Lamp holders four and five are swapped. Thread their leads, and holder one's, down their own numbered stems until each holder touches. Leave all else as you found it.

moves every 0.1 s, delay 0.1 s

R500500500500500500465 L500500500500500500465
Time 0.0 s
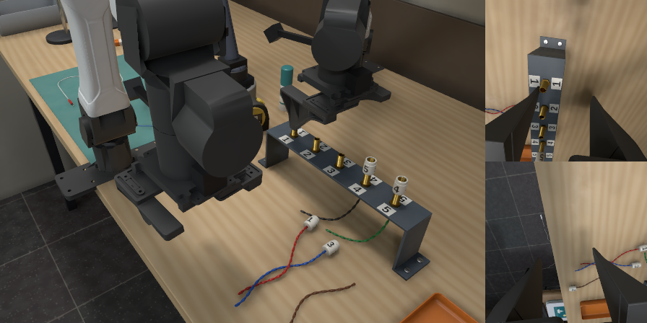C538 R479593348501600501581499559075 L527593398497600499581503558075

R509499498499497498500 L499495493495501502500
R523497496497492494500 L497487484487503506500
R543495496495484490500 L504478480479508506500
R564492497492475486500 L508469474470513508500
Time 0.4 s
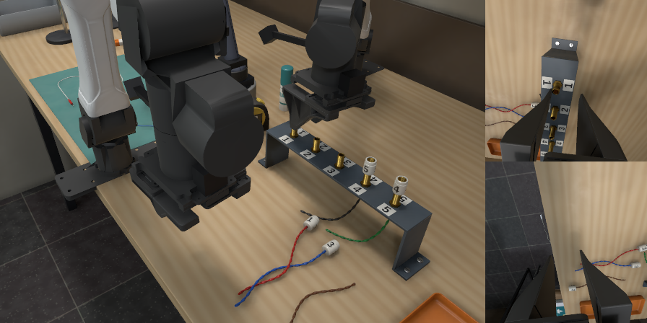C538 R481593348502600501579498561040 L523593395493600493582510557040

R583488499491468483500 L512463467462520509500
R594487503490463482500 L516462462457525509500
R598486505490460482500 L519466459455529506500
R598486506491459482500 L518475460456530503500
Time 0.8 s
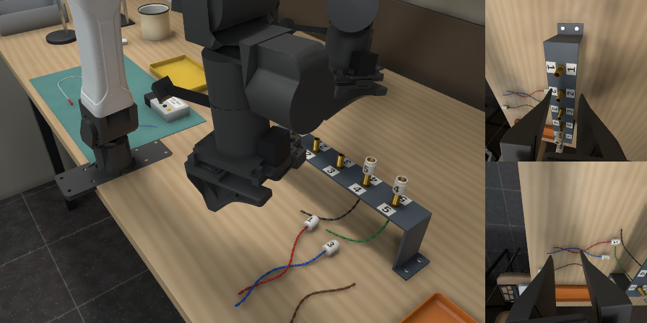C538 R501590350515599495558495581040 L528586390484593468588529539040

R597485506491458482500 L518482461457530500500
R596485507491458482500 L518483462457530497500
R594486508492459483500 L518480463456528495500
R590487509492462484500 L518476463455527493500
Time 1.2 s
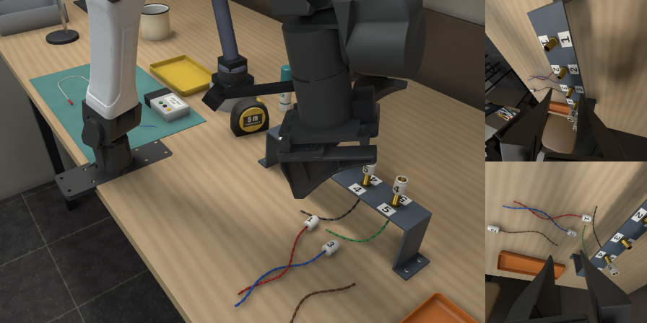C538 R523586352529596495531496595040 L533585384476583449593535513040

R577490510494468487500 L517473463453525490500
R559494509497477491500 L517472465453524488500
R539498508 L518473467453522486500
R523500505500491498500 L519473469454520484500
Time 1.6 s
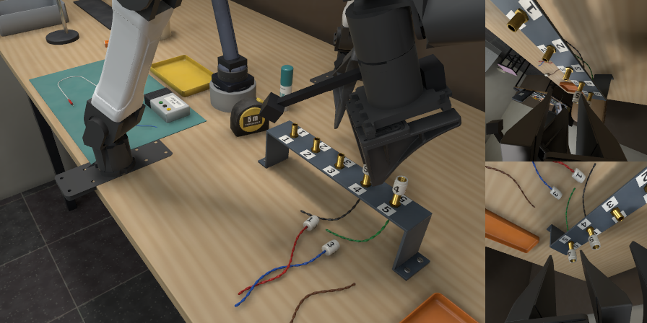C538 R543583354541591499504500600040 L538583378470566431595527485040

R511502504 L519476473457517484500
L518480479462515485500
L515488487471511488500
L512498497482507492500
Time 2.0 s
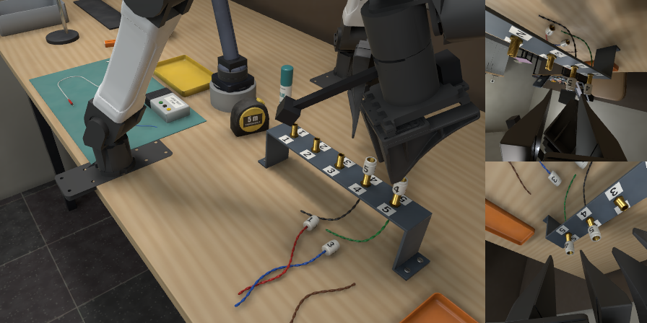C538 R546582355543590500500500600040 L544583373467546418594506466040

L508501502490504495500
L505499504
hold
hold
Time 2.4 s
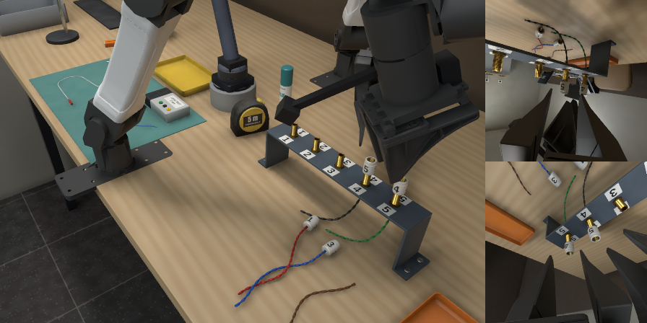C538 R546582355543590500500500600040 L546586373467543416593500463040

R504505503
R510510502500500500500
R516518501499501499500
R522526501
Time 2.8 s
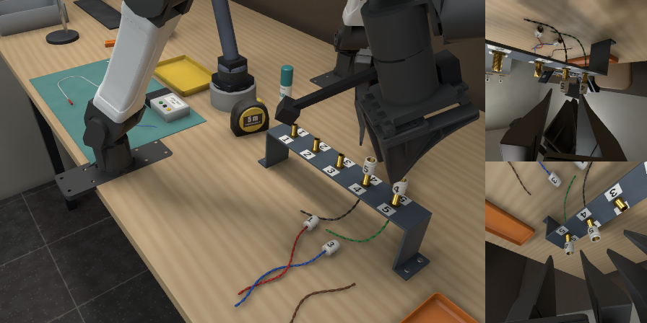C538 R546582355542591500500500600040 L546585373467543416593500463040

R527534502
R523539502
R517539502501501502500
R510533502501501503500
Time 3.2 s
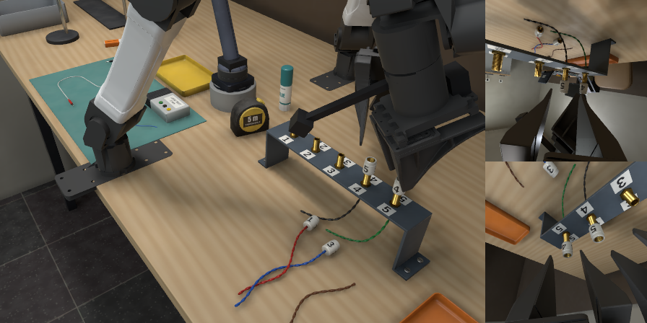C538 R551587356544590500499501600040 L546585373467543416593500463040

R505525501501501503500
R503518501
hold
hold
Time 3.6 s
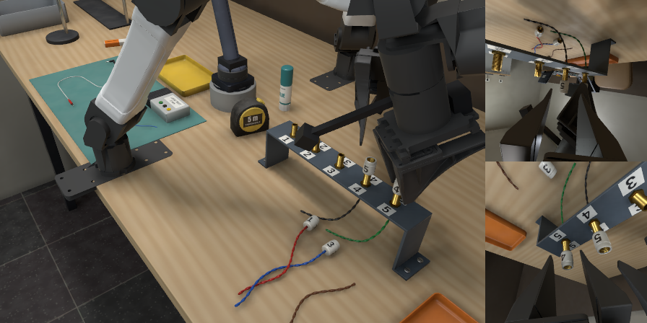C538 R553592356543590500500500600040 L546585373467543416593500463040

hold
R501512501500501503471
L501493501
hold
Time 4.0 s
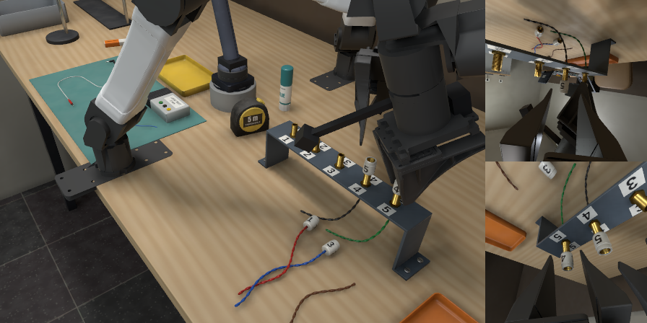C538 R553592356543590500500500600019 L546585373467543416593500463040

hold
R501509502
R499494504501500500500
R497476505501500497495
R498462503500500494500
R499449500499501490500
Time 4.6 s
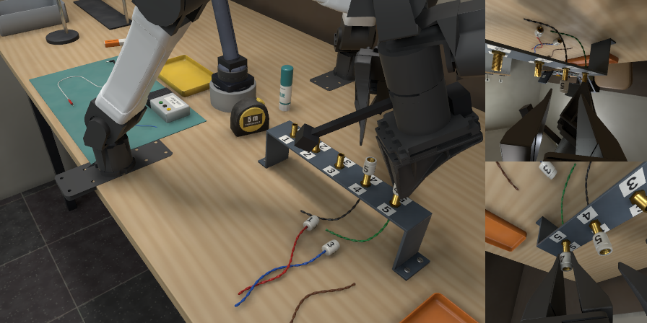C538 R552591356542591500500500600015 L546585373467543416593500463040

R503437498496500483500
R504428498493500477500
R500421501492500473500
R495418502492500471500 L500493500
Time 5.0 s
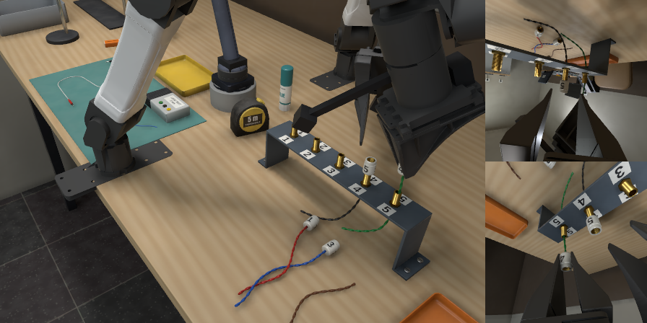C538 R552578356553585497500504600015 L546585373467543416593500463040

R491417503492501472500 L496492491496500501500
R488419502494502475500 L491492482496499501500
R479437503497504482500 L487496472
R466460503502507491500 L484501464
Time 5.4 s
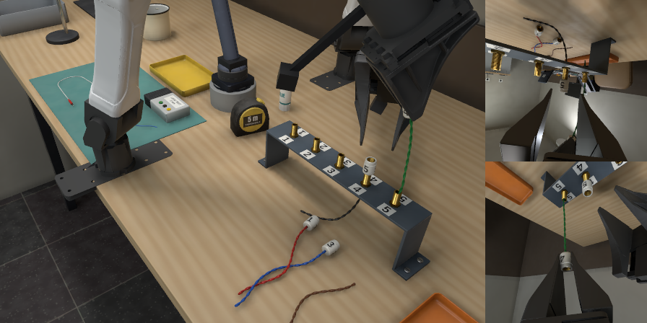C538 R549560356568573491502510599015 L545585373466542416593500463040

R450484501507511499500 L483505462497499501500
R436505498512515506500 L485507468498500501500
R428518495514517510500 L489506477
R426523495515517511500 L493503482
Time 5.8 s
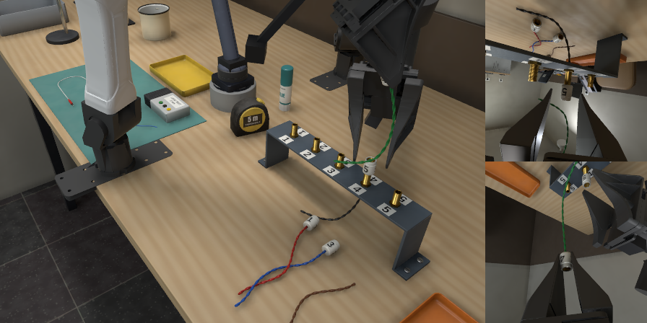C538 R537553354570570486513507599015 L541588364466542416593500462040

R437519495512515509500
R452512497509511506500
R469507500506507503500
R482503503 L496494491
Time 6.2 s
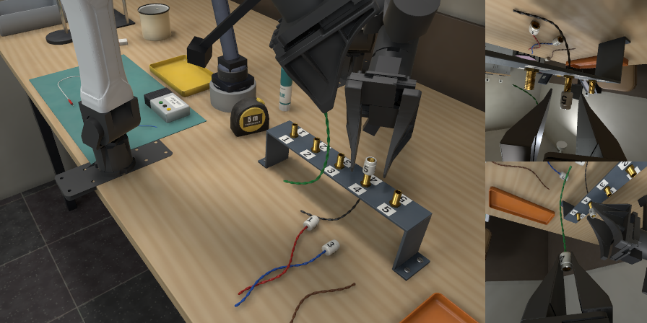C538 R523557351562576483525501597015 L541589363466542416593500462040

hold
hold
hold
hold
L497495492498499500471
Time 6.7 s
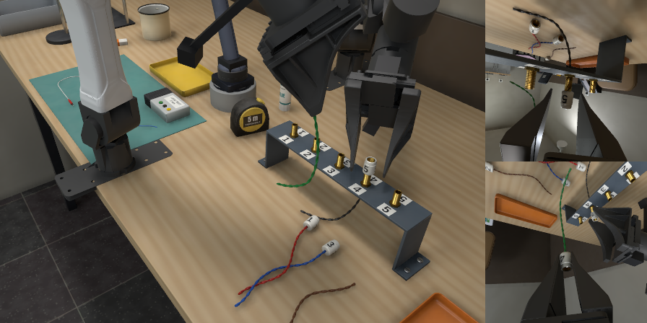C538 R521558351562577483526500597015 L541589363466542416593500462040

hold
hold
hold
L499497494499500499500
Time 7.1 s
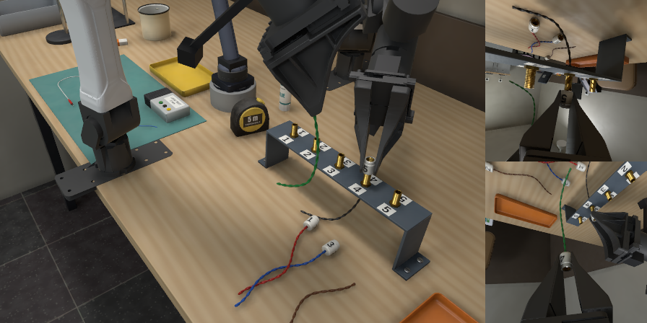C538 R521558351562577483526500597015 L540589363466541416593500463015

L504495501503499494495
L509492508506498487500
L511483510506498477500
L510471510504499468500
L504456506497500461500
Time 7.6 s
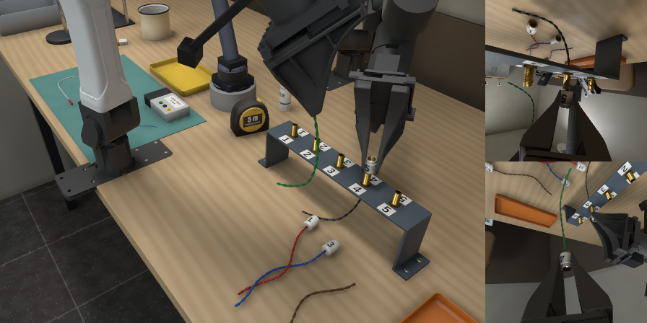C538 R521558351562577483526500597015 L541588363469547417593494463015

L498441501489501457500
L490437500481503457500
L483439500474504458500
L480445505470505461500
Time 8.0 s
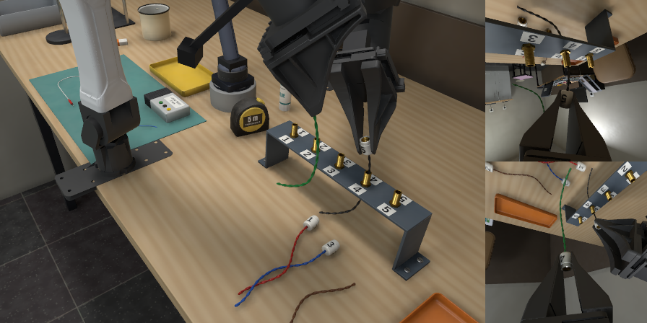C538 R521558351562577483526500597015 L537577364481549415585464461015

L478448508467507463500
L479451514464509466500
L481451518463511469500
L488445518460514472500
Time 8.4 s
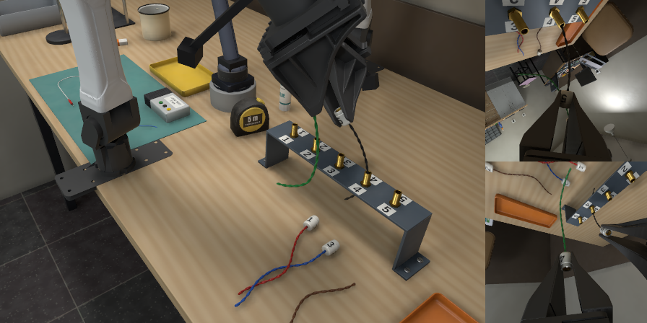C538 R521558351562577483526500597015 L530570366486537408568436464015

L495437518457517476500
L502434520456519478500
L504436522457521480500
L507446519463521483500
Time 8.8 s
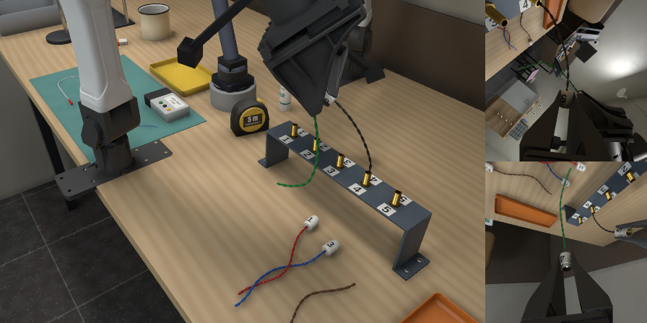C538 R521558351562577483526500597015 L527564371479516404546414476015

L513459512471519487500
L517471497480515491500
L521480483488510495500
L523487477493506498500
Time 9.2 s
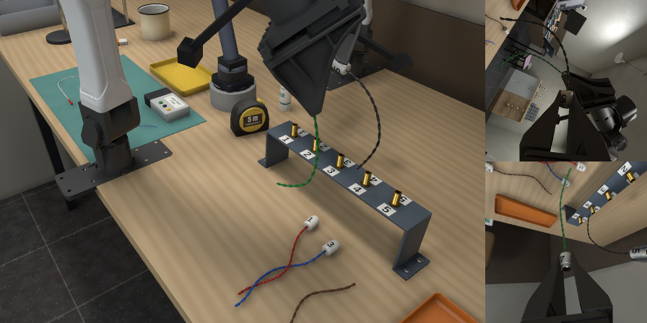C538 R521558351562577483526500597015 L532555374466496406531405493015

L523495475497503501500
L518506479500501501500
L514513486502499501500
L508511493
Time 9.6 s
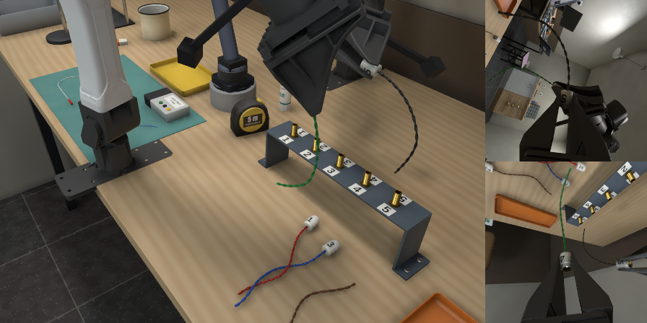C538 R521558351562577483526500597015 L540556369465496406529405494015

L503506496501500501500
hold
L501501498
hold
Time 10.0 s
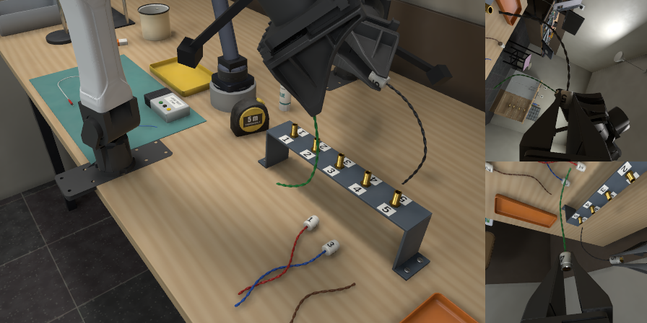C538 R521558351562577483526500597015 L541557368466497406529405492015

hold
L498504499
L495507501
L494510501500500500500
L493512500
L495514500501500500500
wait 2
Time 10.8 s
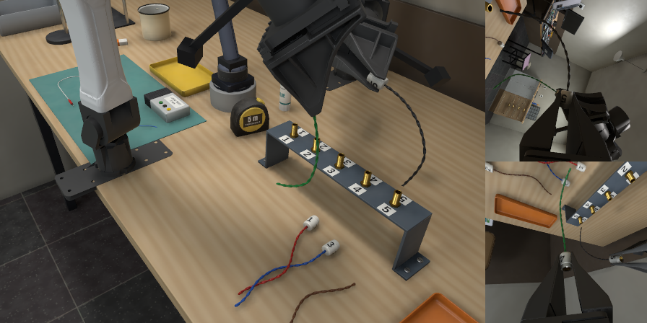C538 R521558351562577483526500597015 L539559368465497406529405492015

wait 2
L502507499
L504507498500500500500
L504509498
L503511499
L501513500499499501500
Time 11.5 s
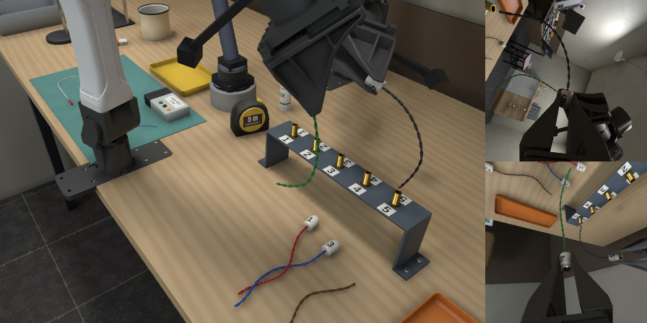C538 R521558351562577483526500597015 L540559368465497406529405492015

L500513503499498501500
L498508509498498501500
L495501516496497501500
L493499520495497501500
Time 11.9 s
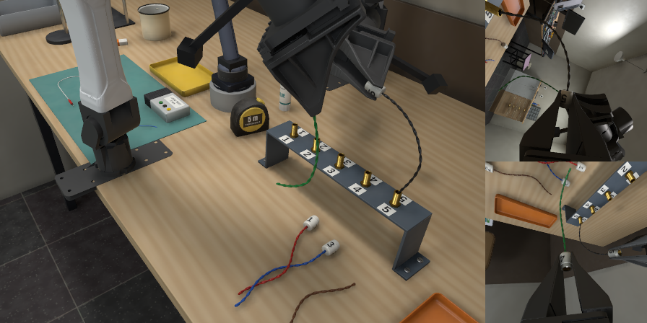C538 R521558351562577483526500597015 L540562369466496406530405493015

L490500524
L490499525
L493500524495497502500
L494512518499497502500
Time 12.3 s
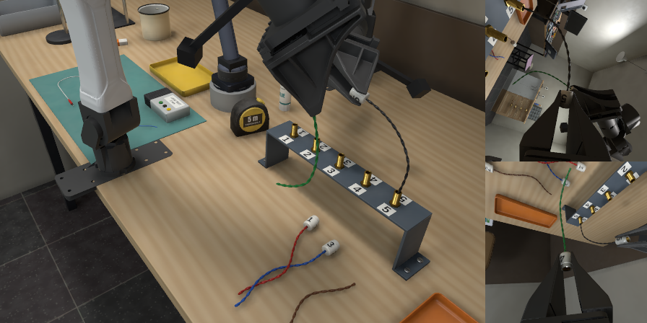C538 R521558351562577483526500597015 L536566374466497406530405492015

L493525512504496502500
L491527503507497502500
L489523495508498502500
L491520493508498501500
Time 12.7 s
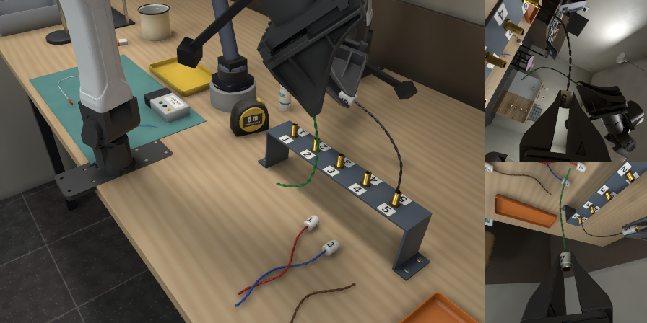C538 R521558351562577483526500597015 L533570377467499406531405490015

hold
hold
hold
hold
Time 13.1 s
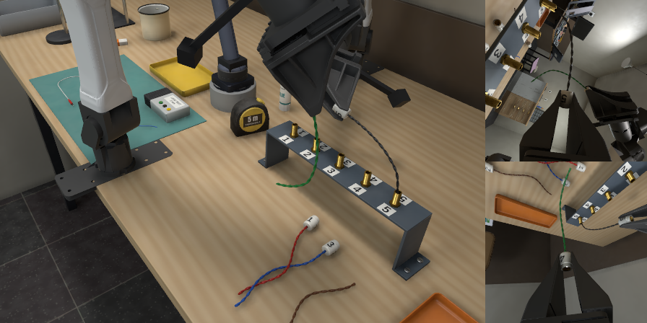C538 R521558351562577483526500597015 L532573376468503405531406486015

hold
L503517498514497505500
L508531498526494509500
L509539497538493515500
L509539496546492520500
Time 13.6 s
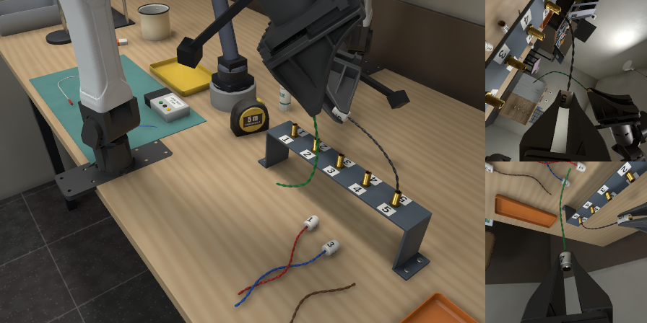C538 R521558351562577483526500597015 L532575376468507406532407482015

L509528493548492524500
L508517491547492527500
L507508490544493529500
L505506489542494531500
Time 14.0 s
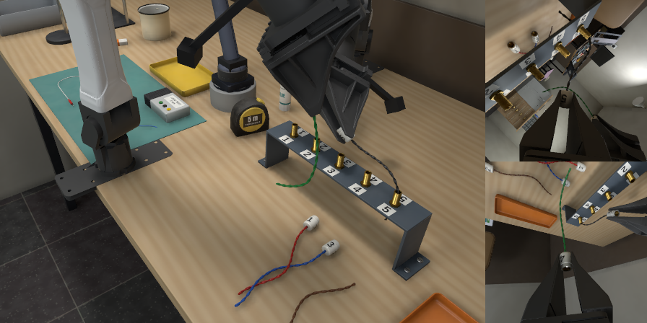C538 R521558351562577483526500597015 L535579370470534411551427455015

L505511487541496532500
L505514485538499534500
L506512482532501536500
L507509479525503538500
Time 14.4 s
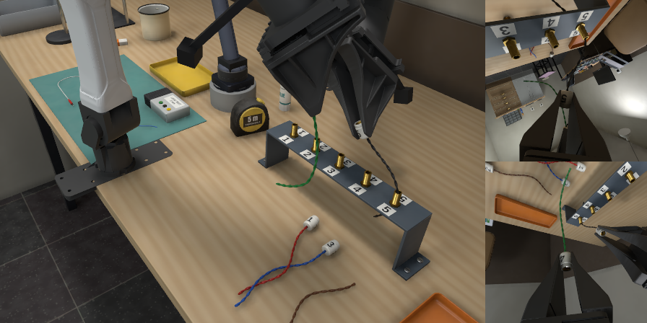C538 R521558351562577483526500597015 L538575362464546419569455443015

L511513480518503538500
L514519480513503536500
L516527484509502530500
L516529485505501523500
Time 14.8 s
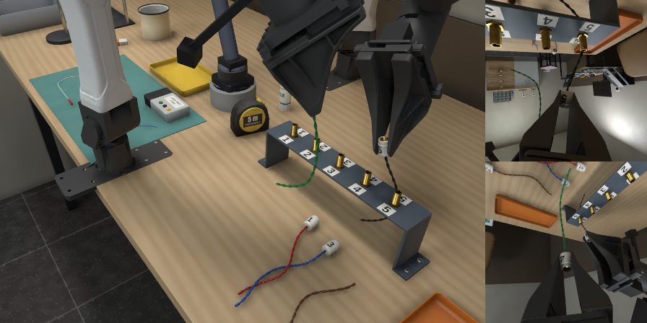C538 R521558351562577483526500597015 L543577356452546425578482439015

L512529488502500516500
L508530494502500509500
L506534499504499505500
L505537503506498502500
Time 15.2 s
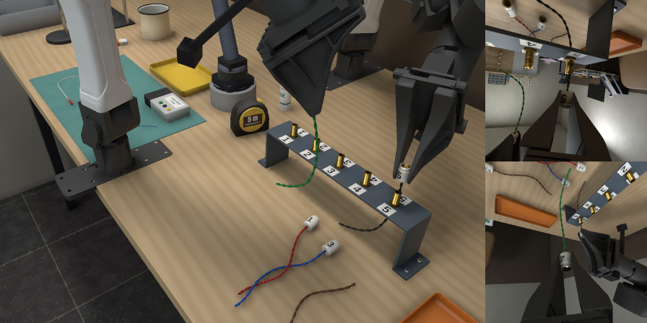C538 R521558351562577483526500597015 L549585353446541426580499440015

L505536506508498500500
L505533508509498500500
L505527507508498500500
hold
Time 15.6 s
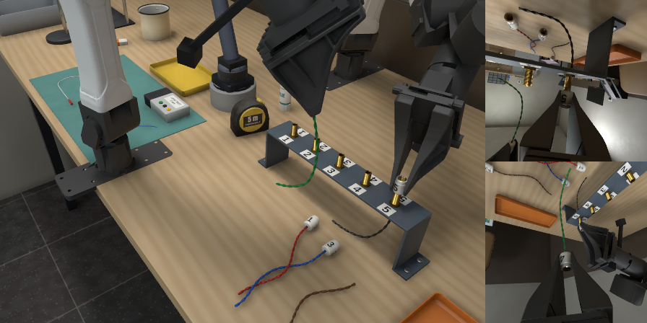C538 R521558351562577483526500597015 L549589354446542427580501440015

hold
L505527507508498500525
hold
hold
hold
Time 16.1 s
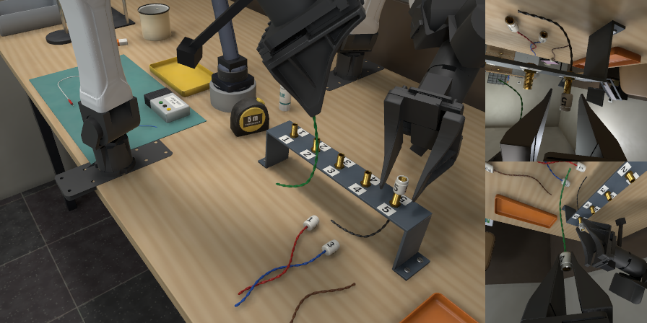C538 R521558351562577483526500597015 L549591354446543428580502440040

R500495499496500497500 L505513509506499500500
R510488489484500494500 L506501515504501499500
R518480485472499489500 L512491526507501498500
R524471484460499484500 L521483540511499495500
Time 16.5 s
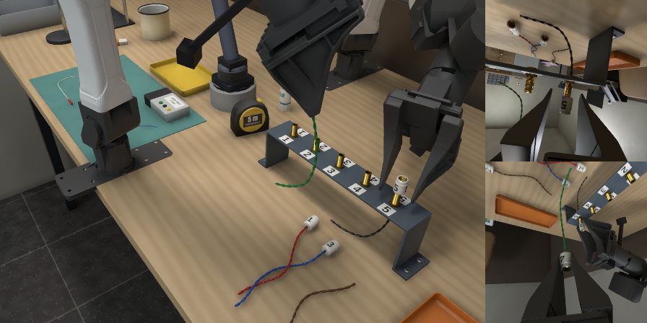C538 R521558351562576480526503596015 L550592355446545429580503441040

R527464491453499480500 L529473557518498491500
R526460500450500476500 L535463574524497487500
R523456506450502472500 L537456585529497484500
R519454511452504468500 L538448588531497482500
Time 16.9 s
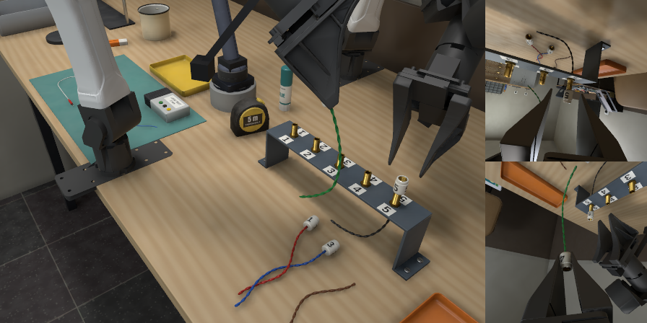C538 R526555354573556461524532592015 L556585368450558435582506443040

R515453516456507464500 L537444583531498482500
R510451520460510459500 L536445572528499483500
R506452525465512455500 L532447551520499486500
R501455528471514451500 L527452524509499489500
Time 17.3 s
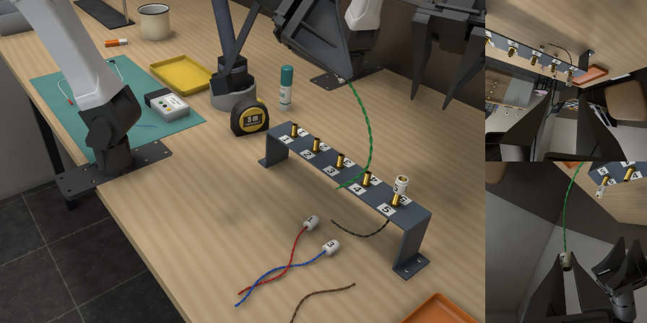C538 R530551361582526450532552579015 L564570380460573444584504445040

R499465531479514451500 L520468505503499493500
R497478534486512454500 L514488498
R499494534492509463500
R504514530496505476500
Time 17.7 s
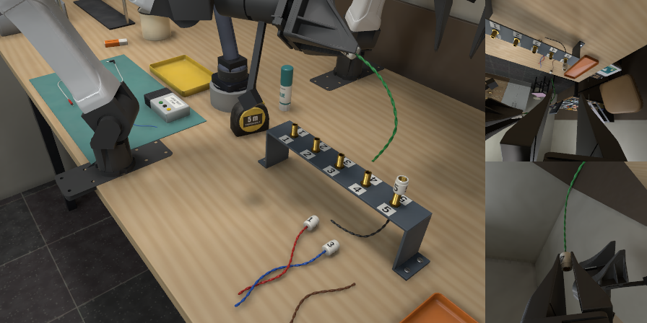C538 R534549374582486445553552567015 L569557382465575444584499446040

R506527523498502489500
R505532515498500499500
R503527508499499503500
R501517504499499503500
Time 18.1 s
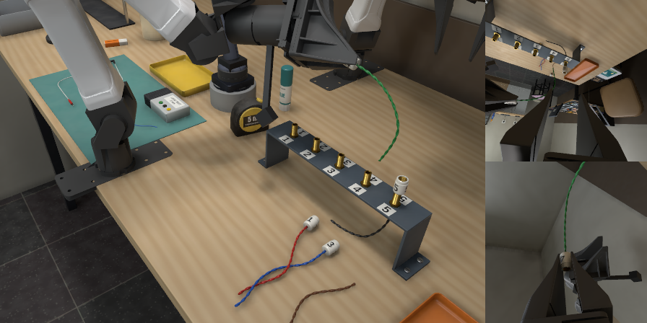C538 R536558380582481446556551566015 L569558383465576446584500446040

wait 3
R496501502500500499500
R492498502500501498500
R490499502
R488500502
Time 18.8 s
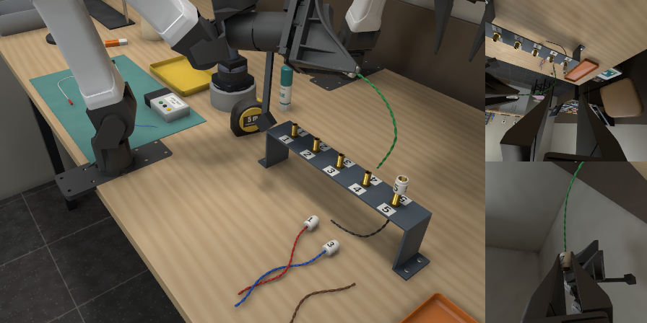C538 R536560380582482446555551566015 L569558383465576446584500446040

R488500502
R490499501
R492499501500500498500
hold
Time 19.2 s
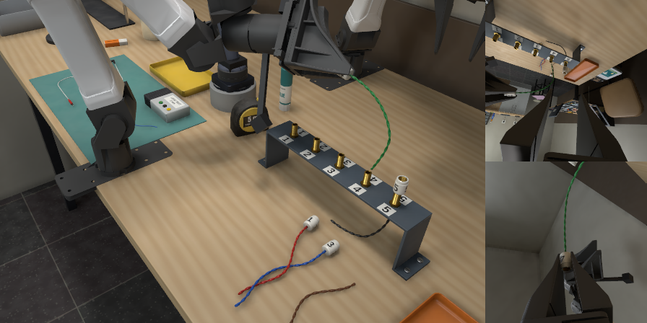C538 R534561381582482446555551566015 L569558383465576446584500446040

hold
hold
R496497500
hold
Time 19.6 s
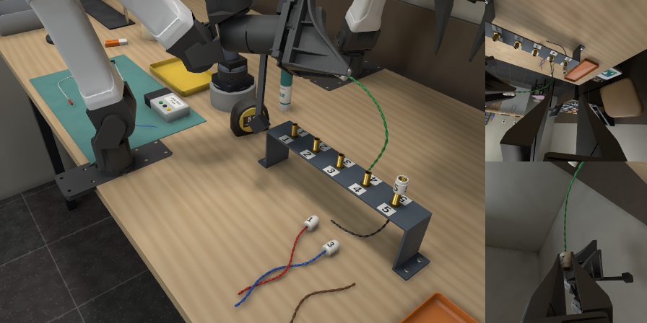C538 R534561381582482446555551566015 L569558383465576446584500446040

hold
R497501501
R498503501
R497505501500501499500
R496507501500501498500
R494509502500503498500
R491511503
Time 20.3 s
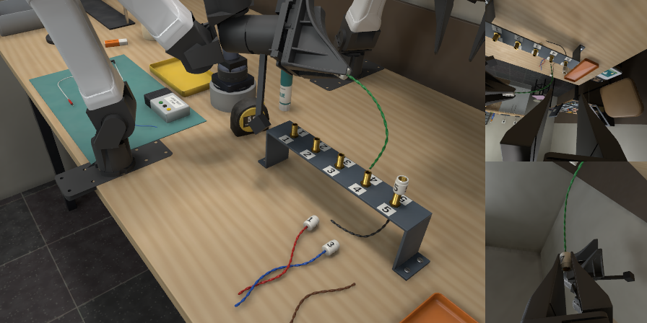C538 R534561381582481446556550566015 L569558383465576446584500446040

R487511507501504498500
R484511511501504497500
R484513516502503497500
R487518519502500498500
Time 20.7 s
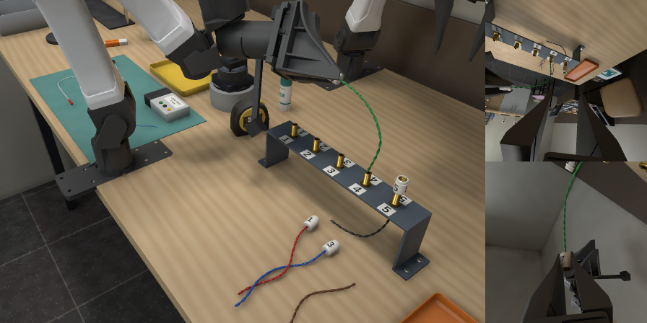C538 R531564384581481445557549566015 L569558383465576446584500446040

R491526520503496500500
R493532516505492502500
R491530504506493503500
R488524492507496502500
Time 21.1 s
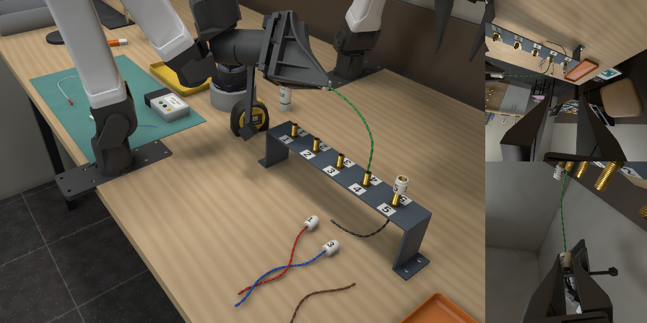C538 R529571389584484447553549569015 L569558383465576446584500446040

R490516489506497501500
hold
hold
R498506499
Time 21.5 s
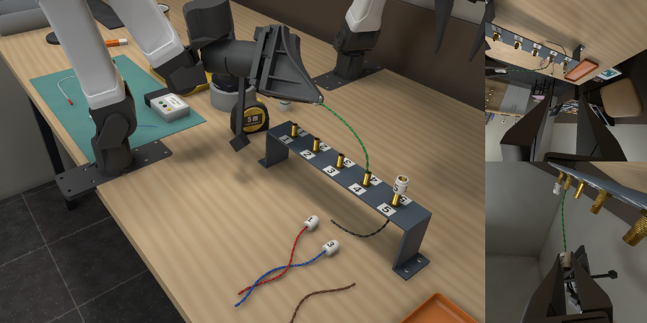C538 R527574386584486447553546571015 L569558383465576446584500446040

hold
hold
hold
R500533506509492517500
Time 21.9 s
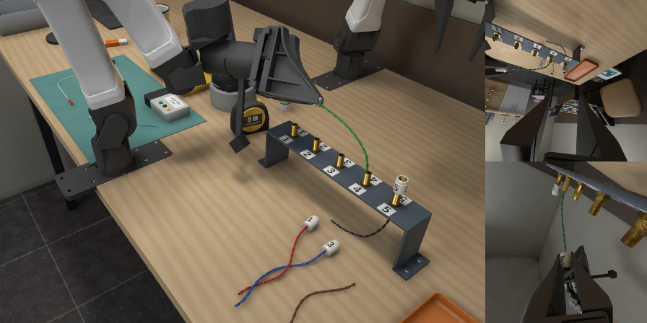C538 R527575386584486448552546572015 L569558383465576446584500446040

R498558511518486531500
R493564509531483540500
R487558505541483543500
R489540500545486542500
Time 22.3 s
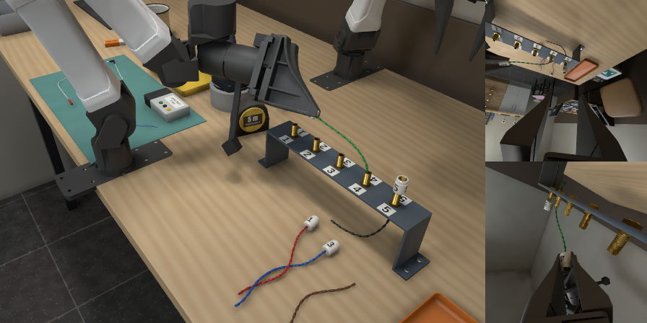C538 R528581385589508456537543583015 L569558383465576446584500446040

R490523497546489539500
R491514495544492537500
R492508494542494536500
R495508491539496536500
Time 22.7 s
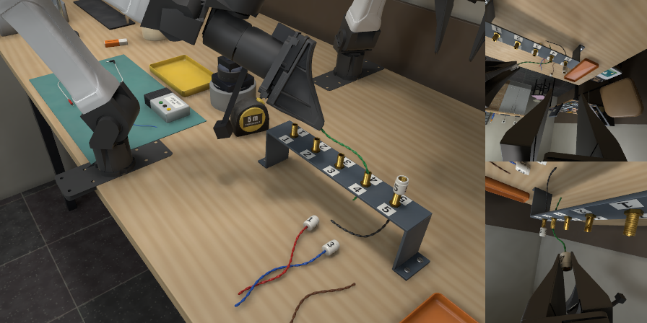C538 R530580379585541468525521594015 L569558383465576446584500446040

R496512488537498538500
R496516487534501540500
R498519487530502541500
R505522489524503541500
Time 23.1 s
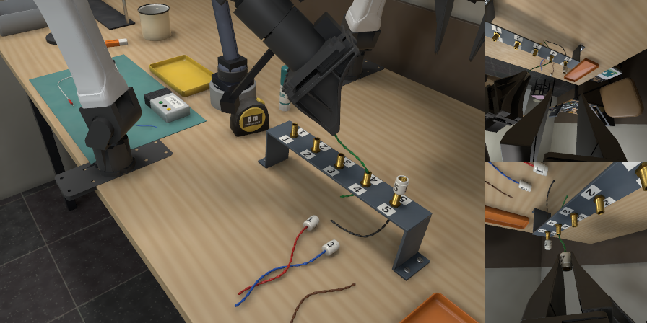C538 R534579371570569481523503597015 L569558383465576446584500446040

R512525491517503538500
R519528492511503532500
R522531492505503524500
R517534493501502517500
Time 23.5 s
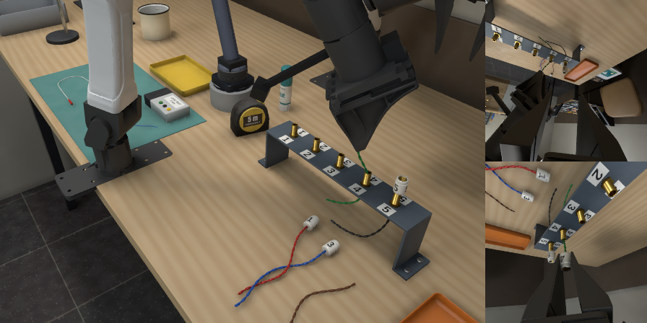C538 R542584367549586489525498597015 L569558383465576446584500446040

R513535496
R506532501
R500527503500500506500
R495522504501501506500
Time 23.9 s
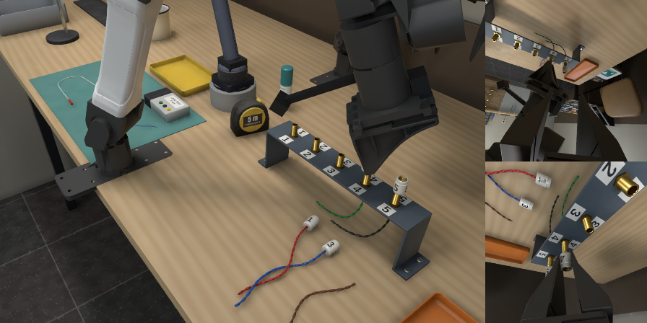C538 R545591366541590489525500597015 L569558383465576446584500446040

R490522505502501508500
R489521505
hold
R489521505
hold
R489521505502501508525
hold
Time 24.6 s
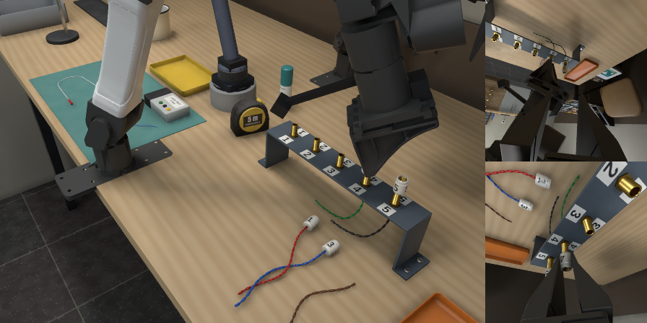C538 R545592366541591489525500597019 L569558383465576446584500446040

hold
hold
R494508503 L503502500
R494491502500499501500 L495498506498504499500
R494474501499496498500 L484494514496509499500
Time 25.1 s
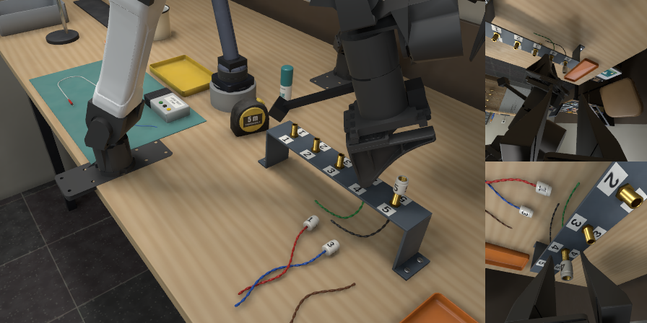C538 R544594367538592490525500597040 L569558383465576446584500446040

R490466501500489497500 L471495529495515499500
R486462501500481496500 L458495546496519500500
R480468502502470496500 L448492558496522501500
R472481502503461496500 L444492563498522501500
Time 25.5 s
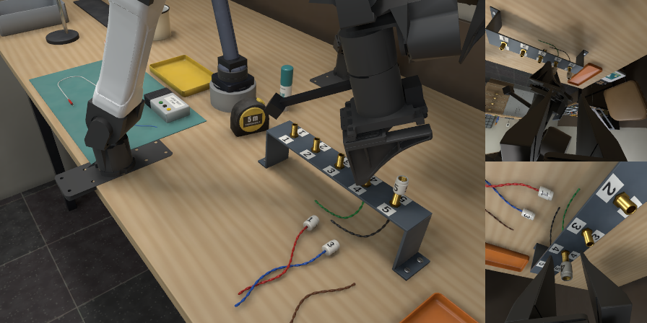C538 R541591367538592493519500598040 L564560390461578450579500439040

R465497499504455497500 L452495556499519501500
R461511499505451497500 L464499543500514501500
R460522500506450496500 L477502529
R464524501507451493500 L487503518
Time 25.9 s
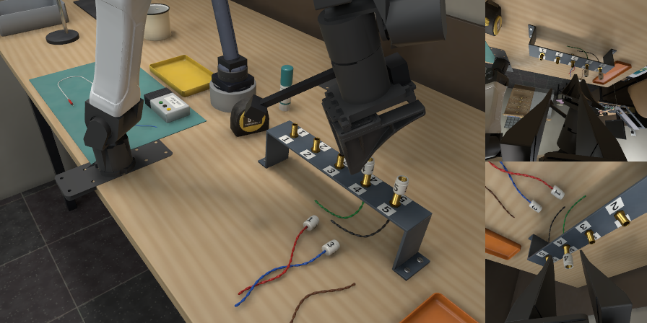C538 R534589365540591507488498599040 L551557404453576456568499427040

R471526501509452488500
R478526501509454484500
R486525500509456480500
R492523499508459476500 L496499507
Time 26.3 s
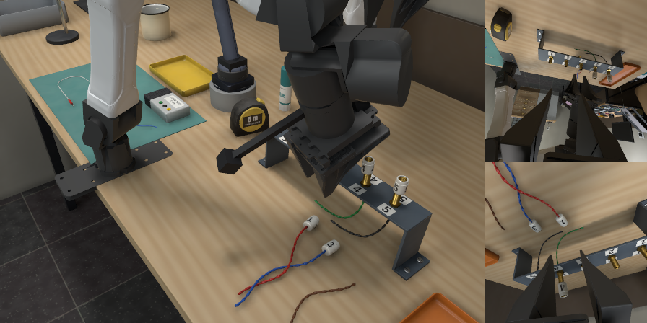C538 R525598363538588528454492589040 L549558406452577457567500426040

R498522498507464475500
R502523496506471476500
R499525497506480483500 L496499506500502501500
R497523497506489491500
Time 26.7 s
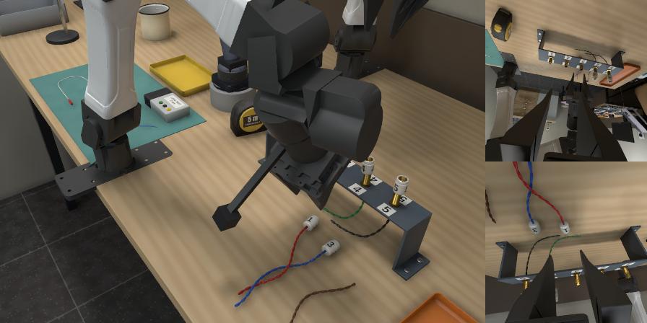C538 R523602361542581541433498574040 L549559406452577457567500426040

R497517498505495495500
R499512499
hold
hold
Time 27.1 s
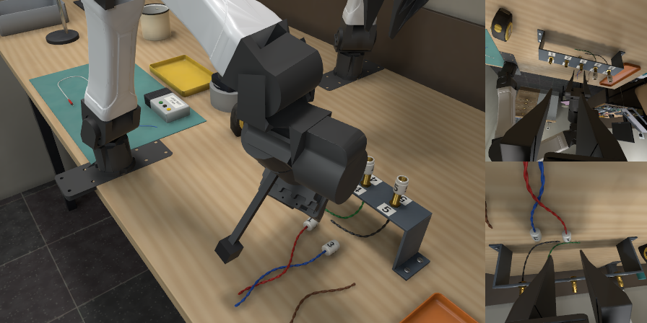C538 R522606359544576547427500568040 L549559406452577457567500426040

R508512502501501498500
R516518502500502496500
R518527506500503496500
R518534510
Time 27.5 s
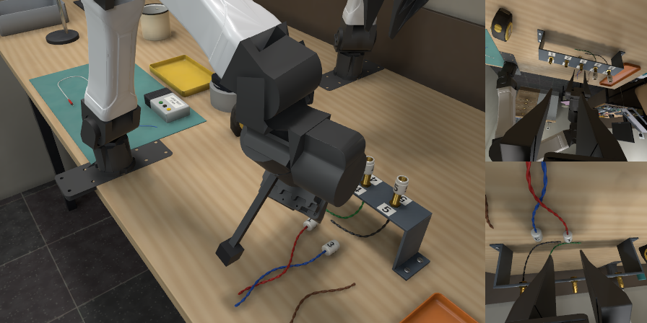C538 R523607359545576547427502568040 L549559406452577457567500426040

R513536514502502499500
R508534516503501501500
R503527514503500502500
R499521513503500503500
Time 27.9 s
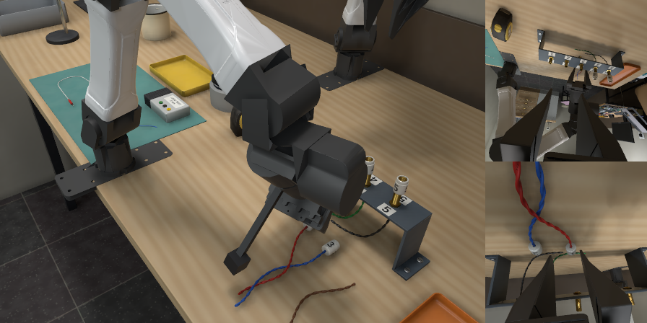C538 R525615362546576546427502569040 L549559406452577457567500426040

hold
R498512509
hold
hold
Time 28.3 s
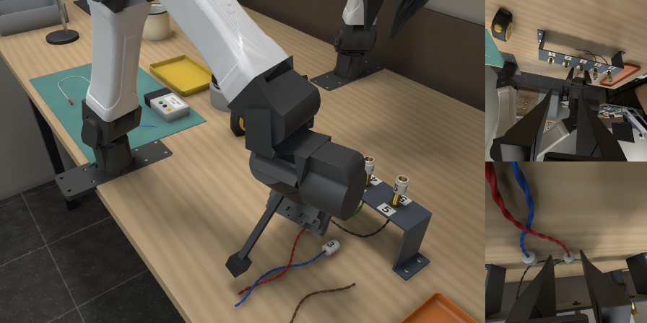C538 R526617363546576547428501569040 L549559406452577457567500426040

R498511508502499502471
hold
hold
hold
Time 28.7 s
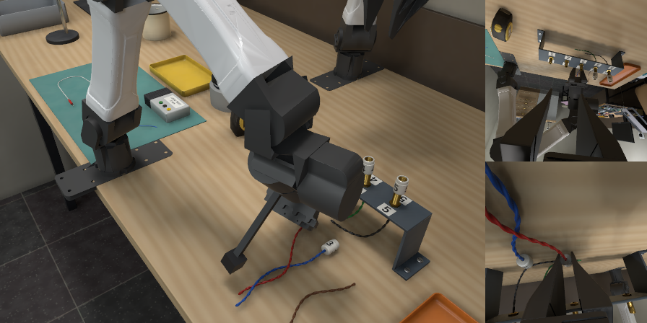C538 R524617365544576548428498570015 L549559406452577458567500426040

R501505504500496500500
R497496505502491500495
R493487507503486501500
R490478508504481502500
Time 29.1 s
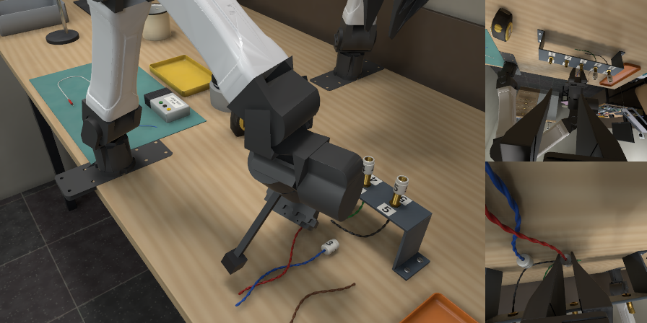C538 R524617365543576549426498567015 L549559406452577458567500426040

R490469507505482503500
R490462506505485504500
R492452506504492504500
R496440506503500502500
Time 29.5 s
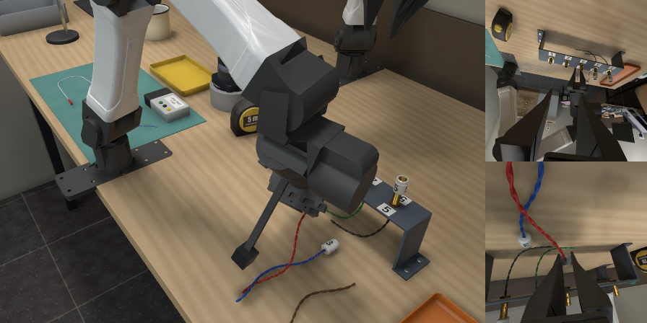C538 R523608365536576555418497557015 L549559406452577458567500426040

R501435502501505499500
R507437497498507495500
R509444496496506493500
R507458497496505493500
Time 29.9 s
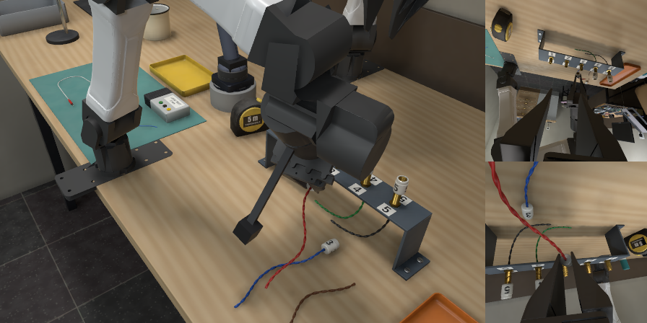C538 R525594364538576553420499559015 L549559406452577458567500426040

hold
hold
R501490502
hold
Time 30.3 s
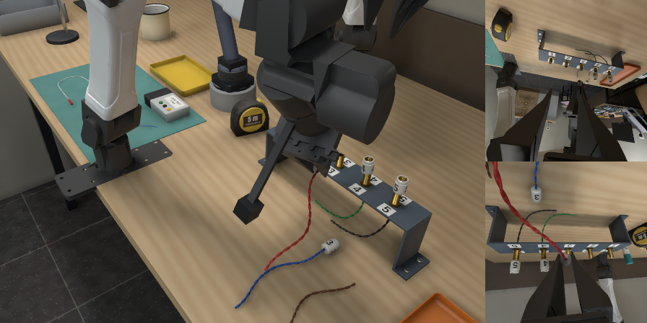C538 R525590363541576550421502561015 L549559406452577458567500426040

hold
R501496493497510499500
R499501484494519500500
R492505481493530501500
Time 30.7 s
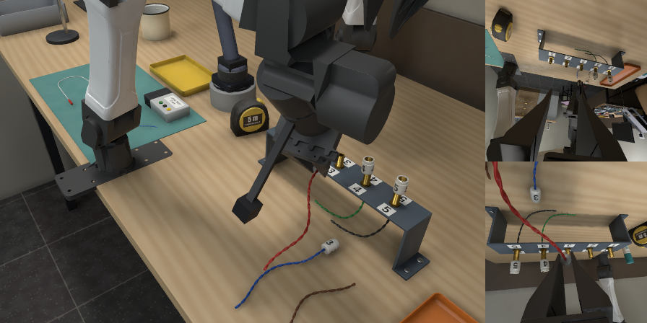C538 R526590363543576549423502564015 L549559406452577458567500425040

R482509480492539502500
R473509481493545502500
R467509483494549501500
R463508485496550499500
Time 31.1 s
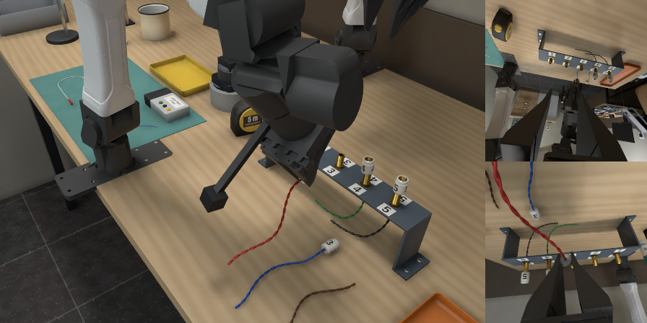C538 R518593361552579532445502583015 L549559406452577458567500425040

R462508488497550498500
R461509489499549496500
R461509490500548494500
R462509490500546492500
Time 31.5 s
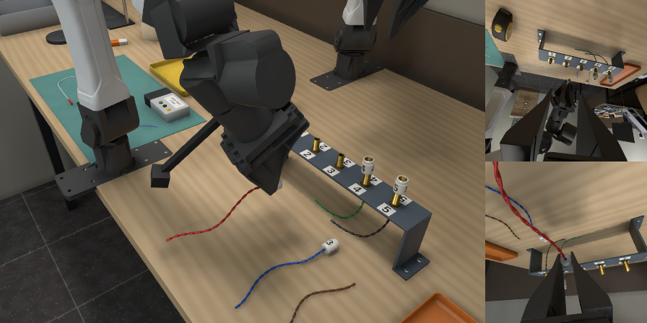C538 R508596361559580512476503597015 L549559406452577458567500425040

R465510489499543490500
R471513487497537489500
R478519486495529489500
R486530487
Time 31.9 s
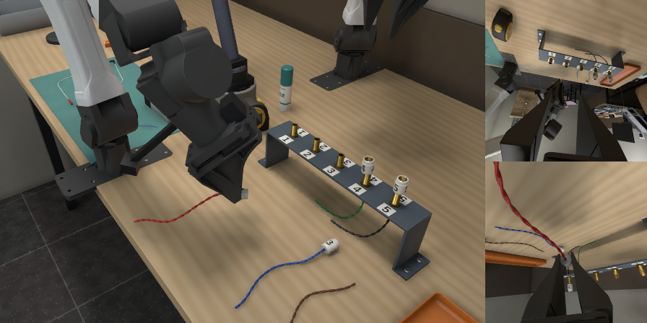C538 R496600360565575489513503599015 L549559406452577458567500425040

R492540490496512495500
R495542495498506498500
R496540499500503500500
R496532501501502502500
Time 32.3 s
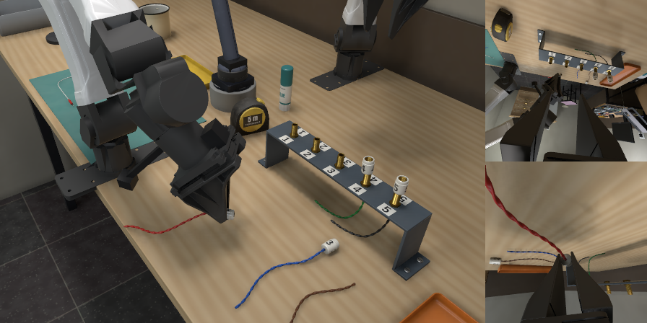C538 R493610361565574484521503598015 L549559406452577458567500425040

R495524502502502502500
R495515501501502502500
R497509500
hold
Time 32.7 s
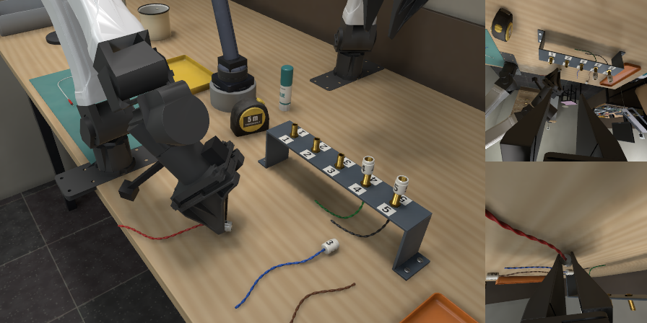C538 R493616361564575485522501598015 L549559406452577458567500425040

hold
R496508500501502502539
hold
hold
hold
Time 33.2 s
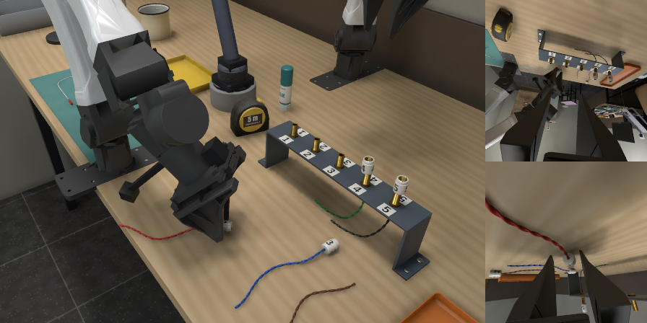C538 R493616360564575482523504597050 L549559406452577458567500425040

hold
R496509509
R491509511506501508500
R481509514509503518500
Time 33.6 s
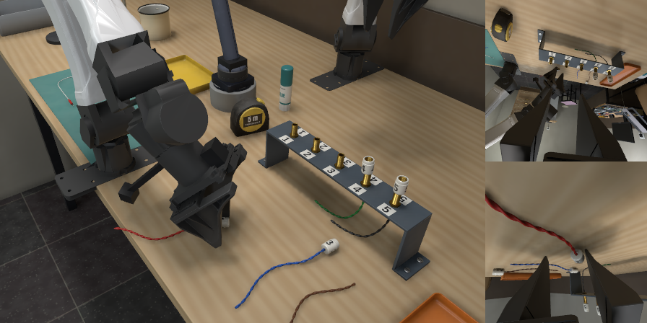C538 R493616359564575482523504597054 L549559406452577458567500425040

R474507516512505530500
R469504518515505541500
R468500517515505548500
R472496513514504550500
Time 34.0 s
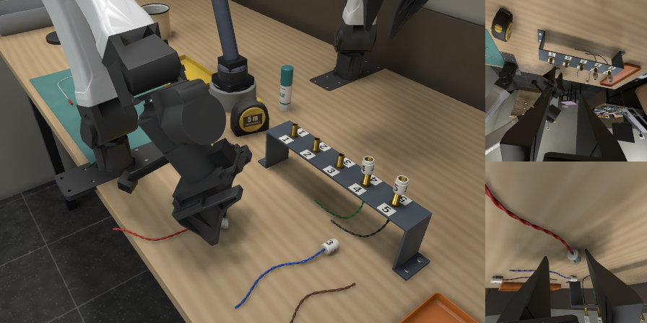C538 R491616361551585486523502597054 L549559406452577458567500425040

R476493510512503549500
R479491508511502549500
R481491508511502548500
R484489507511501547500
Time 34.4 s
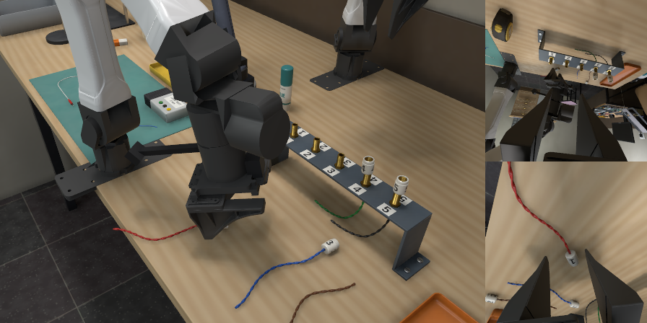C538 R489615363515599495523501597054 L549559406452577458567500425040

R488490505510501545500
R494493502509500541500
R501499499507500534500
R508507496505499525500
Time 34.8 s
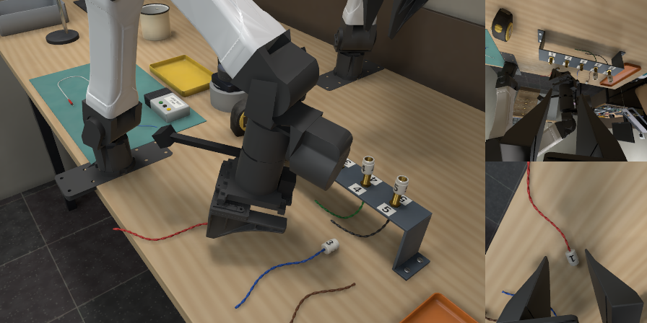C538 R490615362477597505521500598054 L549559406452577458567500425040

R509509495
hold
R502503498
hold
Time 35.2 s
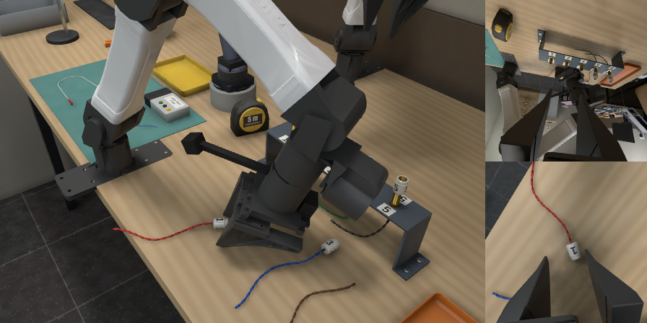C538 R493618361466594507521500598054 L549559406452577458567500425040

hold
R502501498498495498500
R505503496497490494500
R505505499496486492500
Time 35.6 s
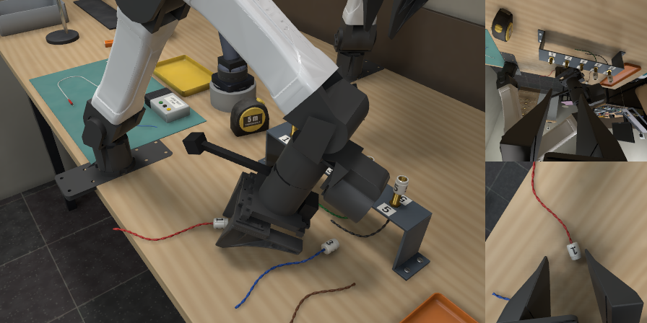C538 R493617361465593507521500598054 L549559406452577458567500425040

R503505503496483492500
R500503507497484493500
R498502509499488495500
R498501509
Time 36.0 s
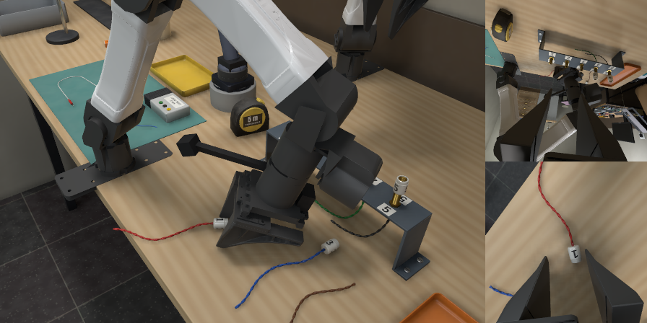C538 R492618362469595500508503600054 L549559406452577458567500425040

R499501508
hold
hold
R500501507502498499460
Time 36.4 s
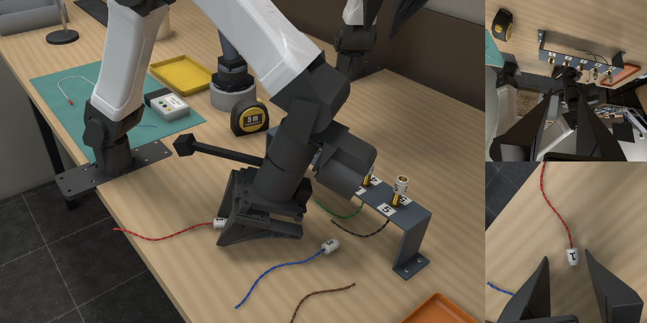C538 R492618362470595498505504600054 L549559406452577458567500425040

R500501507502499499460
R500501507502499499460
R500501507503499499481
hold
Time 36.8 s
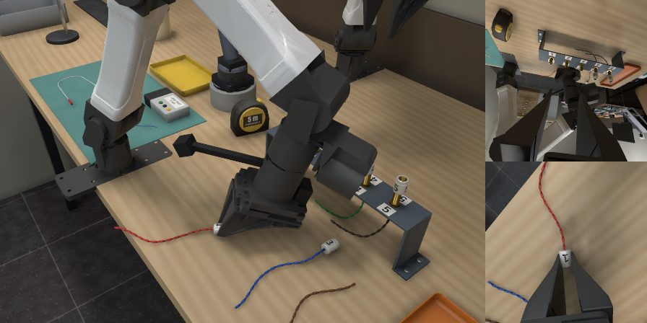C538 R492618362470595497504504600015 L549559406452577458567500425040

hold
R499498508503499499495
R497486509504499501500
R495472509504500502500
R494456506501500503500
R497441501496501501500
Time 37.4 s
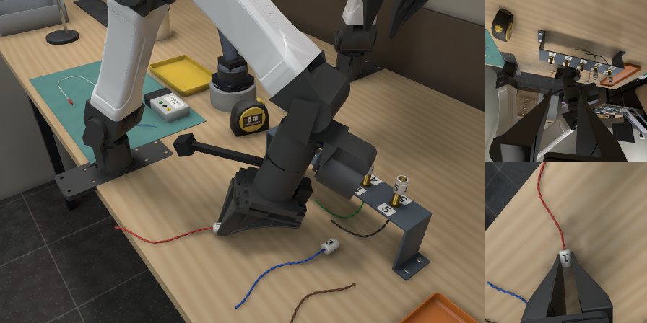C538 R491617363468595499504502600015 L549559406452577458567500425040

R507433499487500494500
R516431501480498487500
R520436509473496480500
R524441516470494475500
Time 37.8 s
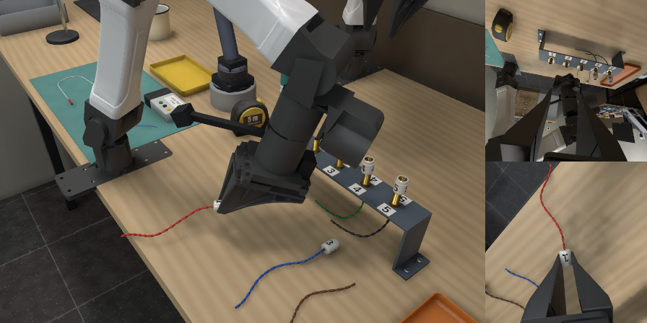C538 R494603363474596491504510599015 L549559406452577458567500425040

R527442521469494470500
R527444523470494466500
R528445525472495464500
R530445526475496461500
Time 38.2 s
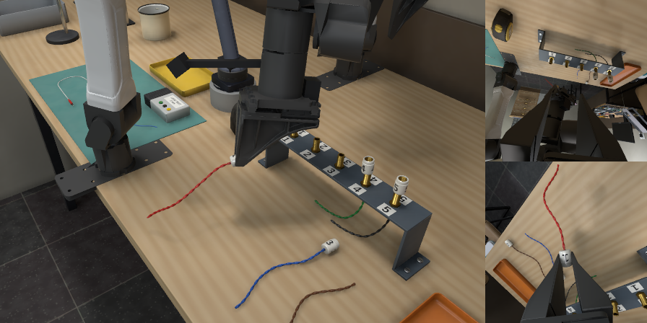C538 R501587370502594467500533594015 L549559406452577458567500425040

R532443527478497458500
R534442527481497456500
R535442529486498454500
R535441530490498452500
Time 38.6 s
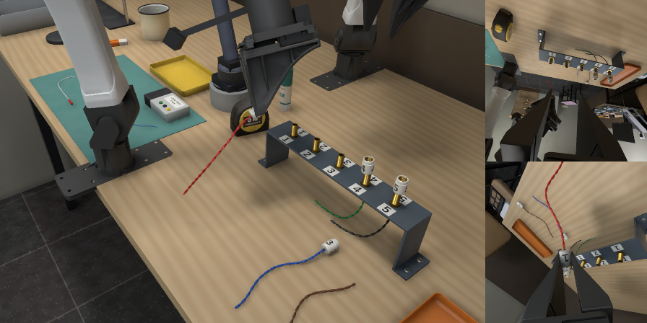C538 R509572379536581453506548588015 L549559406452577458567500425040

R535441533494499450500
R534442535499498449500
R532442536503498449500
R531444536507498450500
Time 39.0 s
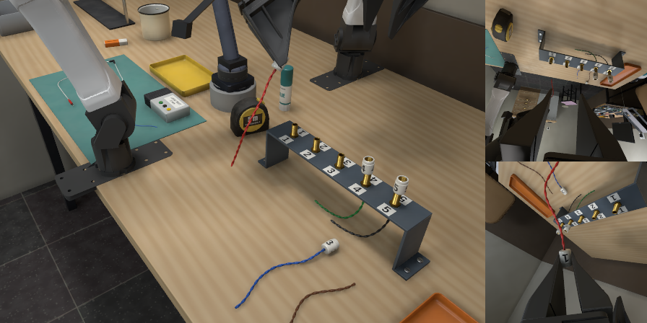C538 R516558389566558453520547586015 L549559406452577458567500425040

R527450535510498454500
R523459533511497459500
R516474527510497469500
R509489519508497479500
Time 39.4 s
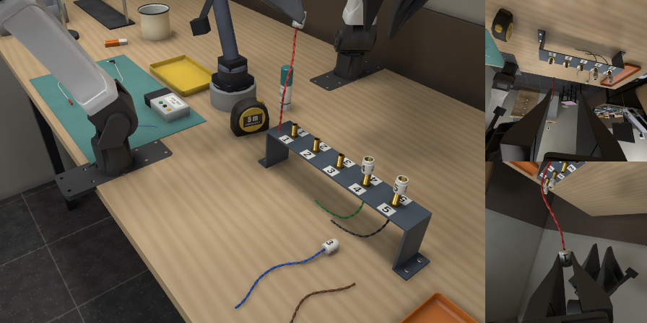C538 R522547399586534461529532590015 L549559406452577458567500425040

R503500511504499488500
R499507505502500495500
R498507502501500498500
hold
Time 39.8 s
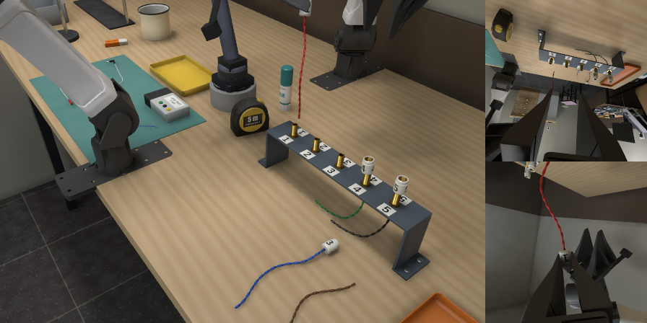C538 R523547403590526464529526592015 L549559406452577458567500425040

hold
hold
hold
R499503503501502498500 L497498505
R499507506501503498500
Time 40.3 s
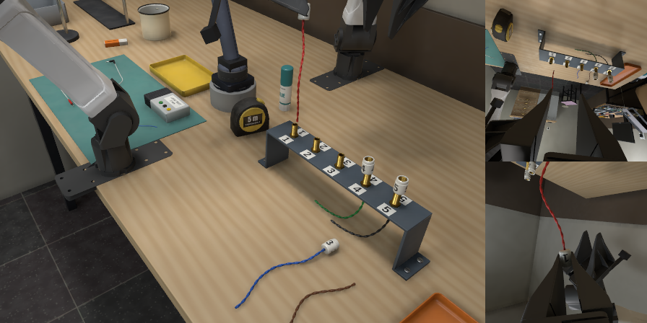C538 R523548403590527464529526592015 L549559406452577458567500425040

R500509510501503499500
R500511512501502499500
R501510511
R502509509500501500500
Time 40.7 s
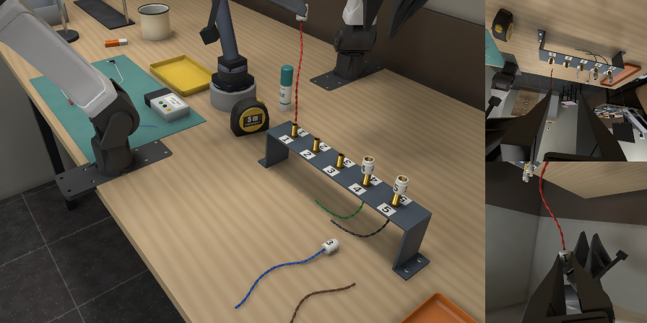C538 R522549406590527465529526592015 L549559406452577458567500425040

R502508506
R502506504500500500500
hold
R502505502
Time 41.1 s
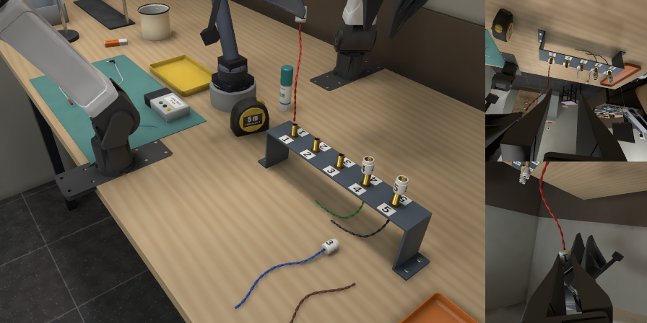C538 R522551407590527465528526592015 L549559406452577458567500425040

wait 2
R503505501
R504505500501500499500
R504504500502500498500
R503503499502500497500
R503505499502500496500
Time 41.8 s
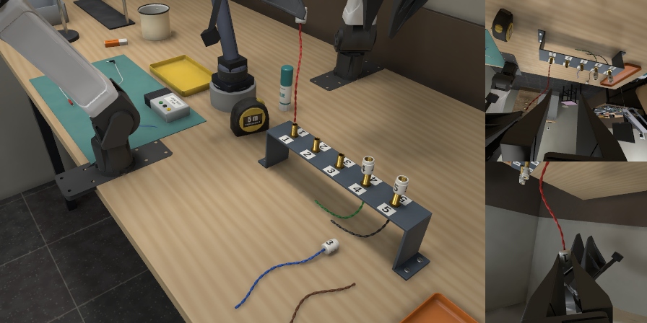C538 R523551407590527465529526592015 L549559406452577458567500425040

R503507498501501496500
R504512502500502497500
R505516508498503498500
R507518512495503499500
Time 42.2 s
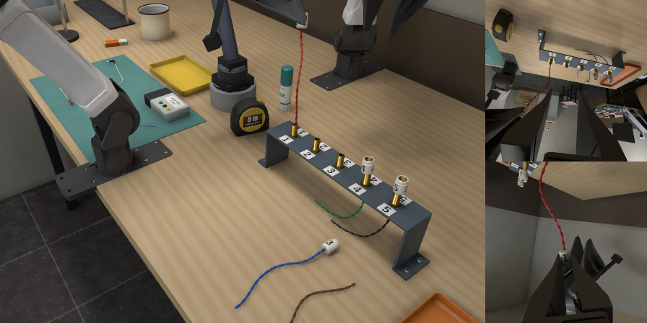C538 R523554407590526465529525592015 L549559406452577458567500425040

R508522515491503501500
R507528518490501503500
R505529516490499505500
R503522511492499504500
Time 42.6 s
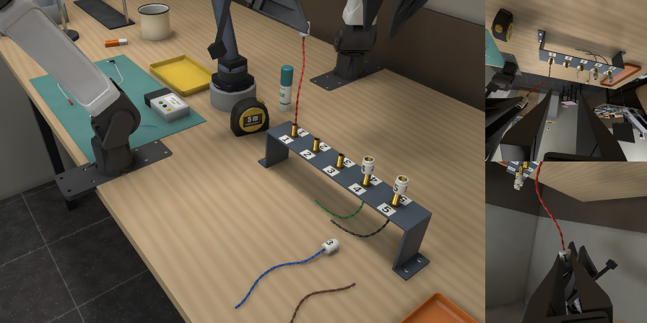C538 R525560412589526463528531591015 L549559406452577458567500425040

hold
R501507503
hold
R501504501
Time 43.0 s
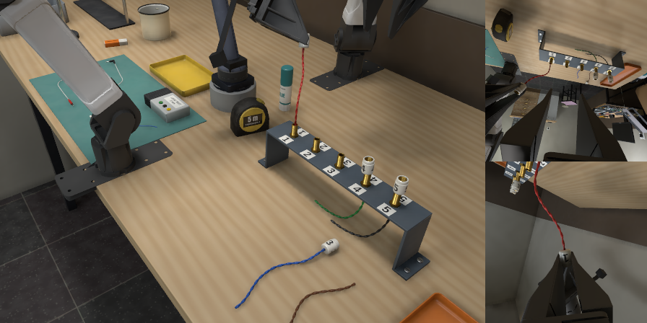C538 R525563414589527463526535590015 L549559406452577458567500425040

R503508504500500499500
R505512508503499498500
R505520509511497498500
R503526508520494498500
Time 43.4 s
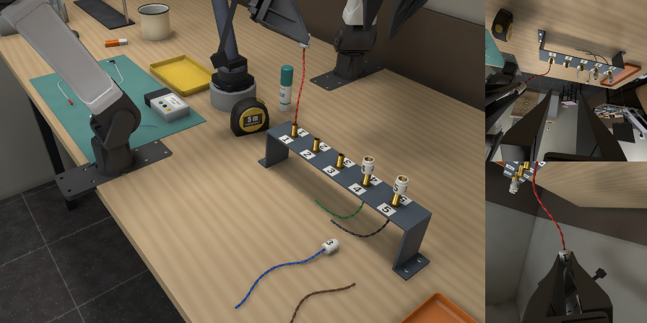C538 R526564414589527463527534590015 L549559406452577458567500425040

R498527502530491499500
R491525494538489499500
R487514488543489496500
R486506488545489493500
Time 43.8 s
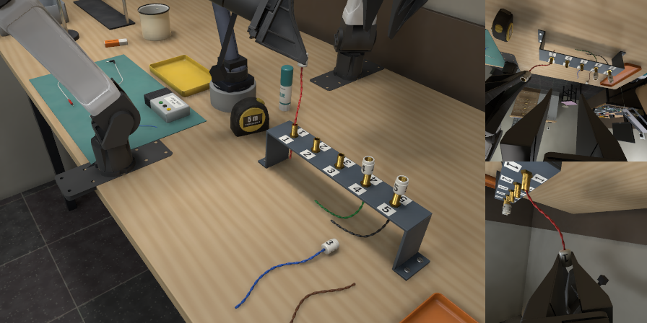C538 R525570410591532473524512596015 L549559406452577458567500425040

R488503487544488490500
R491505484540490489500 L497498505
R494510472531497489500
R497514463519504490500
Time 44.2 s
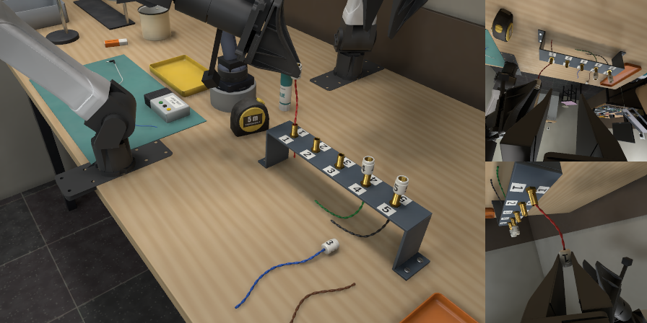C538 R522571401594531483523482595015 L549559406452577458567500425040

R501519461501511495500
R504525464484515500500
R506525478473513503500
R507525491469509504500
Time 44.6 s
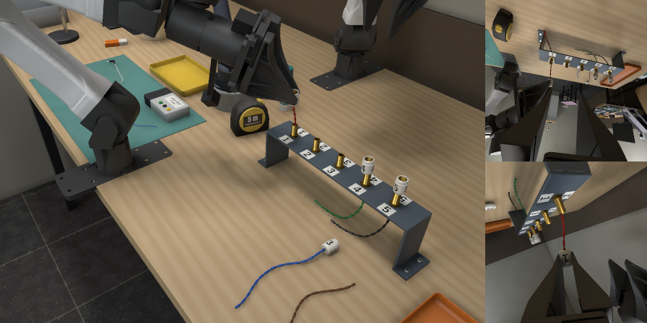C538 R521576392593530477530475592015 L549559406452577458567500425040

R505527504473504505500
R501528510480500504500
R496531509488499506500
R491536507494499509500
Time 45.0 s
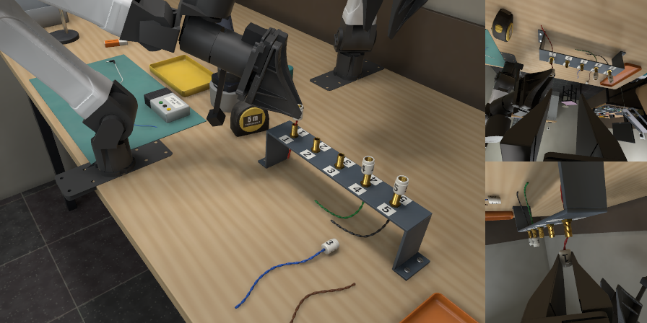C538 R523585396592528472530497595015 L549559406452577458567500425040

R489535504497499511500
R489529501498499510500
R490527501
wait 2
R490526500498499510525
hold
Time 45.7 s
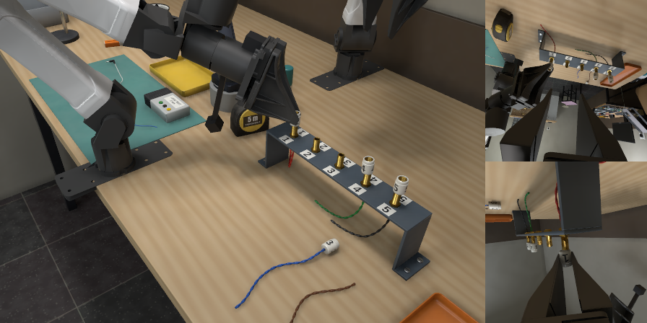C538 R522588397591530472530499596015 L549559406452577458567500425040

hold
R492517501
R491508499499501504500
R485498496499504503500
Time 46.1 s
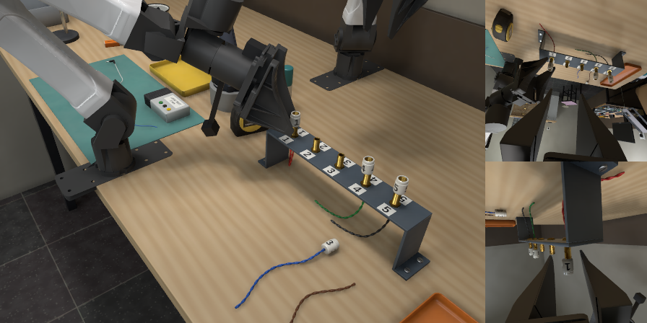C538 R521591397590534472530501596040 L549559406452577458567500425040

R474492494499506505500
R459487492497509507500
R450477494497509506500
R449463498497508503500
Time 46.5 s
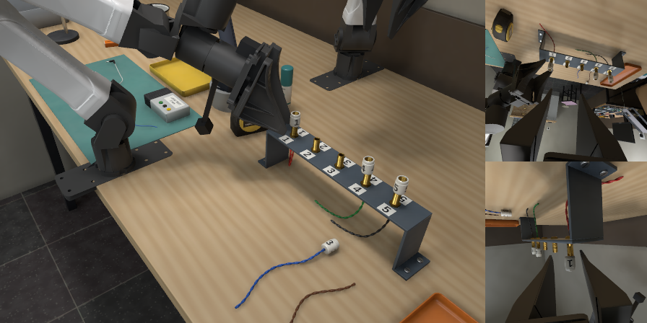C538 R516589397589535470532502595040 L549559406452577458567500425040

R456453504499504498500
R469448512502499493500
R480456513503497493500
R488471509502498495500
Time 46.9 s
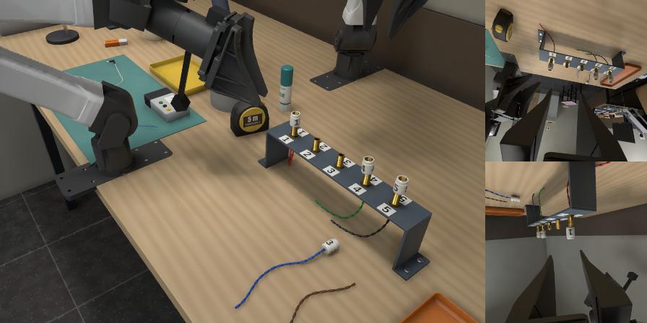C538 R507578400590532470532500595040 L549559406452577458567500425040

hold
hold
hold
hold
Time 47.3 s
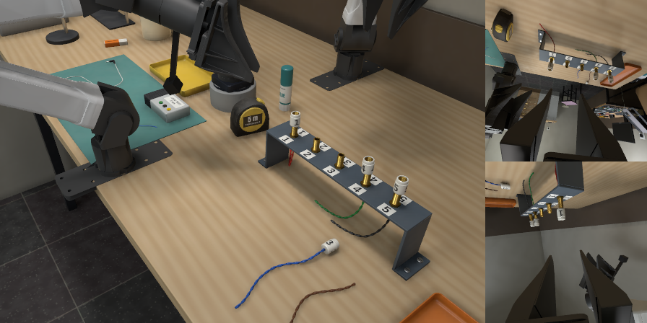C538 R505572403592529473528497596040 L549559406452577458567500425040

hold
hold
hold
hold
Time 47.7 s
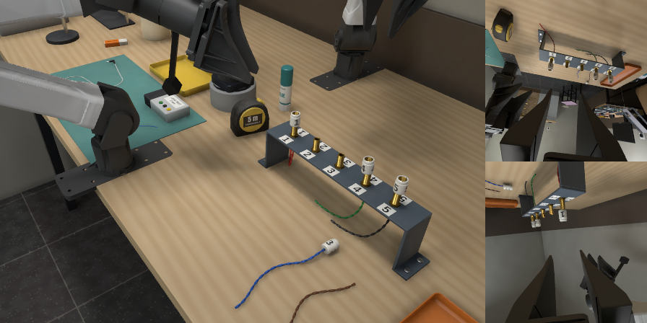C538 R505572402592529473529498596040 L549559406452577458567500425040

hold
hold
hold
hold
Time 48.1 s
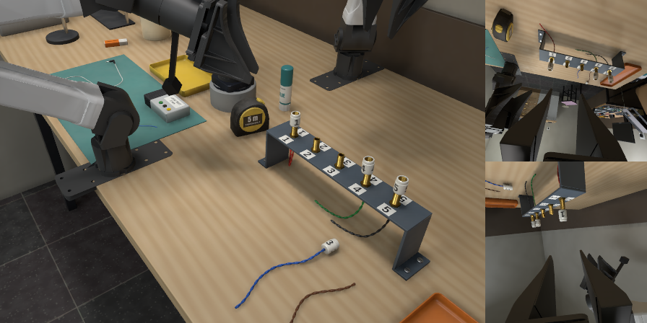C538 R505572402592529473529498596040 L549559406452577458567500425040

done
